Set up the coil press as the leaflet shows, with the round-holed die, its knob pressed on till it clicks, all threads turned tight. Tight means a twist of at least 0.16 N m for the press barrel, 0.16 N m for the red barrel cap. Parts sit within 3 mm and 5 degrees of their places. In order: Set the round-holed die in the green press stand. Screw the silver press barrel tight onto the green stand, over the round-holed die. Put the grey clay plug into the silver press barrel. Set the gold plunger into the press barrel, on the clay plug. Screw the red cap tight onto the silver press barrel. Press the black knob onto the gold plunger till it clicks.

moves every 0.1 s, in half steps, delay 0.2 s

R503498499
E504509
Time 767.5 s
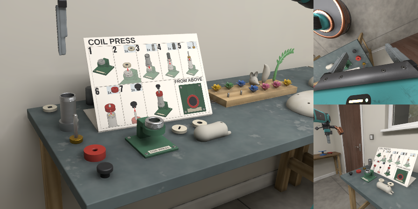C522 R449535381500600500405500470110

E513533
E526567
E540601
E549625
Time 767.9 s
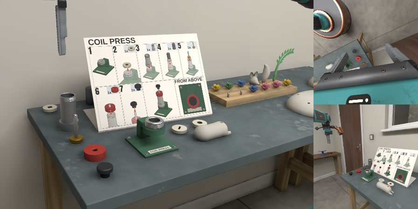C522 R449535381500600500405500469110

E553634
E550627
E541604
E527569
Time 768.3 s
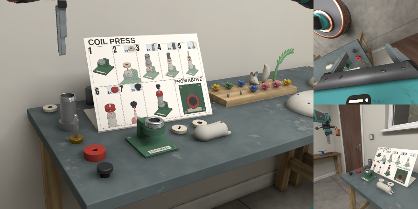C522 R449535381500600500405500469110

hold
hold
hold
hold
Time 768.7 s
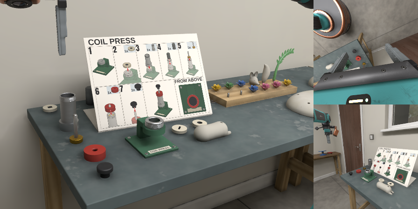C522 R449535381500600500405500469110

hold
hold
R515506519500498500462
R528518545500494500500
R548536581499484502500
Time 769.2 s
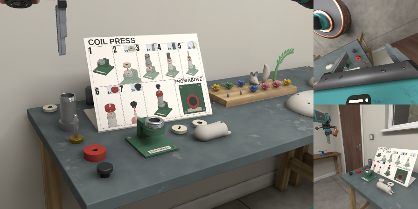C522 R449536381500600500405500469098

R562550605499470502500
R574560620502450501500
R575566626502432501500
R578568626502418501500
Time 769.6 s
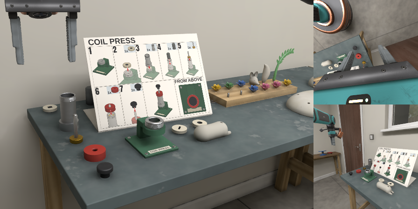C522 R458544397500600499411499455072

R575566627502410501500
R577564624503408500500
R577564622503408500500
R577564622503408501500
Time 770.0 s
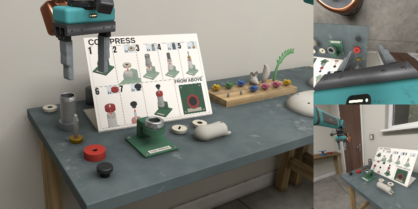C522 R471555419500600499443499418072

R578566622503408501500
R578564621502406499500
R580564621502406500500
R580564619502408500500
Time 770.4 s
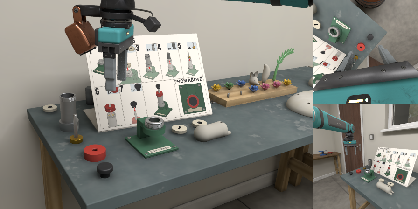C522 R485568442500600499501499400072

R581564619502408500500
R583564618502408500500
R586564616503408499500
R589564614503408499500
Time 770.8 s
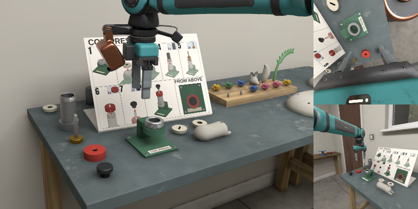C522 R499579462499600499552500415072

R591566614503406500500
R593566611501406499500
R597566610502406499500
R602566607502412499500
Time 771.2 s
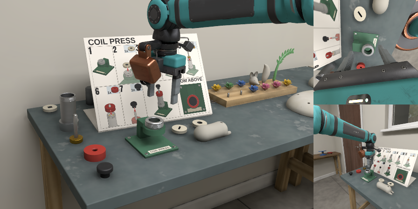C522 R514591481499600499589500454072

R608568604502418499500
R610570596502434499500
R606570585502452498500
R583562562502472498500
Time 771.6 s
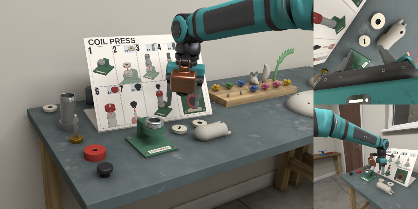C522 R532603498499600499600501498072

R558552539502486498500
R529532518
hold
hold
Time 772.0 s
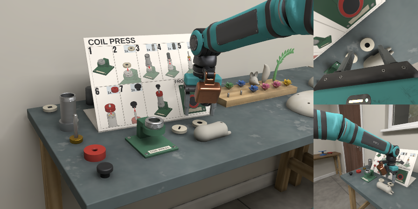C522 R541611505499600500600501508072

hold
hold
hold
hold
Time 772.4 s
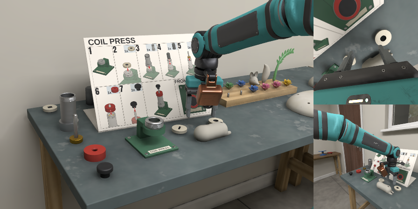C522 R541612505500600500600500508072

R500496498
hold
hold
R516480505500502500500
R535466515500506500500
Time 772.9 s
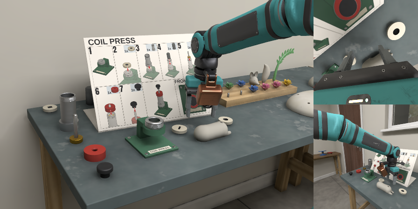C522 R541611505500600500600500507072

R570456527500512500500
R598462536500518500500
R608486537500520500500
R599510534500518500500
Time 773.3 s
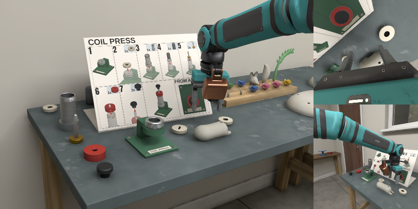C522 R550606509500600500600500502072

R570530523502514498500
R543536512
R518528503502504498500
hold
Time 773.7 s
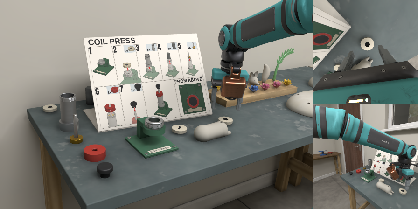C522 R564609514500600500600500493072

hold
hold
hold
R498514500
R496530500
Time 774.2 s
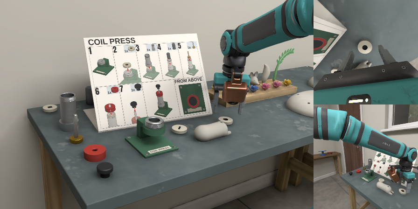C522 R565611514500600500600500492072

R496542500
R498540500
R500528498
hold
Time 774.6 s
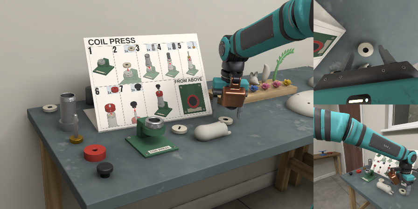C522 R564617514500600500600500492072

hold
hold
R500496498500500500468
hold
hold
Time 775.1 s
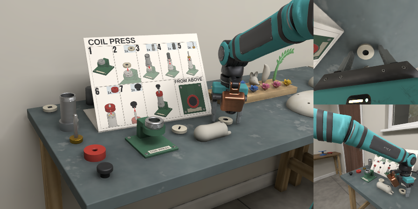C522 R564619514500600500600500492071

hold
hold
hold
R500498498500500500493
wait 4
R498476498
R490454499500498500500
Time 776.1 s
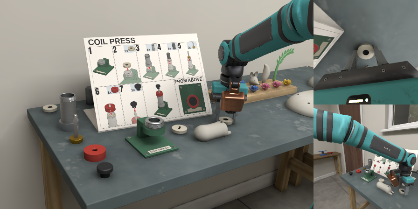C522 R564619514500600500600500492047

R462432499500494500500
R427424495500486500500
R393424483500476500500
R372430462500468500500
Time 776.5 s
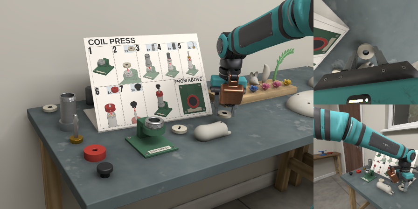C522 R557608514500600500600500497047

R365436437500462502500
R367444417500460502500
R375452398500460502500
R382458386500460502500
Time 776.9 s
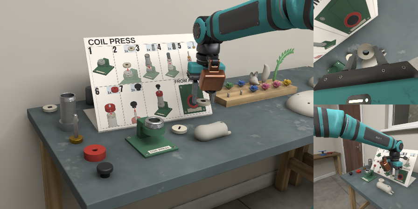C522 R537599506501600500599499515047

R387462377498460502500
R394466373498462501500
R400474373497466501500
R411484380499472502500
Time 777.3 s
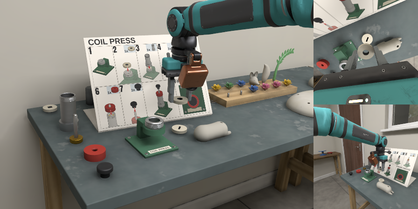C522 R515592484501600500592499540047

R432496404499482502500
R455508434499490502500
R478510465
hold
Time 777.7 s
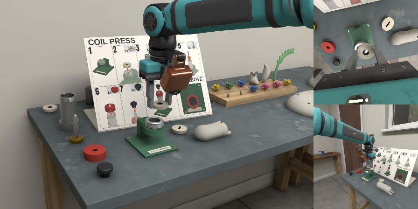C522 R504591469500600500587500549047

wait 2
R501498498
hold
R501506498
R501518498
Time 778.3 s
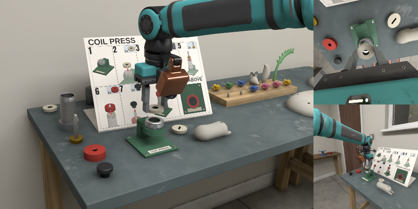C522 R503592468500600500587500550047

R501528498
R501528498
R501524498
R501518498
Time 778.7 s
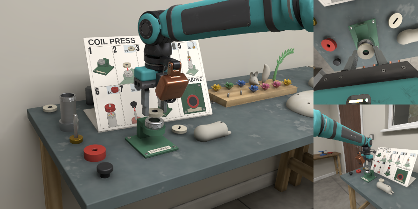C522 R503596468500600500587500550047

R501512498
R503506499
hold
hold
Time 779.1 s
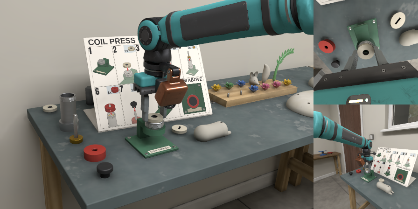C522 R503599468500600500587500550047

hold
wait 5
R503500499500500500521
hold
hold
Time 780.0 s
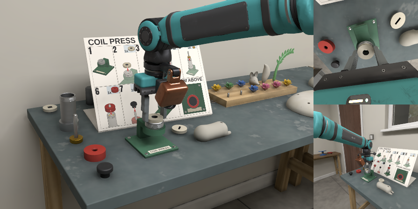C522 R503599468500600500587500550057

hold
R499484497
R496462500500502500500
R473438507502516501500
R437426522503540502500
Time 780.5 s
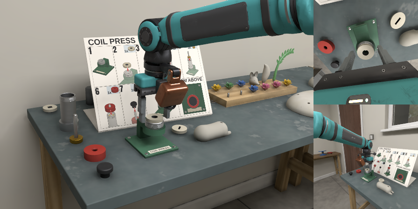C522 R503598468500600500587500550068

R399428534508566502500
R371440546510588502500
R355454552512604502503
R346468555512610500500
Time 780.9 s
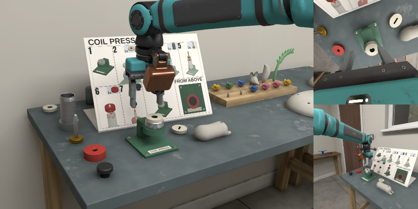C522 R492587472500600503596500527068

R342482558514614499500
R340492557514614496500
R342502558513612494500
R346510555511602495500
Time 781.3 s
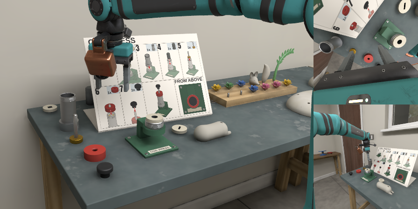C522 R462582483506599509589499455071

R368520547508580494500
R405528535506550497500
R444526520503524500500
R477514509
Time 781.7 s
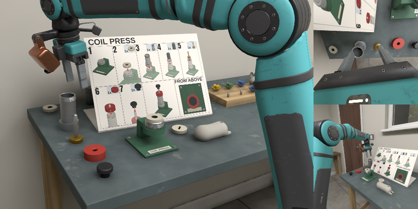C522 R441584490514599509558499419071

hold
hold
hold
R504516500
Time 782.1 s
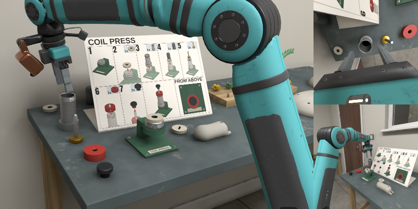C522 R435587492515598509553500415071

R506536501
R511552502
R512556503
R512552503
R510546504
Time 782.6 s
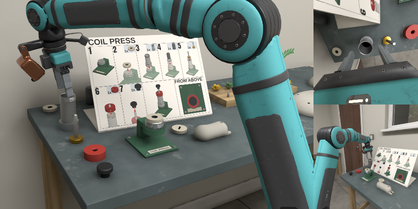C522 R436593493515598509553500415071

R506530501
R504514500
hold
hold
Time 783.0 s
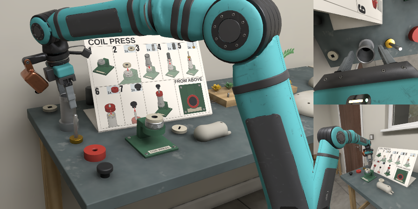C522 R438601493515598509553500415071

R501498498500500500469
hold
hold
hold
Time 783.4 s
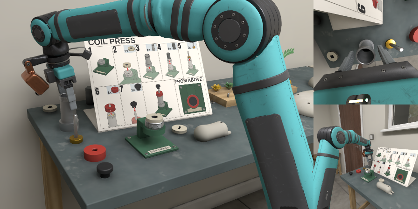C522 R438601493515598509553500415048

R503496499
R503496499500500500492
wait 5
R503494499
hold
hold
R500468496500498500500
R500436493500492500500
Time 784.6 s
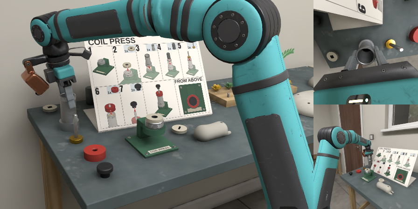C522 R438601494515598509553500415047

R503390483502474501500
R516364472502452501500
R541362455500432500500
R568382439500420500500
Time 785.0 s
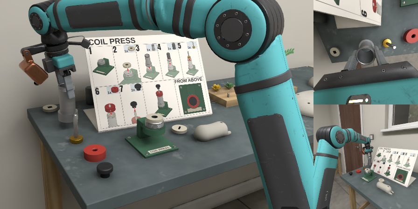C522 R438587491513598511564500423047

R600416428500412500500
R625446420500406500500
R646472421500402500500
R657488429500402500500
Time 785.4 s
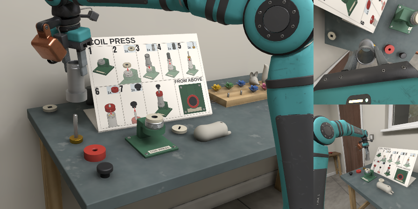C522 R455570479505598517595500470047

R664494445500402500500
R667496458500404498500
R666498474500414498500
R655504483500428498500
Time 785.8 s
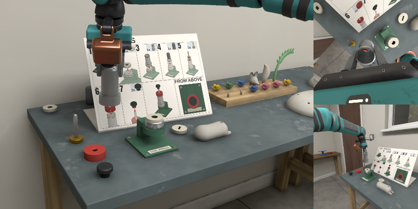C522 R483570470495598517596501527047

R619512493501452498500
R580518498
R541516500499492497500
hold
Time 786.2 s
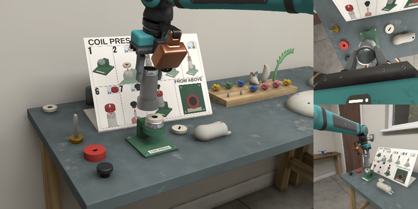C522 R501572468490598515586500552047

hold
R503496499500500500500
hold
hold
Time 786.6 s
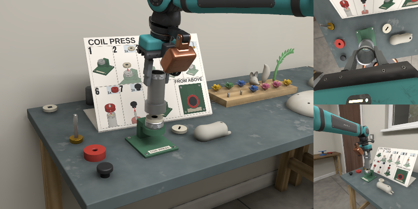C522 R503573468491599515585500552047

R499512497
R499526497
R499536497
R501532498
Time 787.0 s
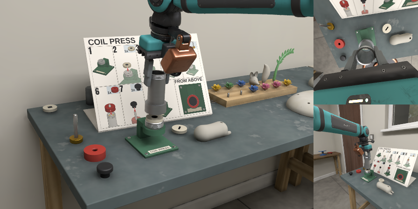C522 R503575468491599515585500552047

R501526498
R501518498500504500500
R503512499500528500500
R503504499500556500500
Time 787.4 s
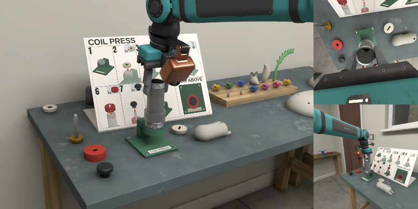C522 R503580468491599515586500552047

R504500500500588500500
R505502498500608500500
R505502497500620500500
R504502498500626500500
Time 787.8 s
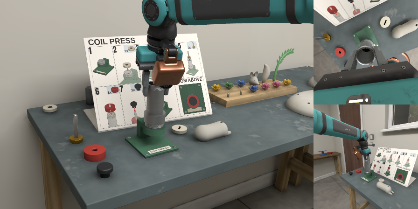C522 R503581468500599517600500503047

R504502498500630500500
R505502497500630500500
R505502496500630500500
R504500495500630500500
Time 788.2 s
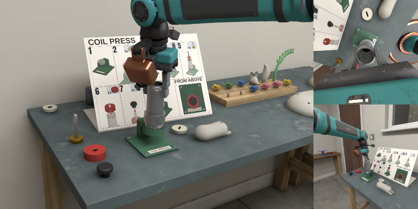C522 R504581468510599514581500441047

R503500494500632500500
R503500495500632500500
R501500496500630500500
R501500496500630500500
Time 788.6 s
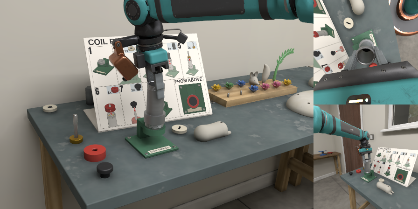C522 R504581468517599503518500402047

R500502496500630500500
R499502496500630500500
R498502496500630500500
R498502497500630500500
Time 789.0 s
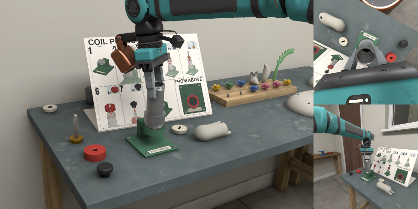C522 R504581467514598490445500417047

R499502499500632500500
R498500499500632500500
R498500499500632500500
R498500500500630500500
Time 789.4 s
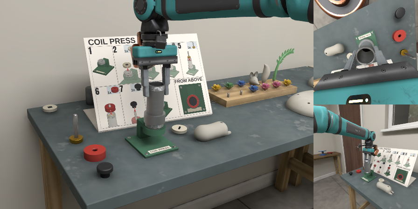C522 R503581467502598483401500488047

R498502500500630500500
R498502500500630500500
R499502503500630500500
R499502503500630500500
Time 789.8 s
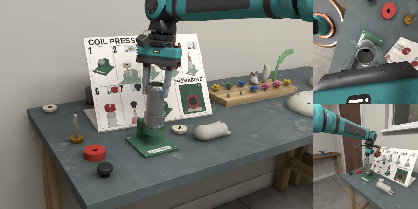C522 R503581467490599486420500560047

R500502503500632500500
R500502503500632500500
R501502503500630500500
R501502502500626500500
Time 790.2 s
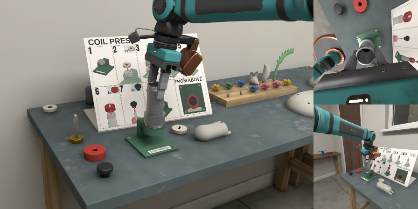C522 R502581467483599496475500597047

R502500502500608500500
R502500502500588500500
R502500501500556500500
R502500499500530500500
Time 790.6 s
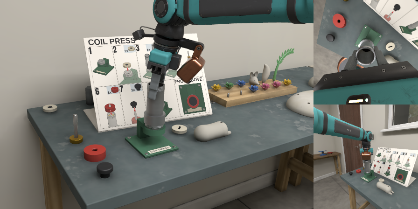C522 R502581468484599507539500592047

hold
hold
hold
R502496499
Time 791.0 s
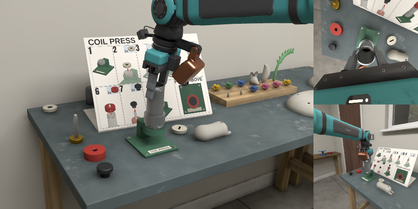C522 R502581468485599509551500586047

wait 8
R501500497500472500513
R502500496499442498500
R502502495499408498500
R502500495498388496500
R502498493501376496500
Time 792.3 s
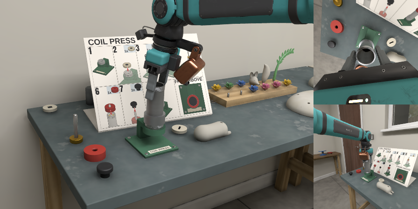C522 R503582468484599504526500597060

R503498494502370496500
R503498494502368496500
R504498495503368497500
R505498496504368497500
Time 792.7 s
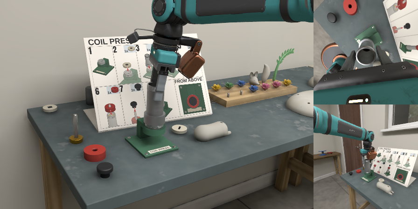C522 R503582467487599495462500593060

R505498497504368498500
R504498499504366499500
R506498499504366498500
R506496500504366499500
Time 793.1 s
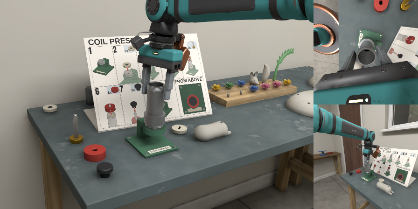C522 R503582467496599489405500530060

R506496499504368500500
R504498500506368503500
R502498501505368504500
R502498501504368505500
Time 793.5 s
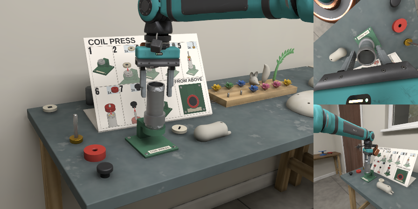C522 R504582467504600491407500463060

R502498501502368504500
R501498502501368504500
R501496502500366504500
R501496502499366504500
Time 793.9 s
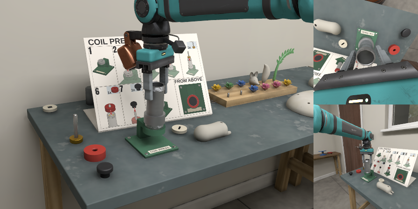C522 R504582467506600498470500405060

R500498500498366504500
R500498500498368504500
R501498498498368506500
R501496498497368505500
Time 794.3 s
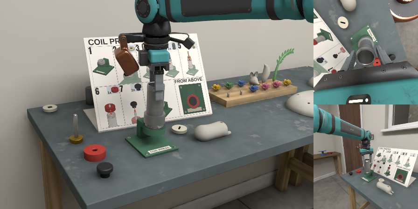C522 R504582468504600501537500407060

R501498498497370503500
R500498500496386501500
R500498500498414501500
R501498497498470501500
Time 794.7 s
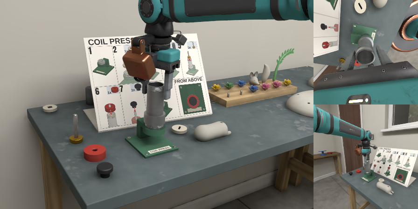C522 R503582468500600501595500467060

R502498498500526500480
R502498498500578500500
R502498500500608500500
R502498499500626500500
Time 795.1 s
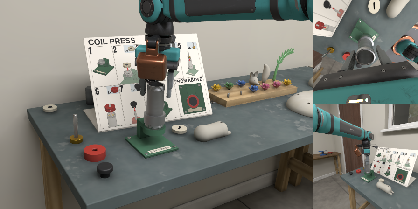C522 R503582468500600500594500467047

R502498499500630500500
R502498499500632500492
R503498500500630500500
R503498499500630500500
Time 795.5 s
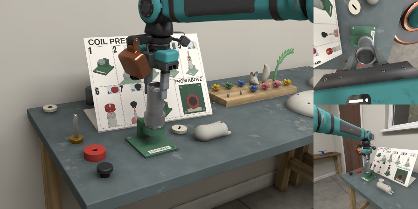C522 R503582468500600500547500412047

R502498499500630500500
R502498498500630500500
R502498498500630500500
R502498499500630500500
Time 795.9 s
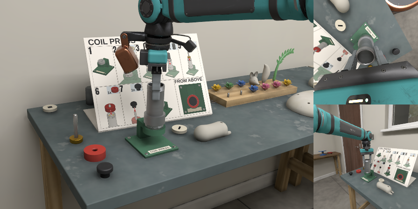C522 R503582468500600500482500402047

R502498499500630500500
R502498499500630500500
R501498498500630500500
R503498499500630500500
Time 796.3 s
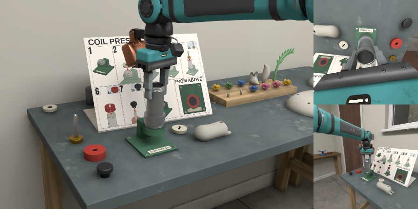C522 R503582468500600500419500442047

R503498499500630500500
R502498498500630500500
R502498498500630500500
R502498500500630500500
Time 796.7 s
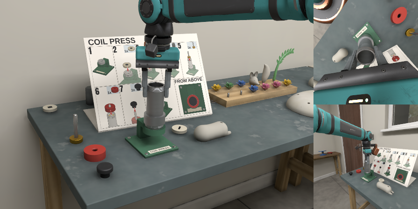C522 R503582468500600500401500515047

R502498499500630500500
R502498499500630500500
R501498499500626500500
R503498499500610500500
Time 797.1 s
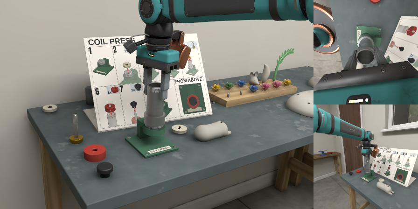C522 R503582468500600500447500585047

R503498499500584500500
R502498498500530500500
R502498498500474500512
R502498498500422500500
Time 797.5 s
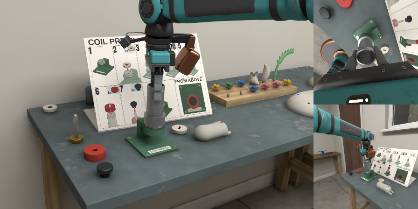C522 R503582468500600500496500600047

R502498498500390500500
R502498498500376500500
R503496499502372501500
R501496498502370501500
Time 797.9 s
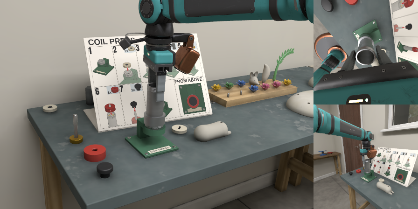C522 R503582468500600500454500589059

R501496499501370501500
R502498499500370500500
R502498499500370500500
R501498498500370500500
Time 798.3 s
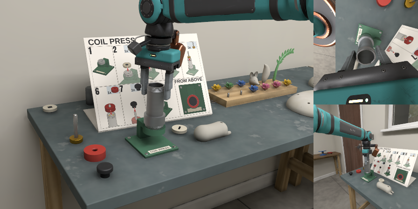C522 R503582468500600500403500523059

R502498498500370500500
R502498498500370500500
R503498499500370500500
R501498498500370500500
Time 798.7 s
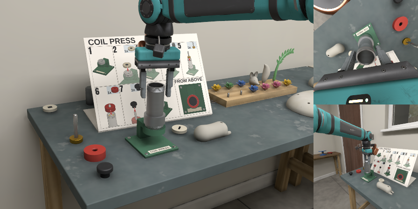C522 R503582468500600500414500449059

R501498499500370500500
R502498499498370501500
R502498499499370503500
R502498499501370502500
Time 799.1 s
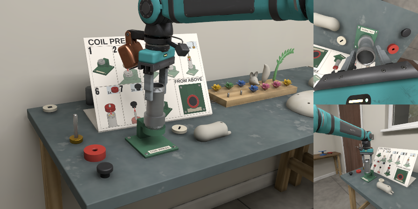C522 R503582468501600500465500406059

R502496498500370500500
R502496498500372500500
R501498498500372500500
R501498498500370500500
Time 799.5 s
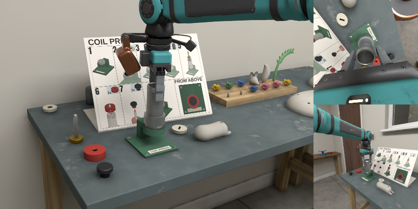C522 R503582468500600500540500408059

R501498498500372500500
R502498499500390500500
R502498499500412500500
R502498499500446500500
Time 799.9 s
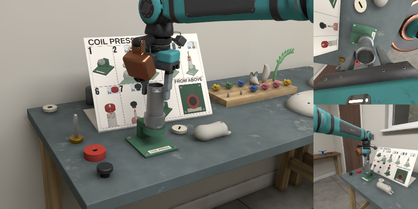C522 R503582468500600500595500468059

hold
R502498500500492500500
hold
hold
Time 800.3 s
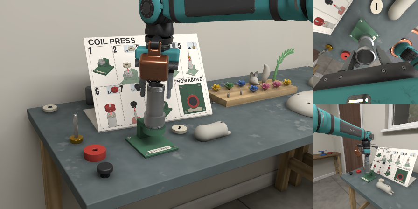C522 R503582468500600500600500491059

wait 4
R500498498
hold
hold
R502498498
hold
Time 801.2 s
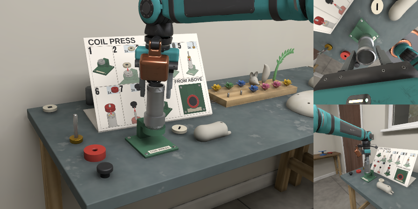C522 R503582468500600500600500491059

hold
R502498498500528500481
R502498500500558500500
R502498500500592500500
R502498500500612500500
R502498499500624500500
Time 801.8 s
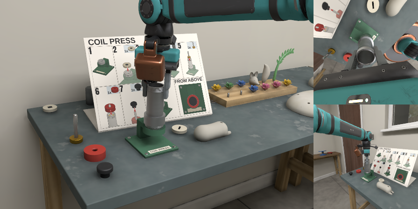C522 R503582468500600500594500465046

R502498499500630500493
R502498499500630500500
R501498498500630500500
R503498499500630500500
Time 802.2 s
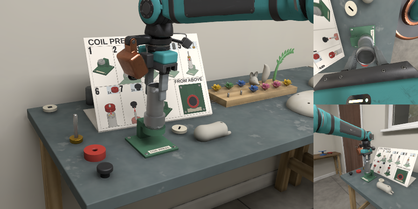C522 R503582468500600500545500411046

R502498499500630500500
R502498498500630500500
R502498498500630500500
R501498498500630500500
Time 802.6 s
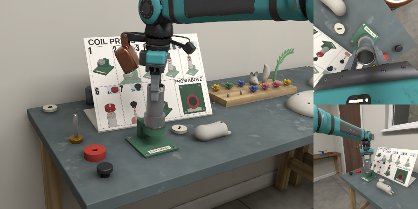C522 R503583468500600500471500404046

R502498499500630500500
R502498499500630500500
R501498498500630500500
R501498498500630500500
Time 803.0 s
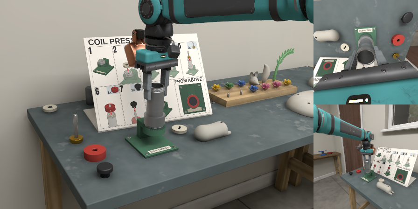C522 R503583468500600500408500460046

R501498498500630500500
R502498498500630500500
R502498498500630500500
R501498498500630500500
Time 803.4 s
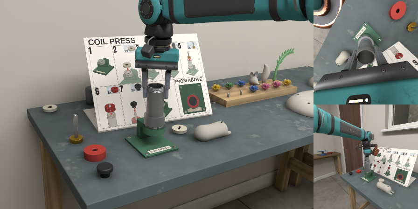C522 R503583468500600500406500535046

R501498497500630500500
R502498499500630500500
R501498499500626500500
R501498498500608500500
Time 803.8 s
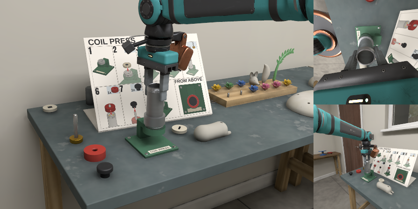C522 R503583468500600500457500590046

R501498498500580500500
R500498498500524500500
R500498498500468500513
R500498498500418500500
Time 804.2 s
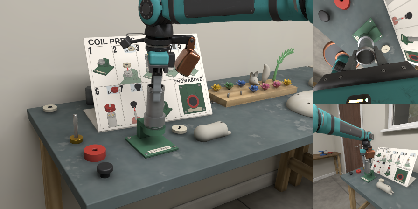C522 R503583468500600500496500600046

R500498498500388500500
R502498499500374500500
R503498499500370500500
R503498499500370500500
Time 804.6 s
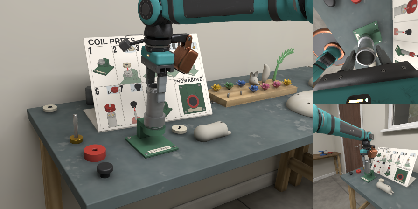C522 R503583468500600500436500577059

R501498499501370501500
R502498499501370502500
R501498497501370502500
R502498500500370500500
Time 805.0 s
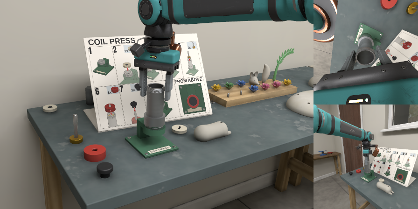C522 R503583468500600500401500511059

R502498498500370500500
R502496498500372500500
R503496499500372500500
R503498499500370500500
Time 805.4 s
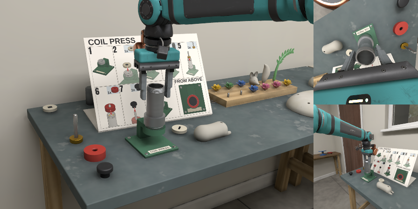C522 R503583468500600500415500447059

R501498499500370500500
R502498499500370500500
R501496497500370500500
R502498500500370500500
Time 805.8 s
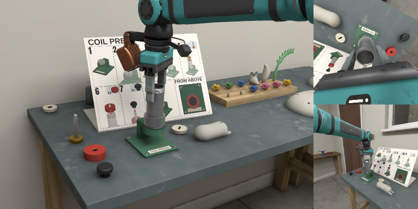C522 R503583468500600500485500401059

R502498498498370500500
R502498498498370500500
R503498499500370500500
R501498498500370500500
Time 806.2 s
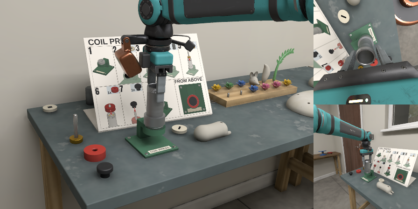C522 R503583468500600500558500419059

R501498498500374500500
R502498499500392500500
R502498499500420500500
R502498499500478500500
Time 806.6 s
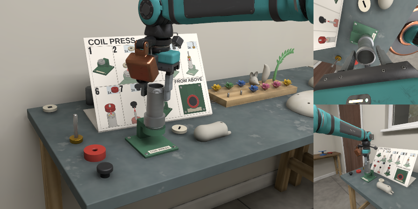C522 R503583468500600500595500469059

R502498500500532500480
R502498500500582500500
R502498498500610500500
R501498497500626500500
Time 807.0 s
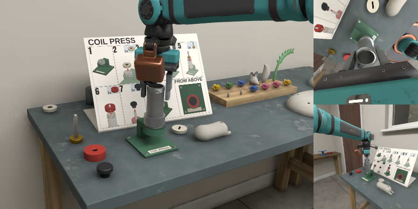C522 R503583468500600500591500458046

R501498497500630500500
R502498499500630500500
R501498498500630500504
R501498498500630500500
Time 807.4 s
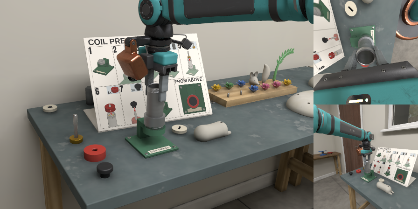C522 R503583468500600500537500407046

R501498498500630500500
R500498498500630500500
R500498498500630500500
R502498499500630500500
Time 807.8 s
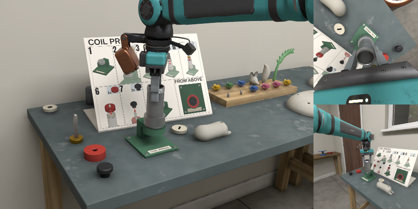C522 R503583468500600500462500408046

R502498499500630500500
R502498499500630500500
R501498498500630500500
R501498498500630500500
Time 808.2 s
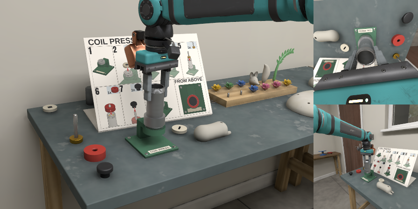C522 R503583468500600500413500451046

R501498498500630500500
R502498498500630500500
R502498500500630500500
R502498499500630500500
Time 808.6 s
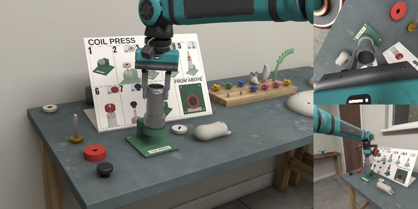C522 R503583468500600500403500526046

R502498499500630500500
R502498499500630500500
R501498499500626500500
R503498499500608500500
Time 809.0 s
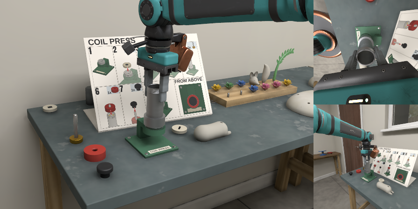C522 R503583468500600500448500586046

R503498499500586500500
R502498498500552500500
R502498498500526500500
hold
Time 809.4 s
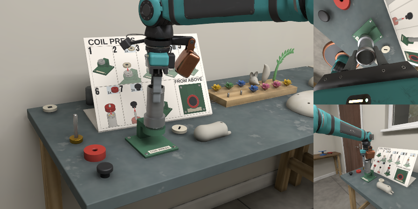C522 R503584468500600500499500600047

hold
hold
R502498498500504500520
R502492498
R502472498
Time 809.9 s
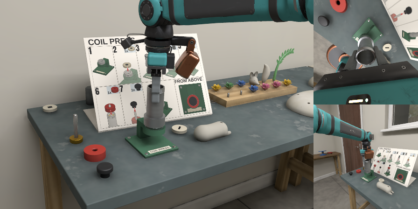C522 R503584468500600500502500600050

R500448500
R496438500500500498500
R484444503500496496500
R452464510500490490500
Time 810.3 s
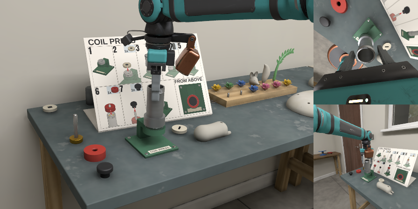C522 R503579468500600500503500600067

R418482518500484484500
R384500530502474470500
R364512536504464460494
R352522543508458452500
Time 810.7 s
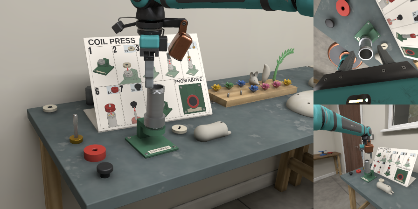C522 R494573470506600500497500600067

R350526549511454451500
R351528554514454452500
R354530561518452453500
R356532570521454454500
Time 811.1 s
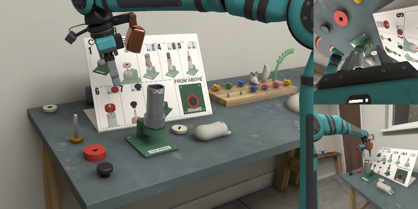C522 R469576478532594509473500596061

R360534578525454454500
R367536592528454456500
R379538606531452458500
R405540627531456463500
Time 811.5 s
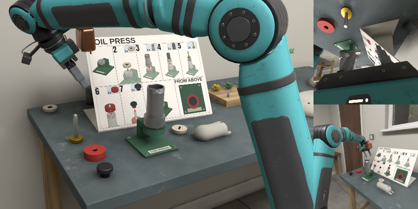C522 R444582490551580531448500586061

R433542642530460467500
R477542655524472478500
R513544660515480487500
R548542651
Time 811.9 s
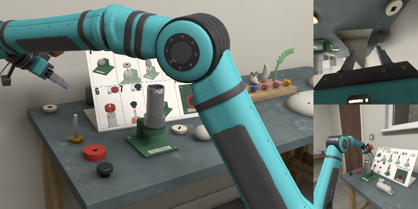C522 R428591514556559558428501569061

R566542635
R566540599
R554534564
R532522530
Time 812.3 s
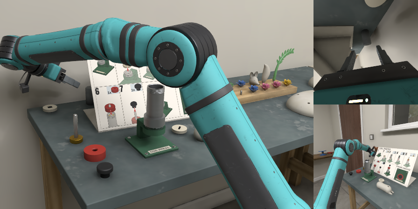C522 R436599537555556562425500566061

hold
hold
hold
hold
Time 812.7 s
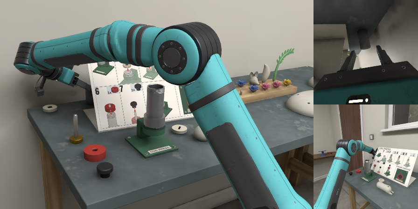C522 R440602541554556562425500566061

hold
R503496500
hold
R503494500
hold
R504496499
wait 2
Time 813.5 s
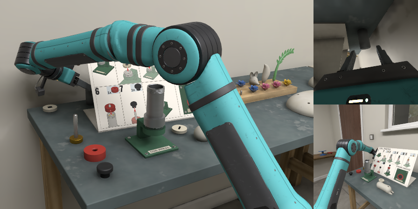C522 R440602542554556562425500566061

R514508509
R523518520
R529526528
R529526528
R521516518
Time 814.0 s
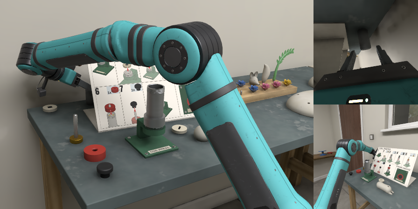C522 R443605544554556562425500566061

hold
hold
hold
R502496499500500500471
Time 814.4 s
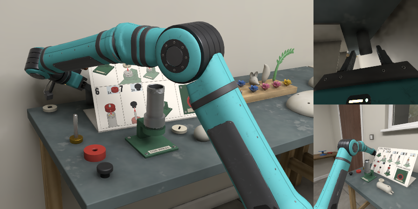C522 R445607547554556562425500566061

hold
hold
hold
hold
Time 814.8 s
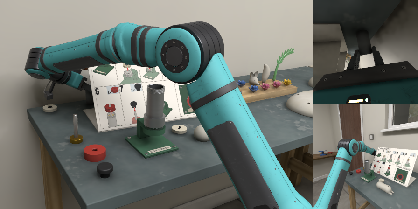C522 R445607547554556562425500566036

R502498499500500500495
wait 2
R491480487
R478460474
R459424456501498502500
R446394444503494500500
R441374432502488499500
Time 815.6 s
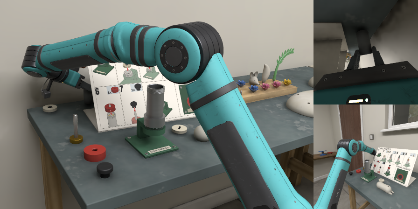C522 R440600542554556563424500565036

R441366421500482500500
R449368410500480500500
R463372397501478502500
R489388382500476500500
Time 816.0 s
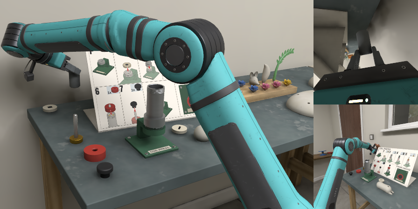C522 R431581531549556567419500559036

R515406373500476500500
R549432368500476500500
R579454369500478500500
R605474378500478500500
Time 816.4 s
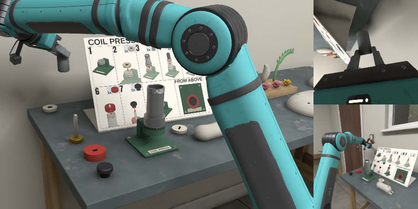C522 R431564510539556573412500547036

R622484389498478501500
R633490401498476501500
R639488411498476501500
R645484419500476500500
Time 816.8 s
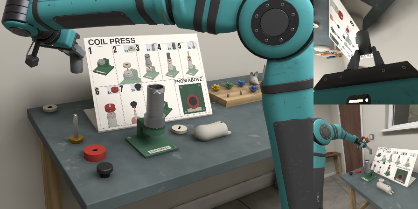C522 R450561491529555578406500534036

R649478427498478501500
R651476432498478501500
R654474439498480500500
R650476446500484500500
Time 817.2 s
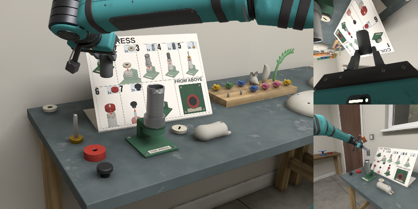C522 R475558478517556581402500521036

R640480452500490500500
R608492465500494500500
R576504477
R541508489
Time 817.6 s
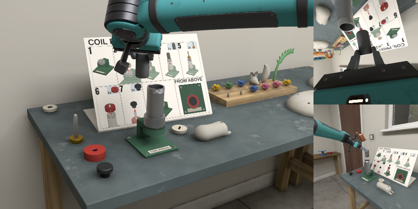C522 R499555470510556582401500513036

hold
hold
hold
hold
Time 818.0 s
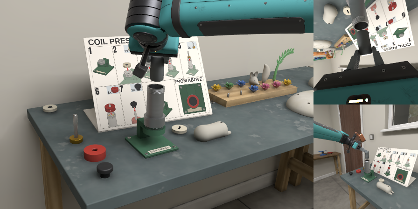C522 R503557469510556582401500513036

hold
hold
R500498498
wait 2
R500510498
R502522500
R502530500
R502528500
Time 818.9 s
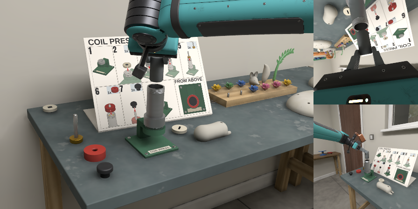C522 R503558469510556582401500513036

R502534498
R502544498
R502552498
R500548500
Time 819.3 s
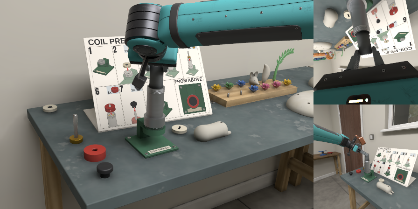C522 R503566469510556582401500513036

R502532498
R502514498
R502502498
hold
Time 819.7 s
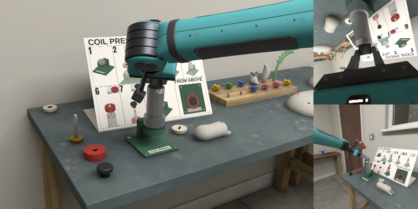C522 R503572469511556582401500513036

hold
R502498498500500500521
hold
hold
hold
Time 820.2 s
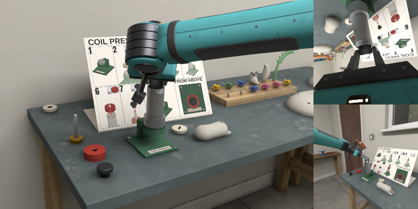C522 R503572469510556582401500513057

R498488500
R494474501498498500500
R476464501494492501500
R450468502484480502500
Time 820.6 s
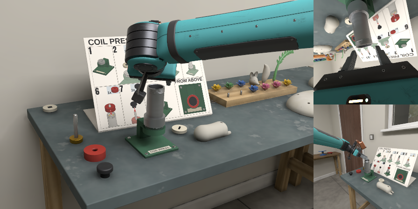C522 R503570469510556582401500512057

R422484503474468501500
R404502504462456499500
R398516504456450496500
R400522503452444495500
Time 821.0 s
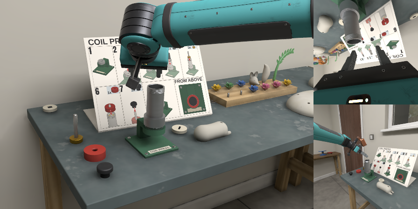C522 R492567470498567574400501497057

R401528500451444491479
R405532498452442487500
R409538500453442483500
R413542500454442479500
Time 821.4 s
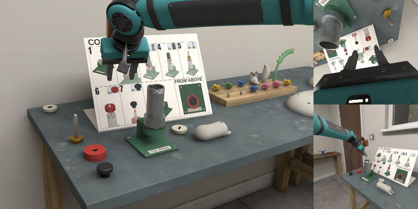C522 R475572470483585549406501465036

R418546501456444475500
R419548499460444470500
R424554501463444469500
R428560503467446468500
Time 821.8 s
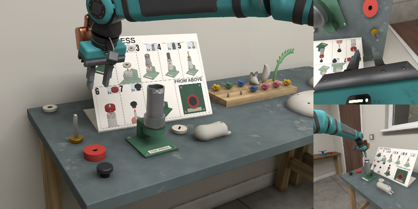C522 R458581470486598517426501433036

R439562505474458472500
R456558504483472480500
R474542502
hold
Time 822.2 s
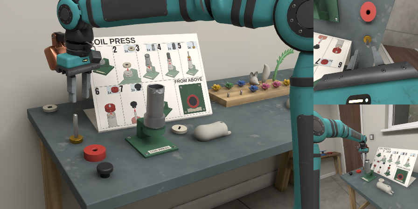C522 R448591471499600501443501418036

R499506498500498500500
hold
hold
hold
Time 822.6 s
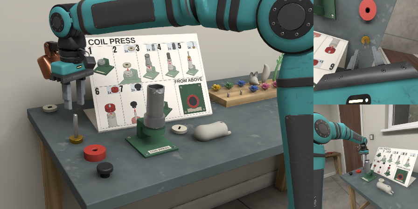C522 R447594471500600500445500416036

R502514499
R503532498
R503548498
R503552498
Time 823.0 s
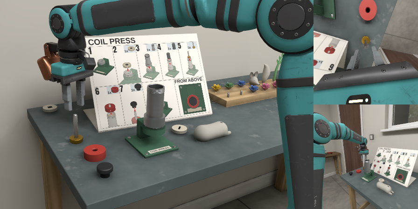C522 R447596471500600500445500416036

R503550498
R502544499
R502528499
hold
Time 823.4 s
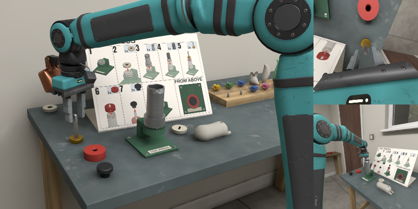C522 R447606471500600500445500416036

hold
hold
R502496499500500500471
hold
hold
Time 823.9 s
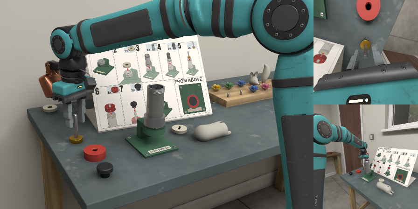C522 R447607471500600500445500416036

R503498498
hold
hold
hold
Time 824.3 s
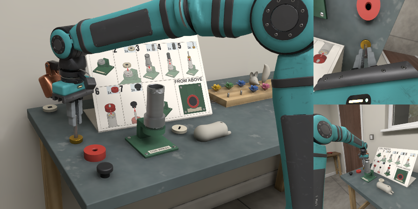C522 R447607471500600500445500416012

hold
R506470498
R513438498500496500500
R534394497501484502500
R559364495500470500500
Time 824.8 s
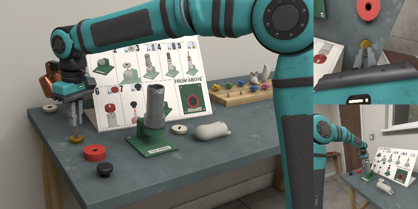C522 R447605471500600500445500416012

R583352493500456500500
R597350494500448500500
R611358492500444500500
R621366491500442500500
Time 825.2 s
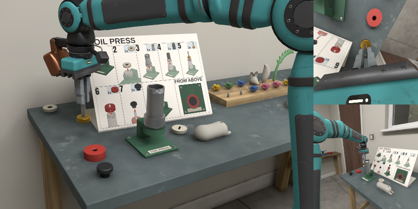C522 R457584470500600500461500408012

R634380489500442500500
R642396489500444500500
R650424489500450498500
R646452489500460498500
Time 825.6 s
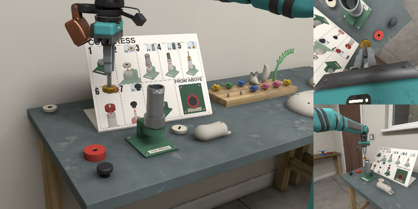C522 R477562469499600500494500400012

R617486492500474498500
R577508495500486500500
R539516498
hold
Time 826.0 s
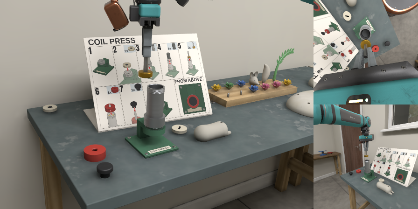C522 R501555468499600500517500401012

hold
hold
hold
R504510499
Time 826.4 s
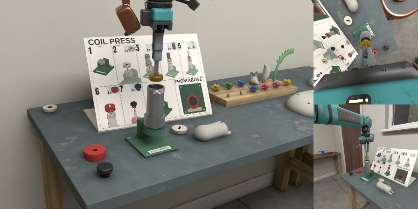C522 R503557468500600500518500402012

R504522499
R504528499
R502526498
R502528498
R502532498
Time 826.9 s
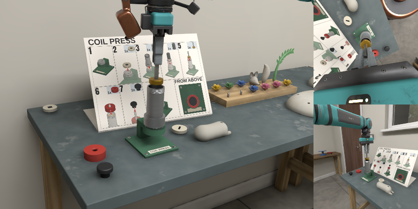C522 R503561468500600500518500402012

R502532498
R502524498
R502512498
R502504498
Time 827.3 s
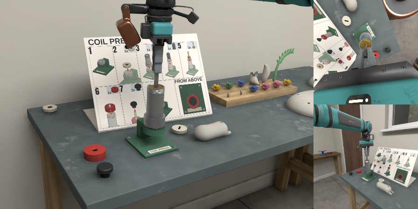C522 R503566468500600500518500402012

hold
hold
R502500498500500500531
R502496498
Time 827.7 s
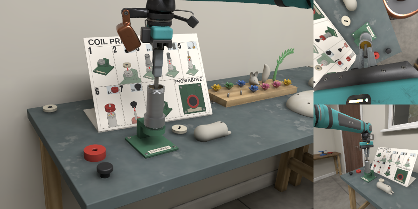C522 R503567468500600500518500402012

R502476498500498500500
R500454498
R496446497500496500500
R489456494500492500500
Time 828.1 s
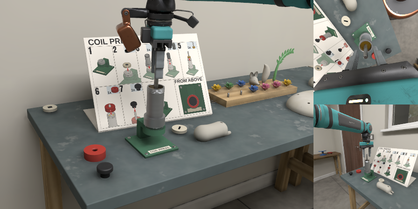C522 R503564468500600500518500402043

R470490486500478500500
R449528478500462500500
R427568469500438500500
R413596463500418500500
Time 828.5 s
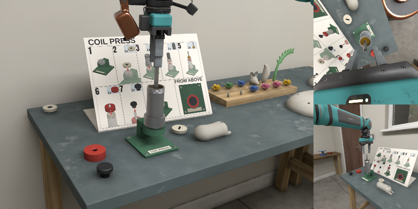C522 R500560466500600500525500403043

R404612459500404500500
R403620457500400500539
R405620457500398500500
R408620458499398501500
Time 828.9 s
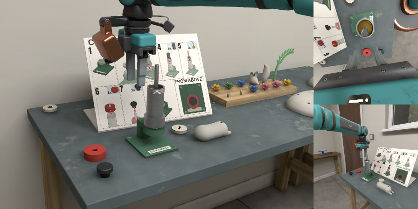C522 R485576461501600500567500426043

R412618459498406501500
R423614462499422503500
R448594471501448502500
R474570481500472502500
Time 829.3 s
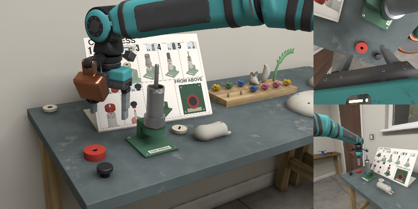C522 R468600453501600500598499480082

R491538491
hold
R502502500
R502498500500500500500
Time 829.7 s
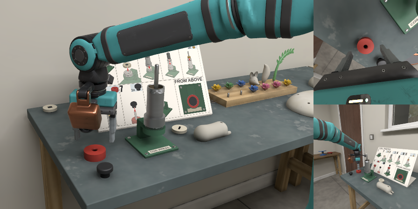C522 R464610451500600500600500492082

hold
hold
R502516500
R504536500
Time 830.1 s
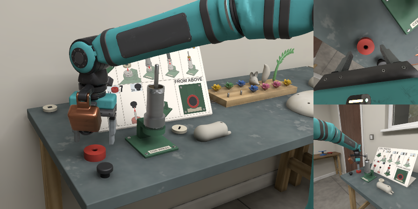C522 R464610451500600500600500492082

R504552500
R504550500
R502534498
R502516498
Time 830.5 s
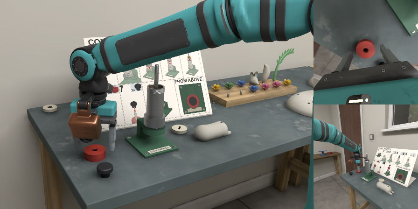C522 R464617451500600500600500492082

hold
hold
R502498500500500500470
hold
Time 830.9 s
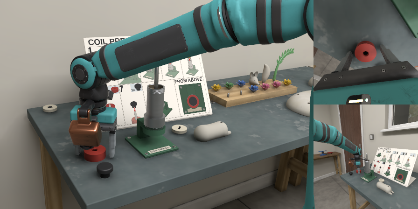C522 R464619451500600500600500492082

hold
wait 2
R502496498500500502493
R502496498500500502504
hold
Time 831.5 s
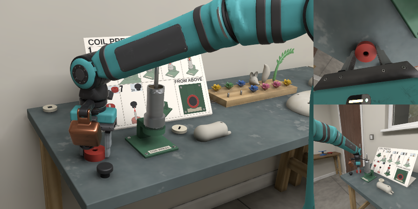C522 R464619451500600500600500492057

hold
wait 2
R502472500500498500500
R504440500500496500500
R506396502500490500500
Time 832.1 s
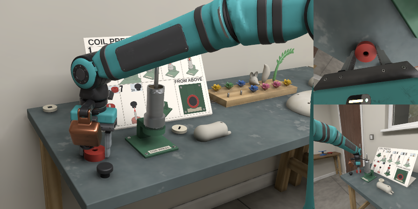C522 R464619451500600500600500492057

R512362501500482500500
R518342503500474500500
R528334503500466500500
R540336509500464500500
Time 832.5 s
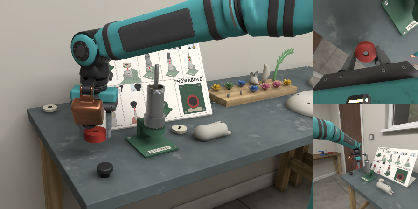C522 R466595451500600500600500504057

R551338511500462500500
R566344518500462498500
R581352527500462498500
R598370536500462498500
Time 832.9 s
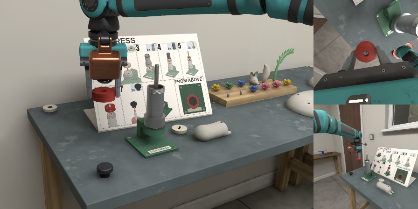C522 R475568454500600500596500526057

R613394547500464500500
R622430555500468500500
R621466558501476498500
R594500548503484499500
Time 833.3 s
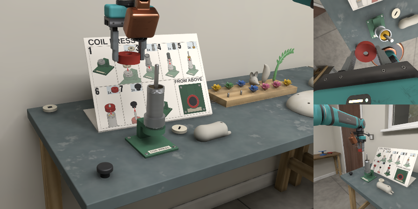C522 R490552460499600499590501544057

R562522533
R531522515
R512514507
hold
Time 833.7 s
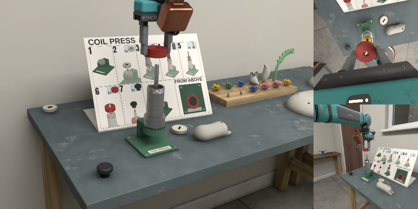C522 R503554467500600500586500550057

hold
hold
hold
R501514498
R501530498
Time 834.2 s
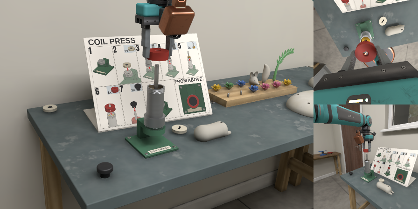C522 R503554468500600500587500550057

R501540498
R504536498
R504532498
R504532498
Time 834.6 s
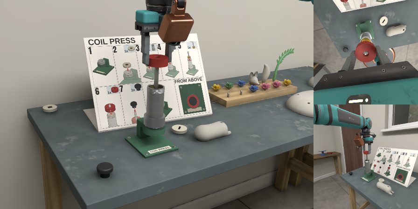C522 R503560468500600500587500550057

R501540498
R501550498
R501550498
R501544498
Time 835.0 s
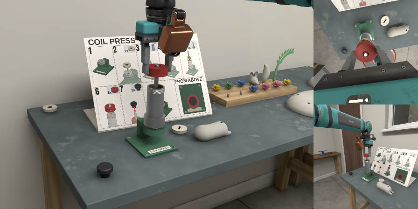C522 R503567468500600500587500550057

R501532498
R503524499500504500500
R503514499500528500500
R503506499500556500500
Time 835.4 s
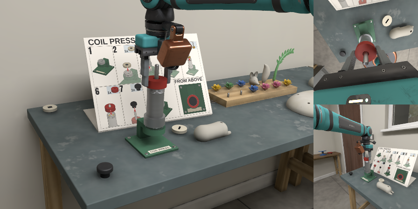C522 R503575468500600500587500549057

R503502499500590500500
R503502499500612500500
R502502499500626500500
R502502498500630500500
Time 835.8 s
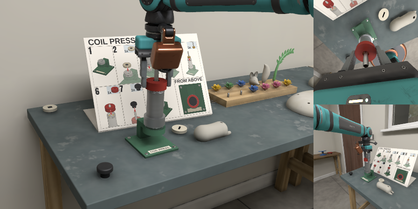C522 R503575468500600500600500509057

R504502498500630500500
R504502499500630500500
R504502498500630500500
R503502498500630500500
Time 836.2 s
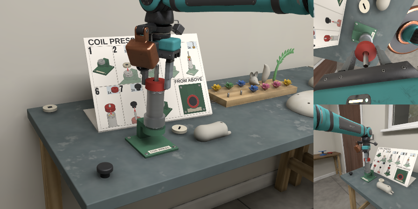C522 R503575468500600500578500438057

R504502498500630500500
R504502498500632500500
R503502497500632500500
R505502497500632500500
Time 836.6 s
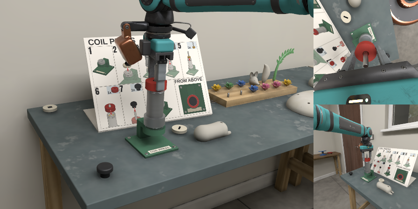C522 R503575468500600500504500400057

R504502498500630500500
R503502497500630500500
R503502496500630500500
R503502498500630500500
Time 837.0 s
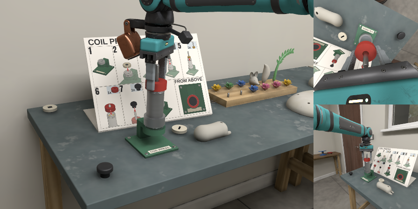C522 R503575468500600500434500425057

R503502497500630500500
R502502497500632500500
R503502497500632500500
R503502496500632500500
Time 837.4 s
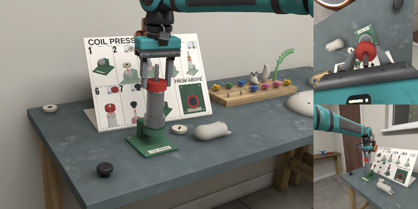C522 R503575468500600500402500482057

R502502496500630500500
R503502497500630500500
R503502497500630500500
R502502496500632500500
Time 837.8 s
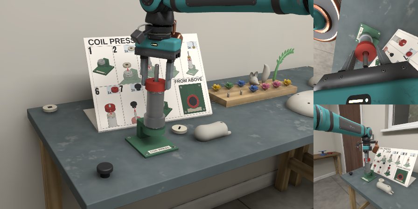C522 R503575468500600500422500563057

R503502497500632500500
R502502497500630500500
R502502496500630500500
R502502498500626500500
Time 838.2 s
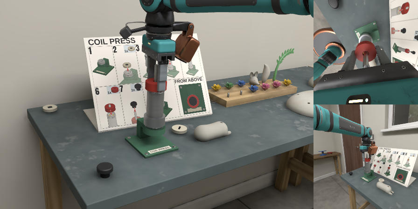C522 R503575468500600500488500599057

R502502498500610500500
R502502498500586500500
R501502497500552500500
R501502497500526500500
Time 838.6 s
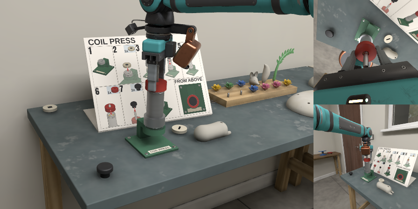C522 R503575468500600500547500588057

hold
hold
hold
R502498499
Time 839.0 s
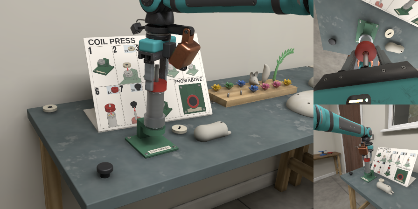C522 R503575468500600500553500585057

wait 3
R502500499500472500513
R502502499500440500500
R501502497500406500500
R501500497500384500500
R501498498500372500500
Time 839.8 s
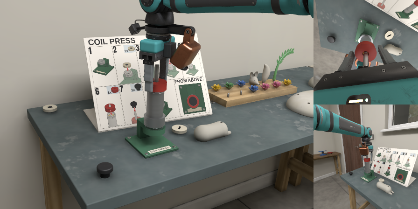C522 R503576468500600500528500596070

R502496498500368500500
R502496498500366500500
R502496499500366500500
R503498499500366500500
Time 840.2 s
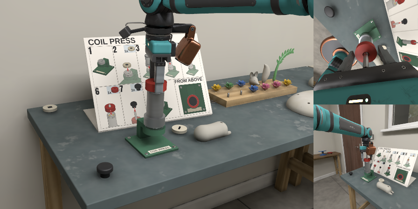C522 R503576468500600500454500589070

R501498498502366501500
R502498499501368502500
R502496499501368502500
R502496499500368500500
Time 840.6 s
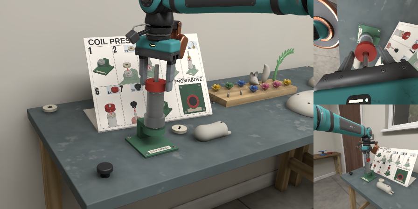C522 R503576468500600500408500539070

R502498498500366500500
R502498498500366500500
R502498499500366500500
R503496499500366500500
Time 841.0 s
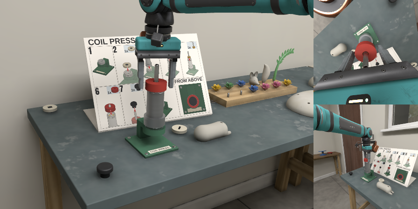C522 R503576468500600500407500462070

R501496498500366500500
R502498499500366500500
R501498497498366501500
R501498498498368501500
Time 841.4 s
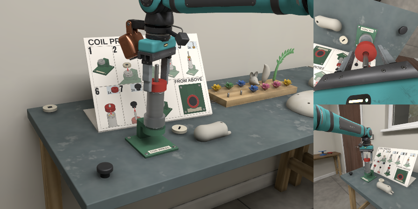C522 R503576468501600500462500408070

R502496498500368500500
R502496498500368502500
R502496499499366502500
R503498499500366500500
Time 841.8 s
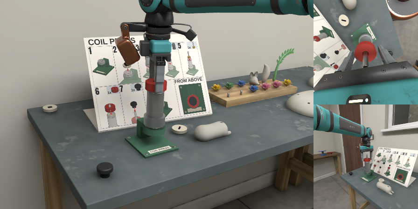C522 R503575467500600500538500408070

R503498500500370500500
R502498499500388500500
R502498499500418500500
R502498499500476500500
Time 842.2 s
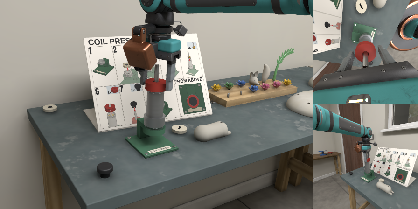C522 R503575468500600500592500461070

R502498498500532500481
R502498498500582500500
R501498498500610500500
R502498499500624500500
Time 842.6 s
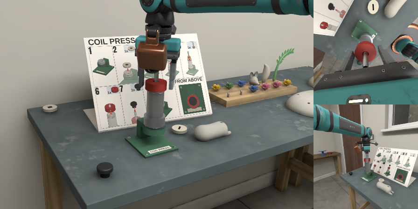C522 R503575468500600500594500465057

R503498498500630500500
R503498497500630500493
R504498498500630500504
R503498499500630500500
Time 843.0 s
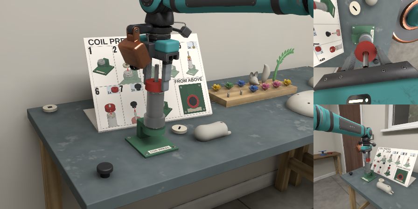C522 R503576468500600500554500416057

R502498499500630500500
R502498498500630500500
R504498498500630500500
R503498497500630500500
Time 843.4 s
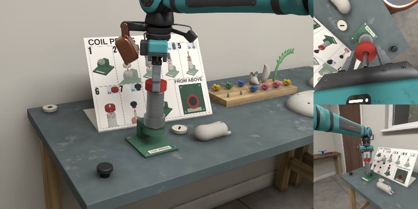C522 R503576468500600500471500404057

R504498498500630500500
R503498497500630500500
R503498497500630500500
R504498497500630500500
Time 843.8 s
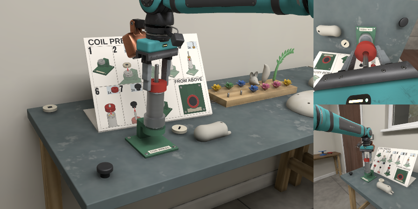C522 R503576468500600500413500451057

R503498497500630500500
R502498498500630500500
R502498498500630500500
R501498498500630500500
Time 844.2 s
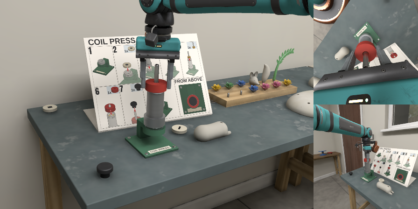C522 R503576468500600500403500526057

R503498496500630500500
R503498498500630500500
R503498497500626500500
R501498498500608500500
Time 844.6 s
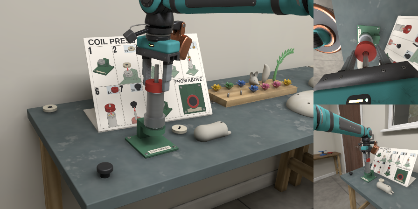C522 R503576468500600500440500580057

R503498499500580500500
R502498498500524500500
R502498498500468500513
R502498498500418500500
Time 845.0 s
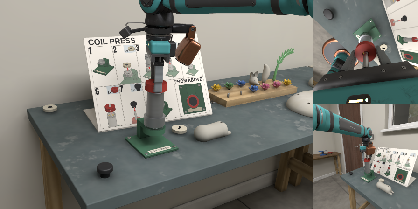C522 R503576468500600500496500600057

R502498498500390500500
R500498498500376500500
R501498498500370500500
R501498498500370500500
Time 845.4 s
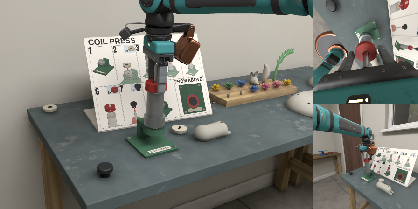C522 R503576468500600500452500588070

R501498499500370500500
R502496499501370502500
R502496499501370502500
R503496497500370502500
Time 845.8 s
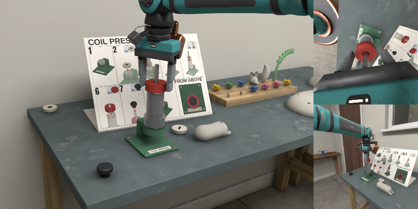C522 R503576468501600500405501530070

R502498498500370500500
R502498498500370500500
R503498499500370500500
R503498499500370500500
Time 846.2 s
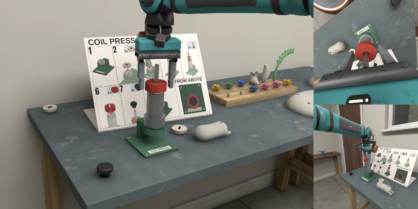C522 R503576467500600500415500447070

R501498499500370500500
R502498499500370500500
R502498499500370500500
R501498498500372500500
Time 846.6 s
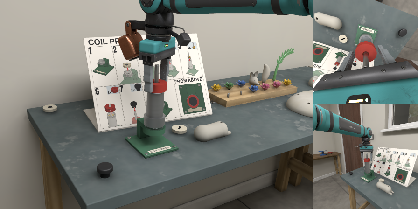C522 R503576468500600500467500406070

R502498498500372500500
R502498498498370500500
R503496499498370499500
R501496498500370500500
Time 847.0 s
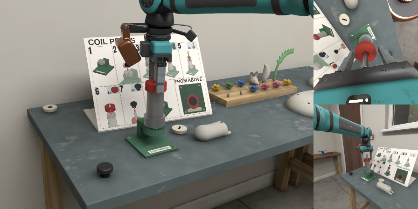C522 R503576467500600500550500413070

R501498498500374500500
R502498499500392500500
R502498499500416500500
R502498499500448500500
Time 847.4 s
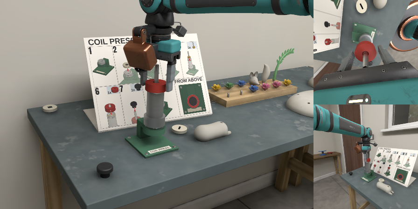C522 R503576467500600500595500469070

hold
hold
hold
hold
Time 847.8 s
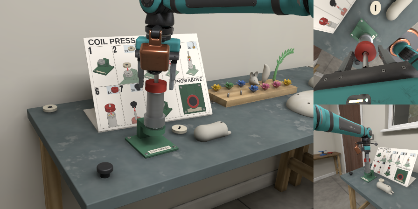C522 R503576468500600500600500492070

R500498498500528500481
R500498498500558500500
R502498498500592500500
R502498500500614500500
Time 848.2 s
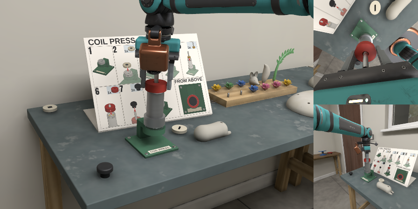C522 R503576468500600500598500479057

R502498499500626500500
R503498498500630500494
R503498497500630500500
R504498498500630500500
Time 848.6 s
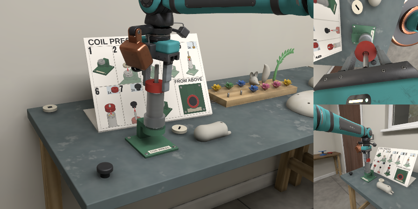C522 R503576468500600500561500421057

R503498499500630500500
R502498499500630500500
R502498498500630500500
R504498498500630500500
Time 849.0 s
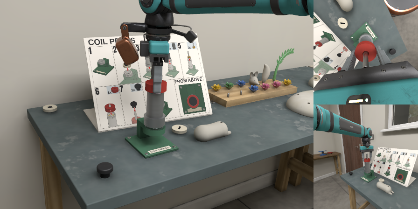C522 R503576468500600500489500401057

R503498497500630500500
R504498498500630500500
R503498497500630500500
R503498497500630500500
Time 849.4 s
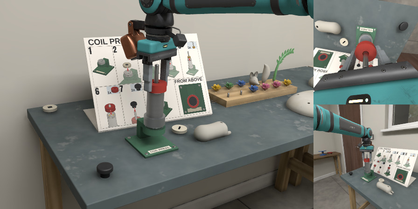C522 R503576468500600500418500443057

R504498497500630500500
R503498497500630500500
R502498496500630500500
R502498498500628500500
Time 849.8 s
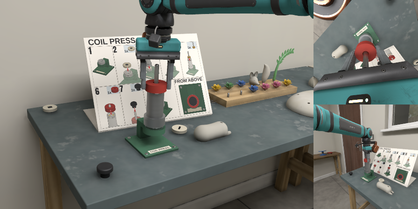C522 R503576468500600500401500517057

R501498498500628500500
R503498496500630500500
R503498498500630500500
R503498497500626500500
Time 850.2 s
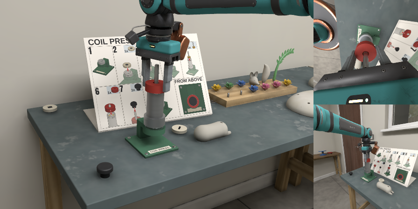C522 R503576468500600500433500574057

R501498498500608500500
R501498498500580500500
R502498498500524500500
R502498498500468500513
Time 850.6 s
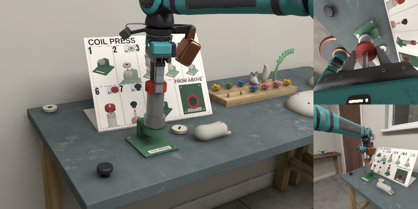C522 R503577468500600500495500600057

R502498498500418500500
R502498498500390500500
R500498498500376500500
R501498498500372500500
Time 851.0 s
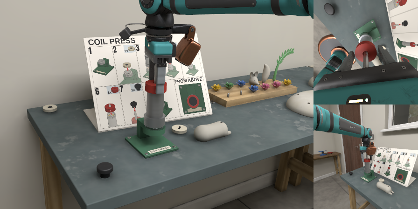C522 R503577468500600500460500592070

R501498498500370500500
R501496499500370500500
R502496499500370500500
R502498499501370502500
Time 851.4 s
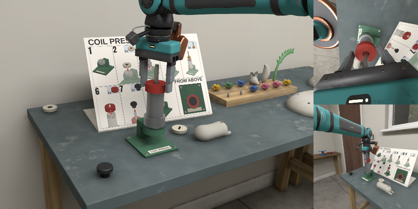C522 R503577468500600500408500539070

R502498498500370502500
R502498498500370502500
R502498498500370500500
R503498499500370500500
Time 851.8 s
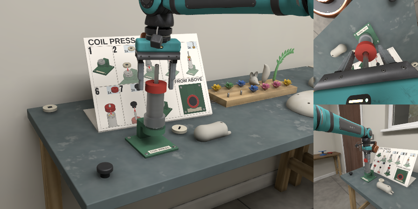C522 R503576467500600500407500464070

R503498499500370500500
R501498499500370500500
R502496499500370500500
R502498499500370500500
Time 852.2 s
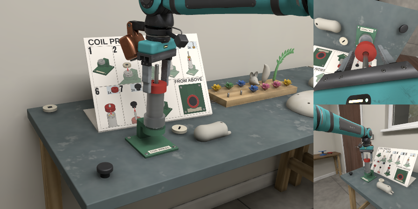C522 R503577468500600500467500406070

R501496498500370500500
R502498498500370500500
R502498498500370500500
R503498499500370500500
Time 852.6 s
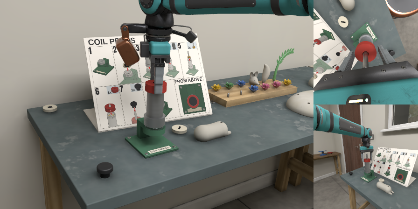C522 R503576467500600500533500405070

R503498499500370500500
R501498498500374500500
R502498499500392500500
R502498499500420500500
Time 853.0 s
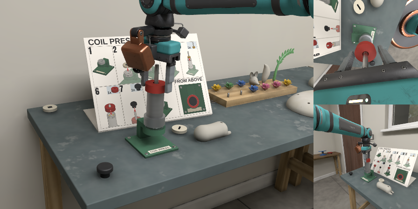C522 R503577468500600501589500454070

R502496499500478500500
R502496498498534500481
R502498498498584500500
R502498498500610500500
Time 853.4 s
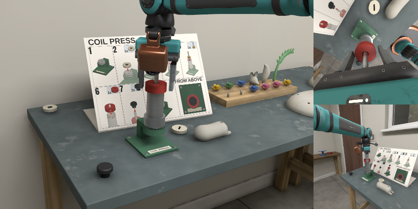C522 R503576468500600500596500472058

R502500499500624500500
R503500498500628500500
R503500497500630500500
R504500498500630500500
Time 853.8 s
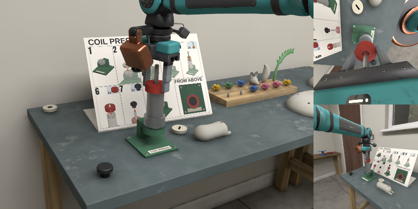C522 R503576468500600500554500416057

R503500499500630500500
R502500499500630500500
R502500498500630500500
R504500498500630500500
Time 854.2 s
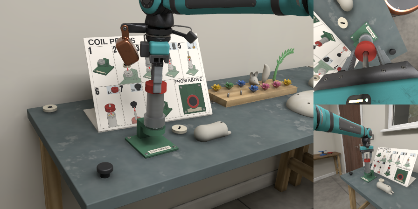C522 R503576468500600500481500402057

R503500497500630500500
R504500498500630500500
R503500497500630500500
R503500497500630500500
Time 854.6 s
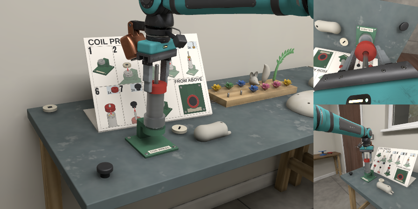C522 R503577468500600500418500443057

R504500497500630500500
R503500497500630500500
R502500498500630500500
R502500498500630500500
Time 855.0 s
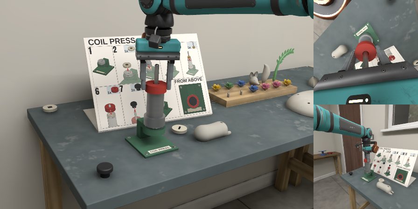C522 R503577468500600500401500516057

R501500498500630500500
R503500496500630500500
R503500498500630500500
R503500497500626500500
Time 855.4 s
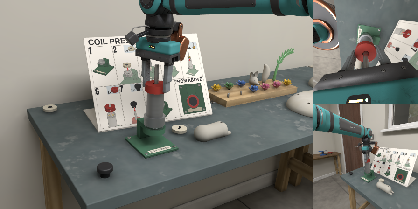C522 R503577468500600500433500574057

R501500498500610500500
R501500498500586500500
R502498498500554500500
R502498498
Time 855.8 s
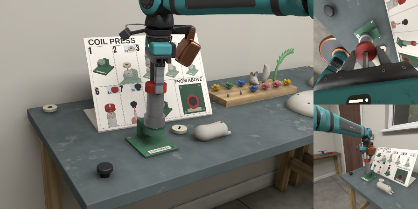C522 R503577468500600500491500600058

hold
hold
hold
R502498498500504500521
R502494498
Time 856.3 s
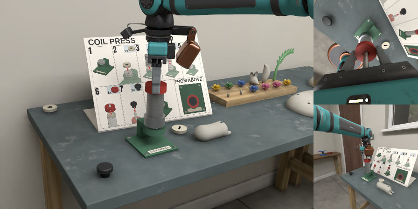C522 R503577468500600500502500600057

R502476498
R498456498500500500500
R476442493500498500500
R449440486500494500500
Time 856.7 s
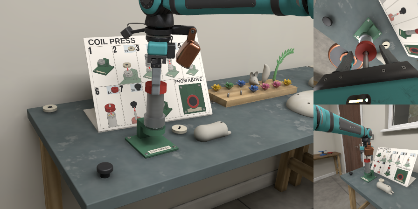C522 R503574468500600500503500600078

R409452469500488500500
R385470451500480500500
R380502431500476502500
R394534415500476502486
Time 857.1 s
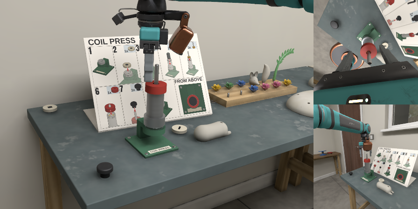C522 R493566465501600500499500600078

R422568399500476502500
R449592388498474502500
R473612387498474502500
R490624393498474502500
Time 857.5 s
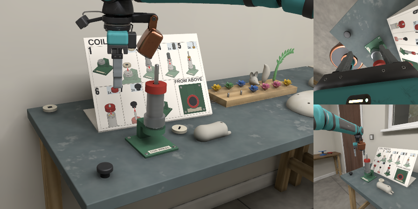C522 R476573450501600501485500599078

R501632408500476500500
R507630425500480500500
R508608450500486500500
R505580470
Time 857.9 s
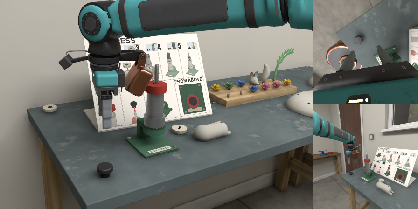C522 R473597432501600500469500595064

R505544487
hold
hold
R503498499
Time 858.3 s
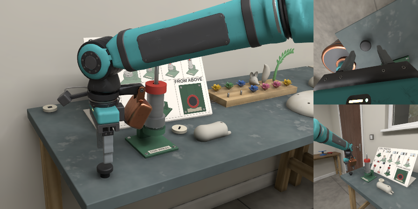C522 R474607428500600500466500594064

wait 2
R502518501
R502538501
R502554501
R503552499
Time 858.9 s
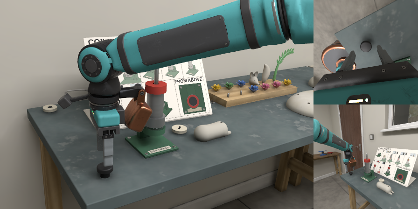C522 R474610428501600500466500594064

R503534499
R503516499
hold
hold
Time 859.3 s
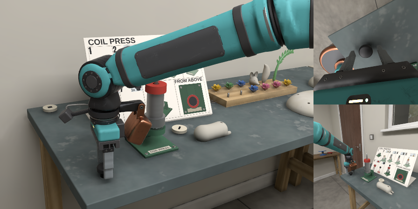C522 R474617428500600500466500594064

R503498499499500502460
R503498499499500502460
R503498499500500500463
hold
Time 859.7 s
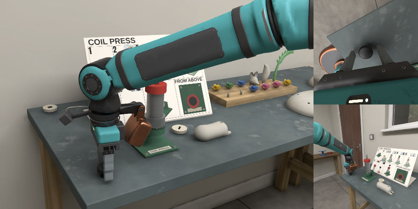C522 R474618428500600500466500594045

hold
hold
hold
hold
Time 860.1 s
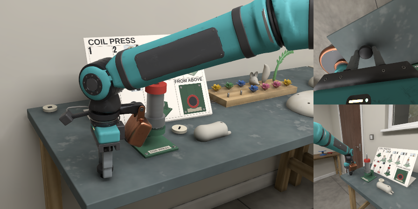C522 R474618428500600500466500594038

R502472501
R505444504
R514404516499506502500
R521376529499512502500
R532358543500518500500
R538352552500522500500
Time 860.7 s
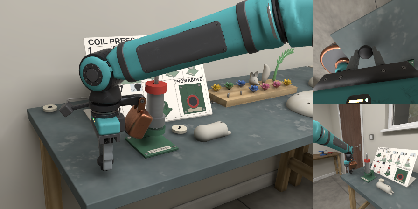C522 R475608430500600500468500595038

R543352559500524500500
R550354563500526500500
R554360570500526498500
R559366576500526498500
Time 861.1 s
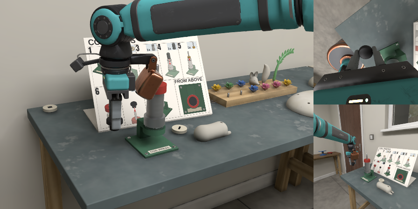C522 R482580440499600499482501598038

R566376586502524498500
R575388590502524500500
R578412592502520500500
R575436587500516500500
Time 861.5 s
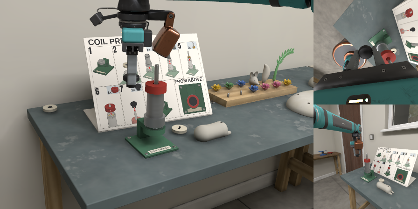C522 R492559454500600500496500600038

R558470566
R539496545
hold
R508506508
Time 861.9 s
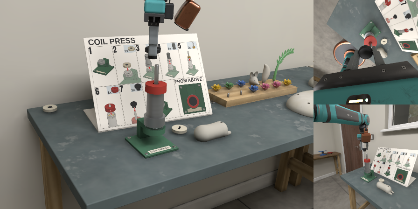C522 R502551466499600499503501600038

hold
hold
hold
R502510498
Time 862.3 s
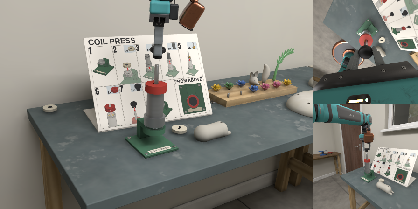C522 R503552468500600499503501600038

R500522498
R500528498
R500526500
R502522500
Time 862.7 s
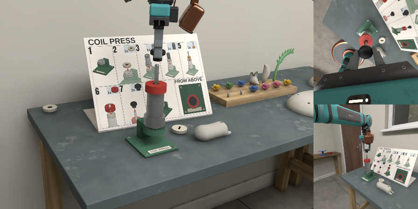C522 R503555468500600499503501600038

R502520498
R502522498
R502522498
R502522500
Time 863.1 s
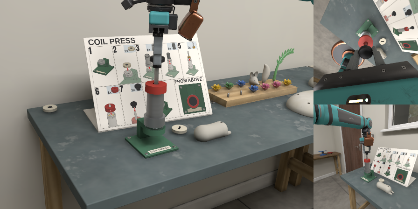C522 R503559468500600499503501600038

R502528500
hold
R500530500500500498500
hold
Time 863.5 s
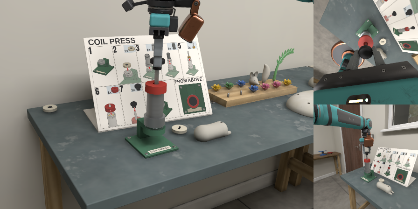C522 R504560468499600500503500600038

hold
hold
R500520500
R500510500
R500500500
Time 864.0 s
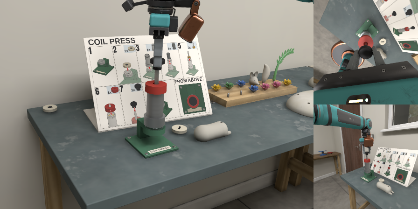C522 R503560468499600500503500600038

R502492498
R502488498
R502486498
hold
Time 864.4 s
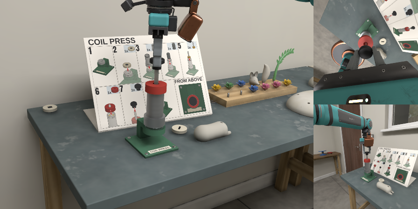C522 R503559468500600500503500600038

R502492498
hold
hold
R502500498
R502506498
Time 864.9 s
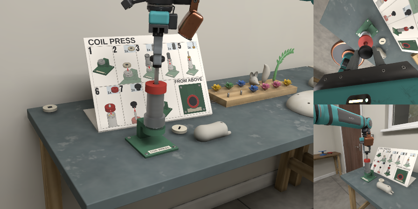C522 R503558468500600500503500600038

R502508498
R502506498
hold
R502500500500500500537
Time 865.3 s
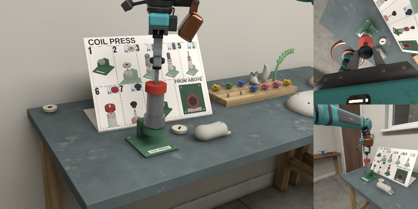C522 R503560468500600500503500600038

hold
hold
R502498498
R502492498
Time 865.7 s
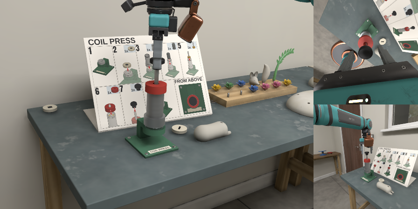C522 R503560468500600500503500600075

R502472498
R502446498
R502418498
R502402498
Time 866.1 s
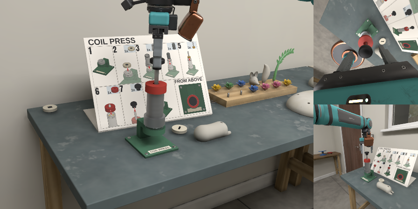C522 R503556468500600500503500600075

R502406498
R502424498
R502452498
hold
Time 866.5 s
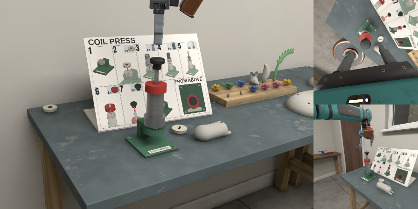C522 R503540468500600500503500600075

hold
hold
hold
hold
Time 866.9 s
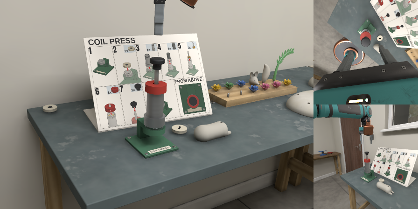C522 R503539468500600500503500600075

hold
hold
hold
hold
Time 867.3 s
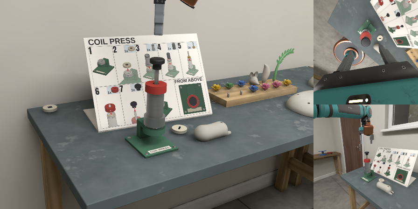C522 R503539468500600500503500600075

hold
hold
hold
hold
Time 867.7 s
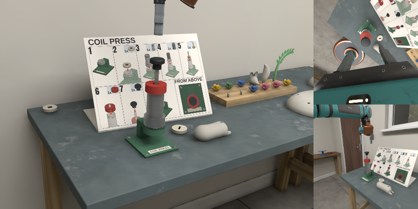C522 R503539468500600500503500600075

done
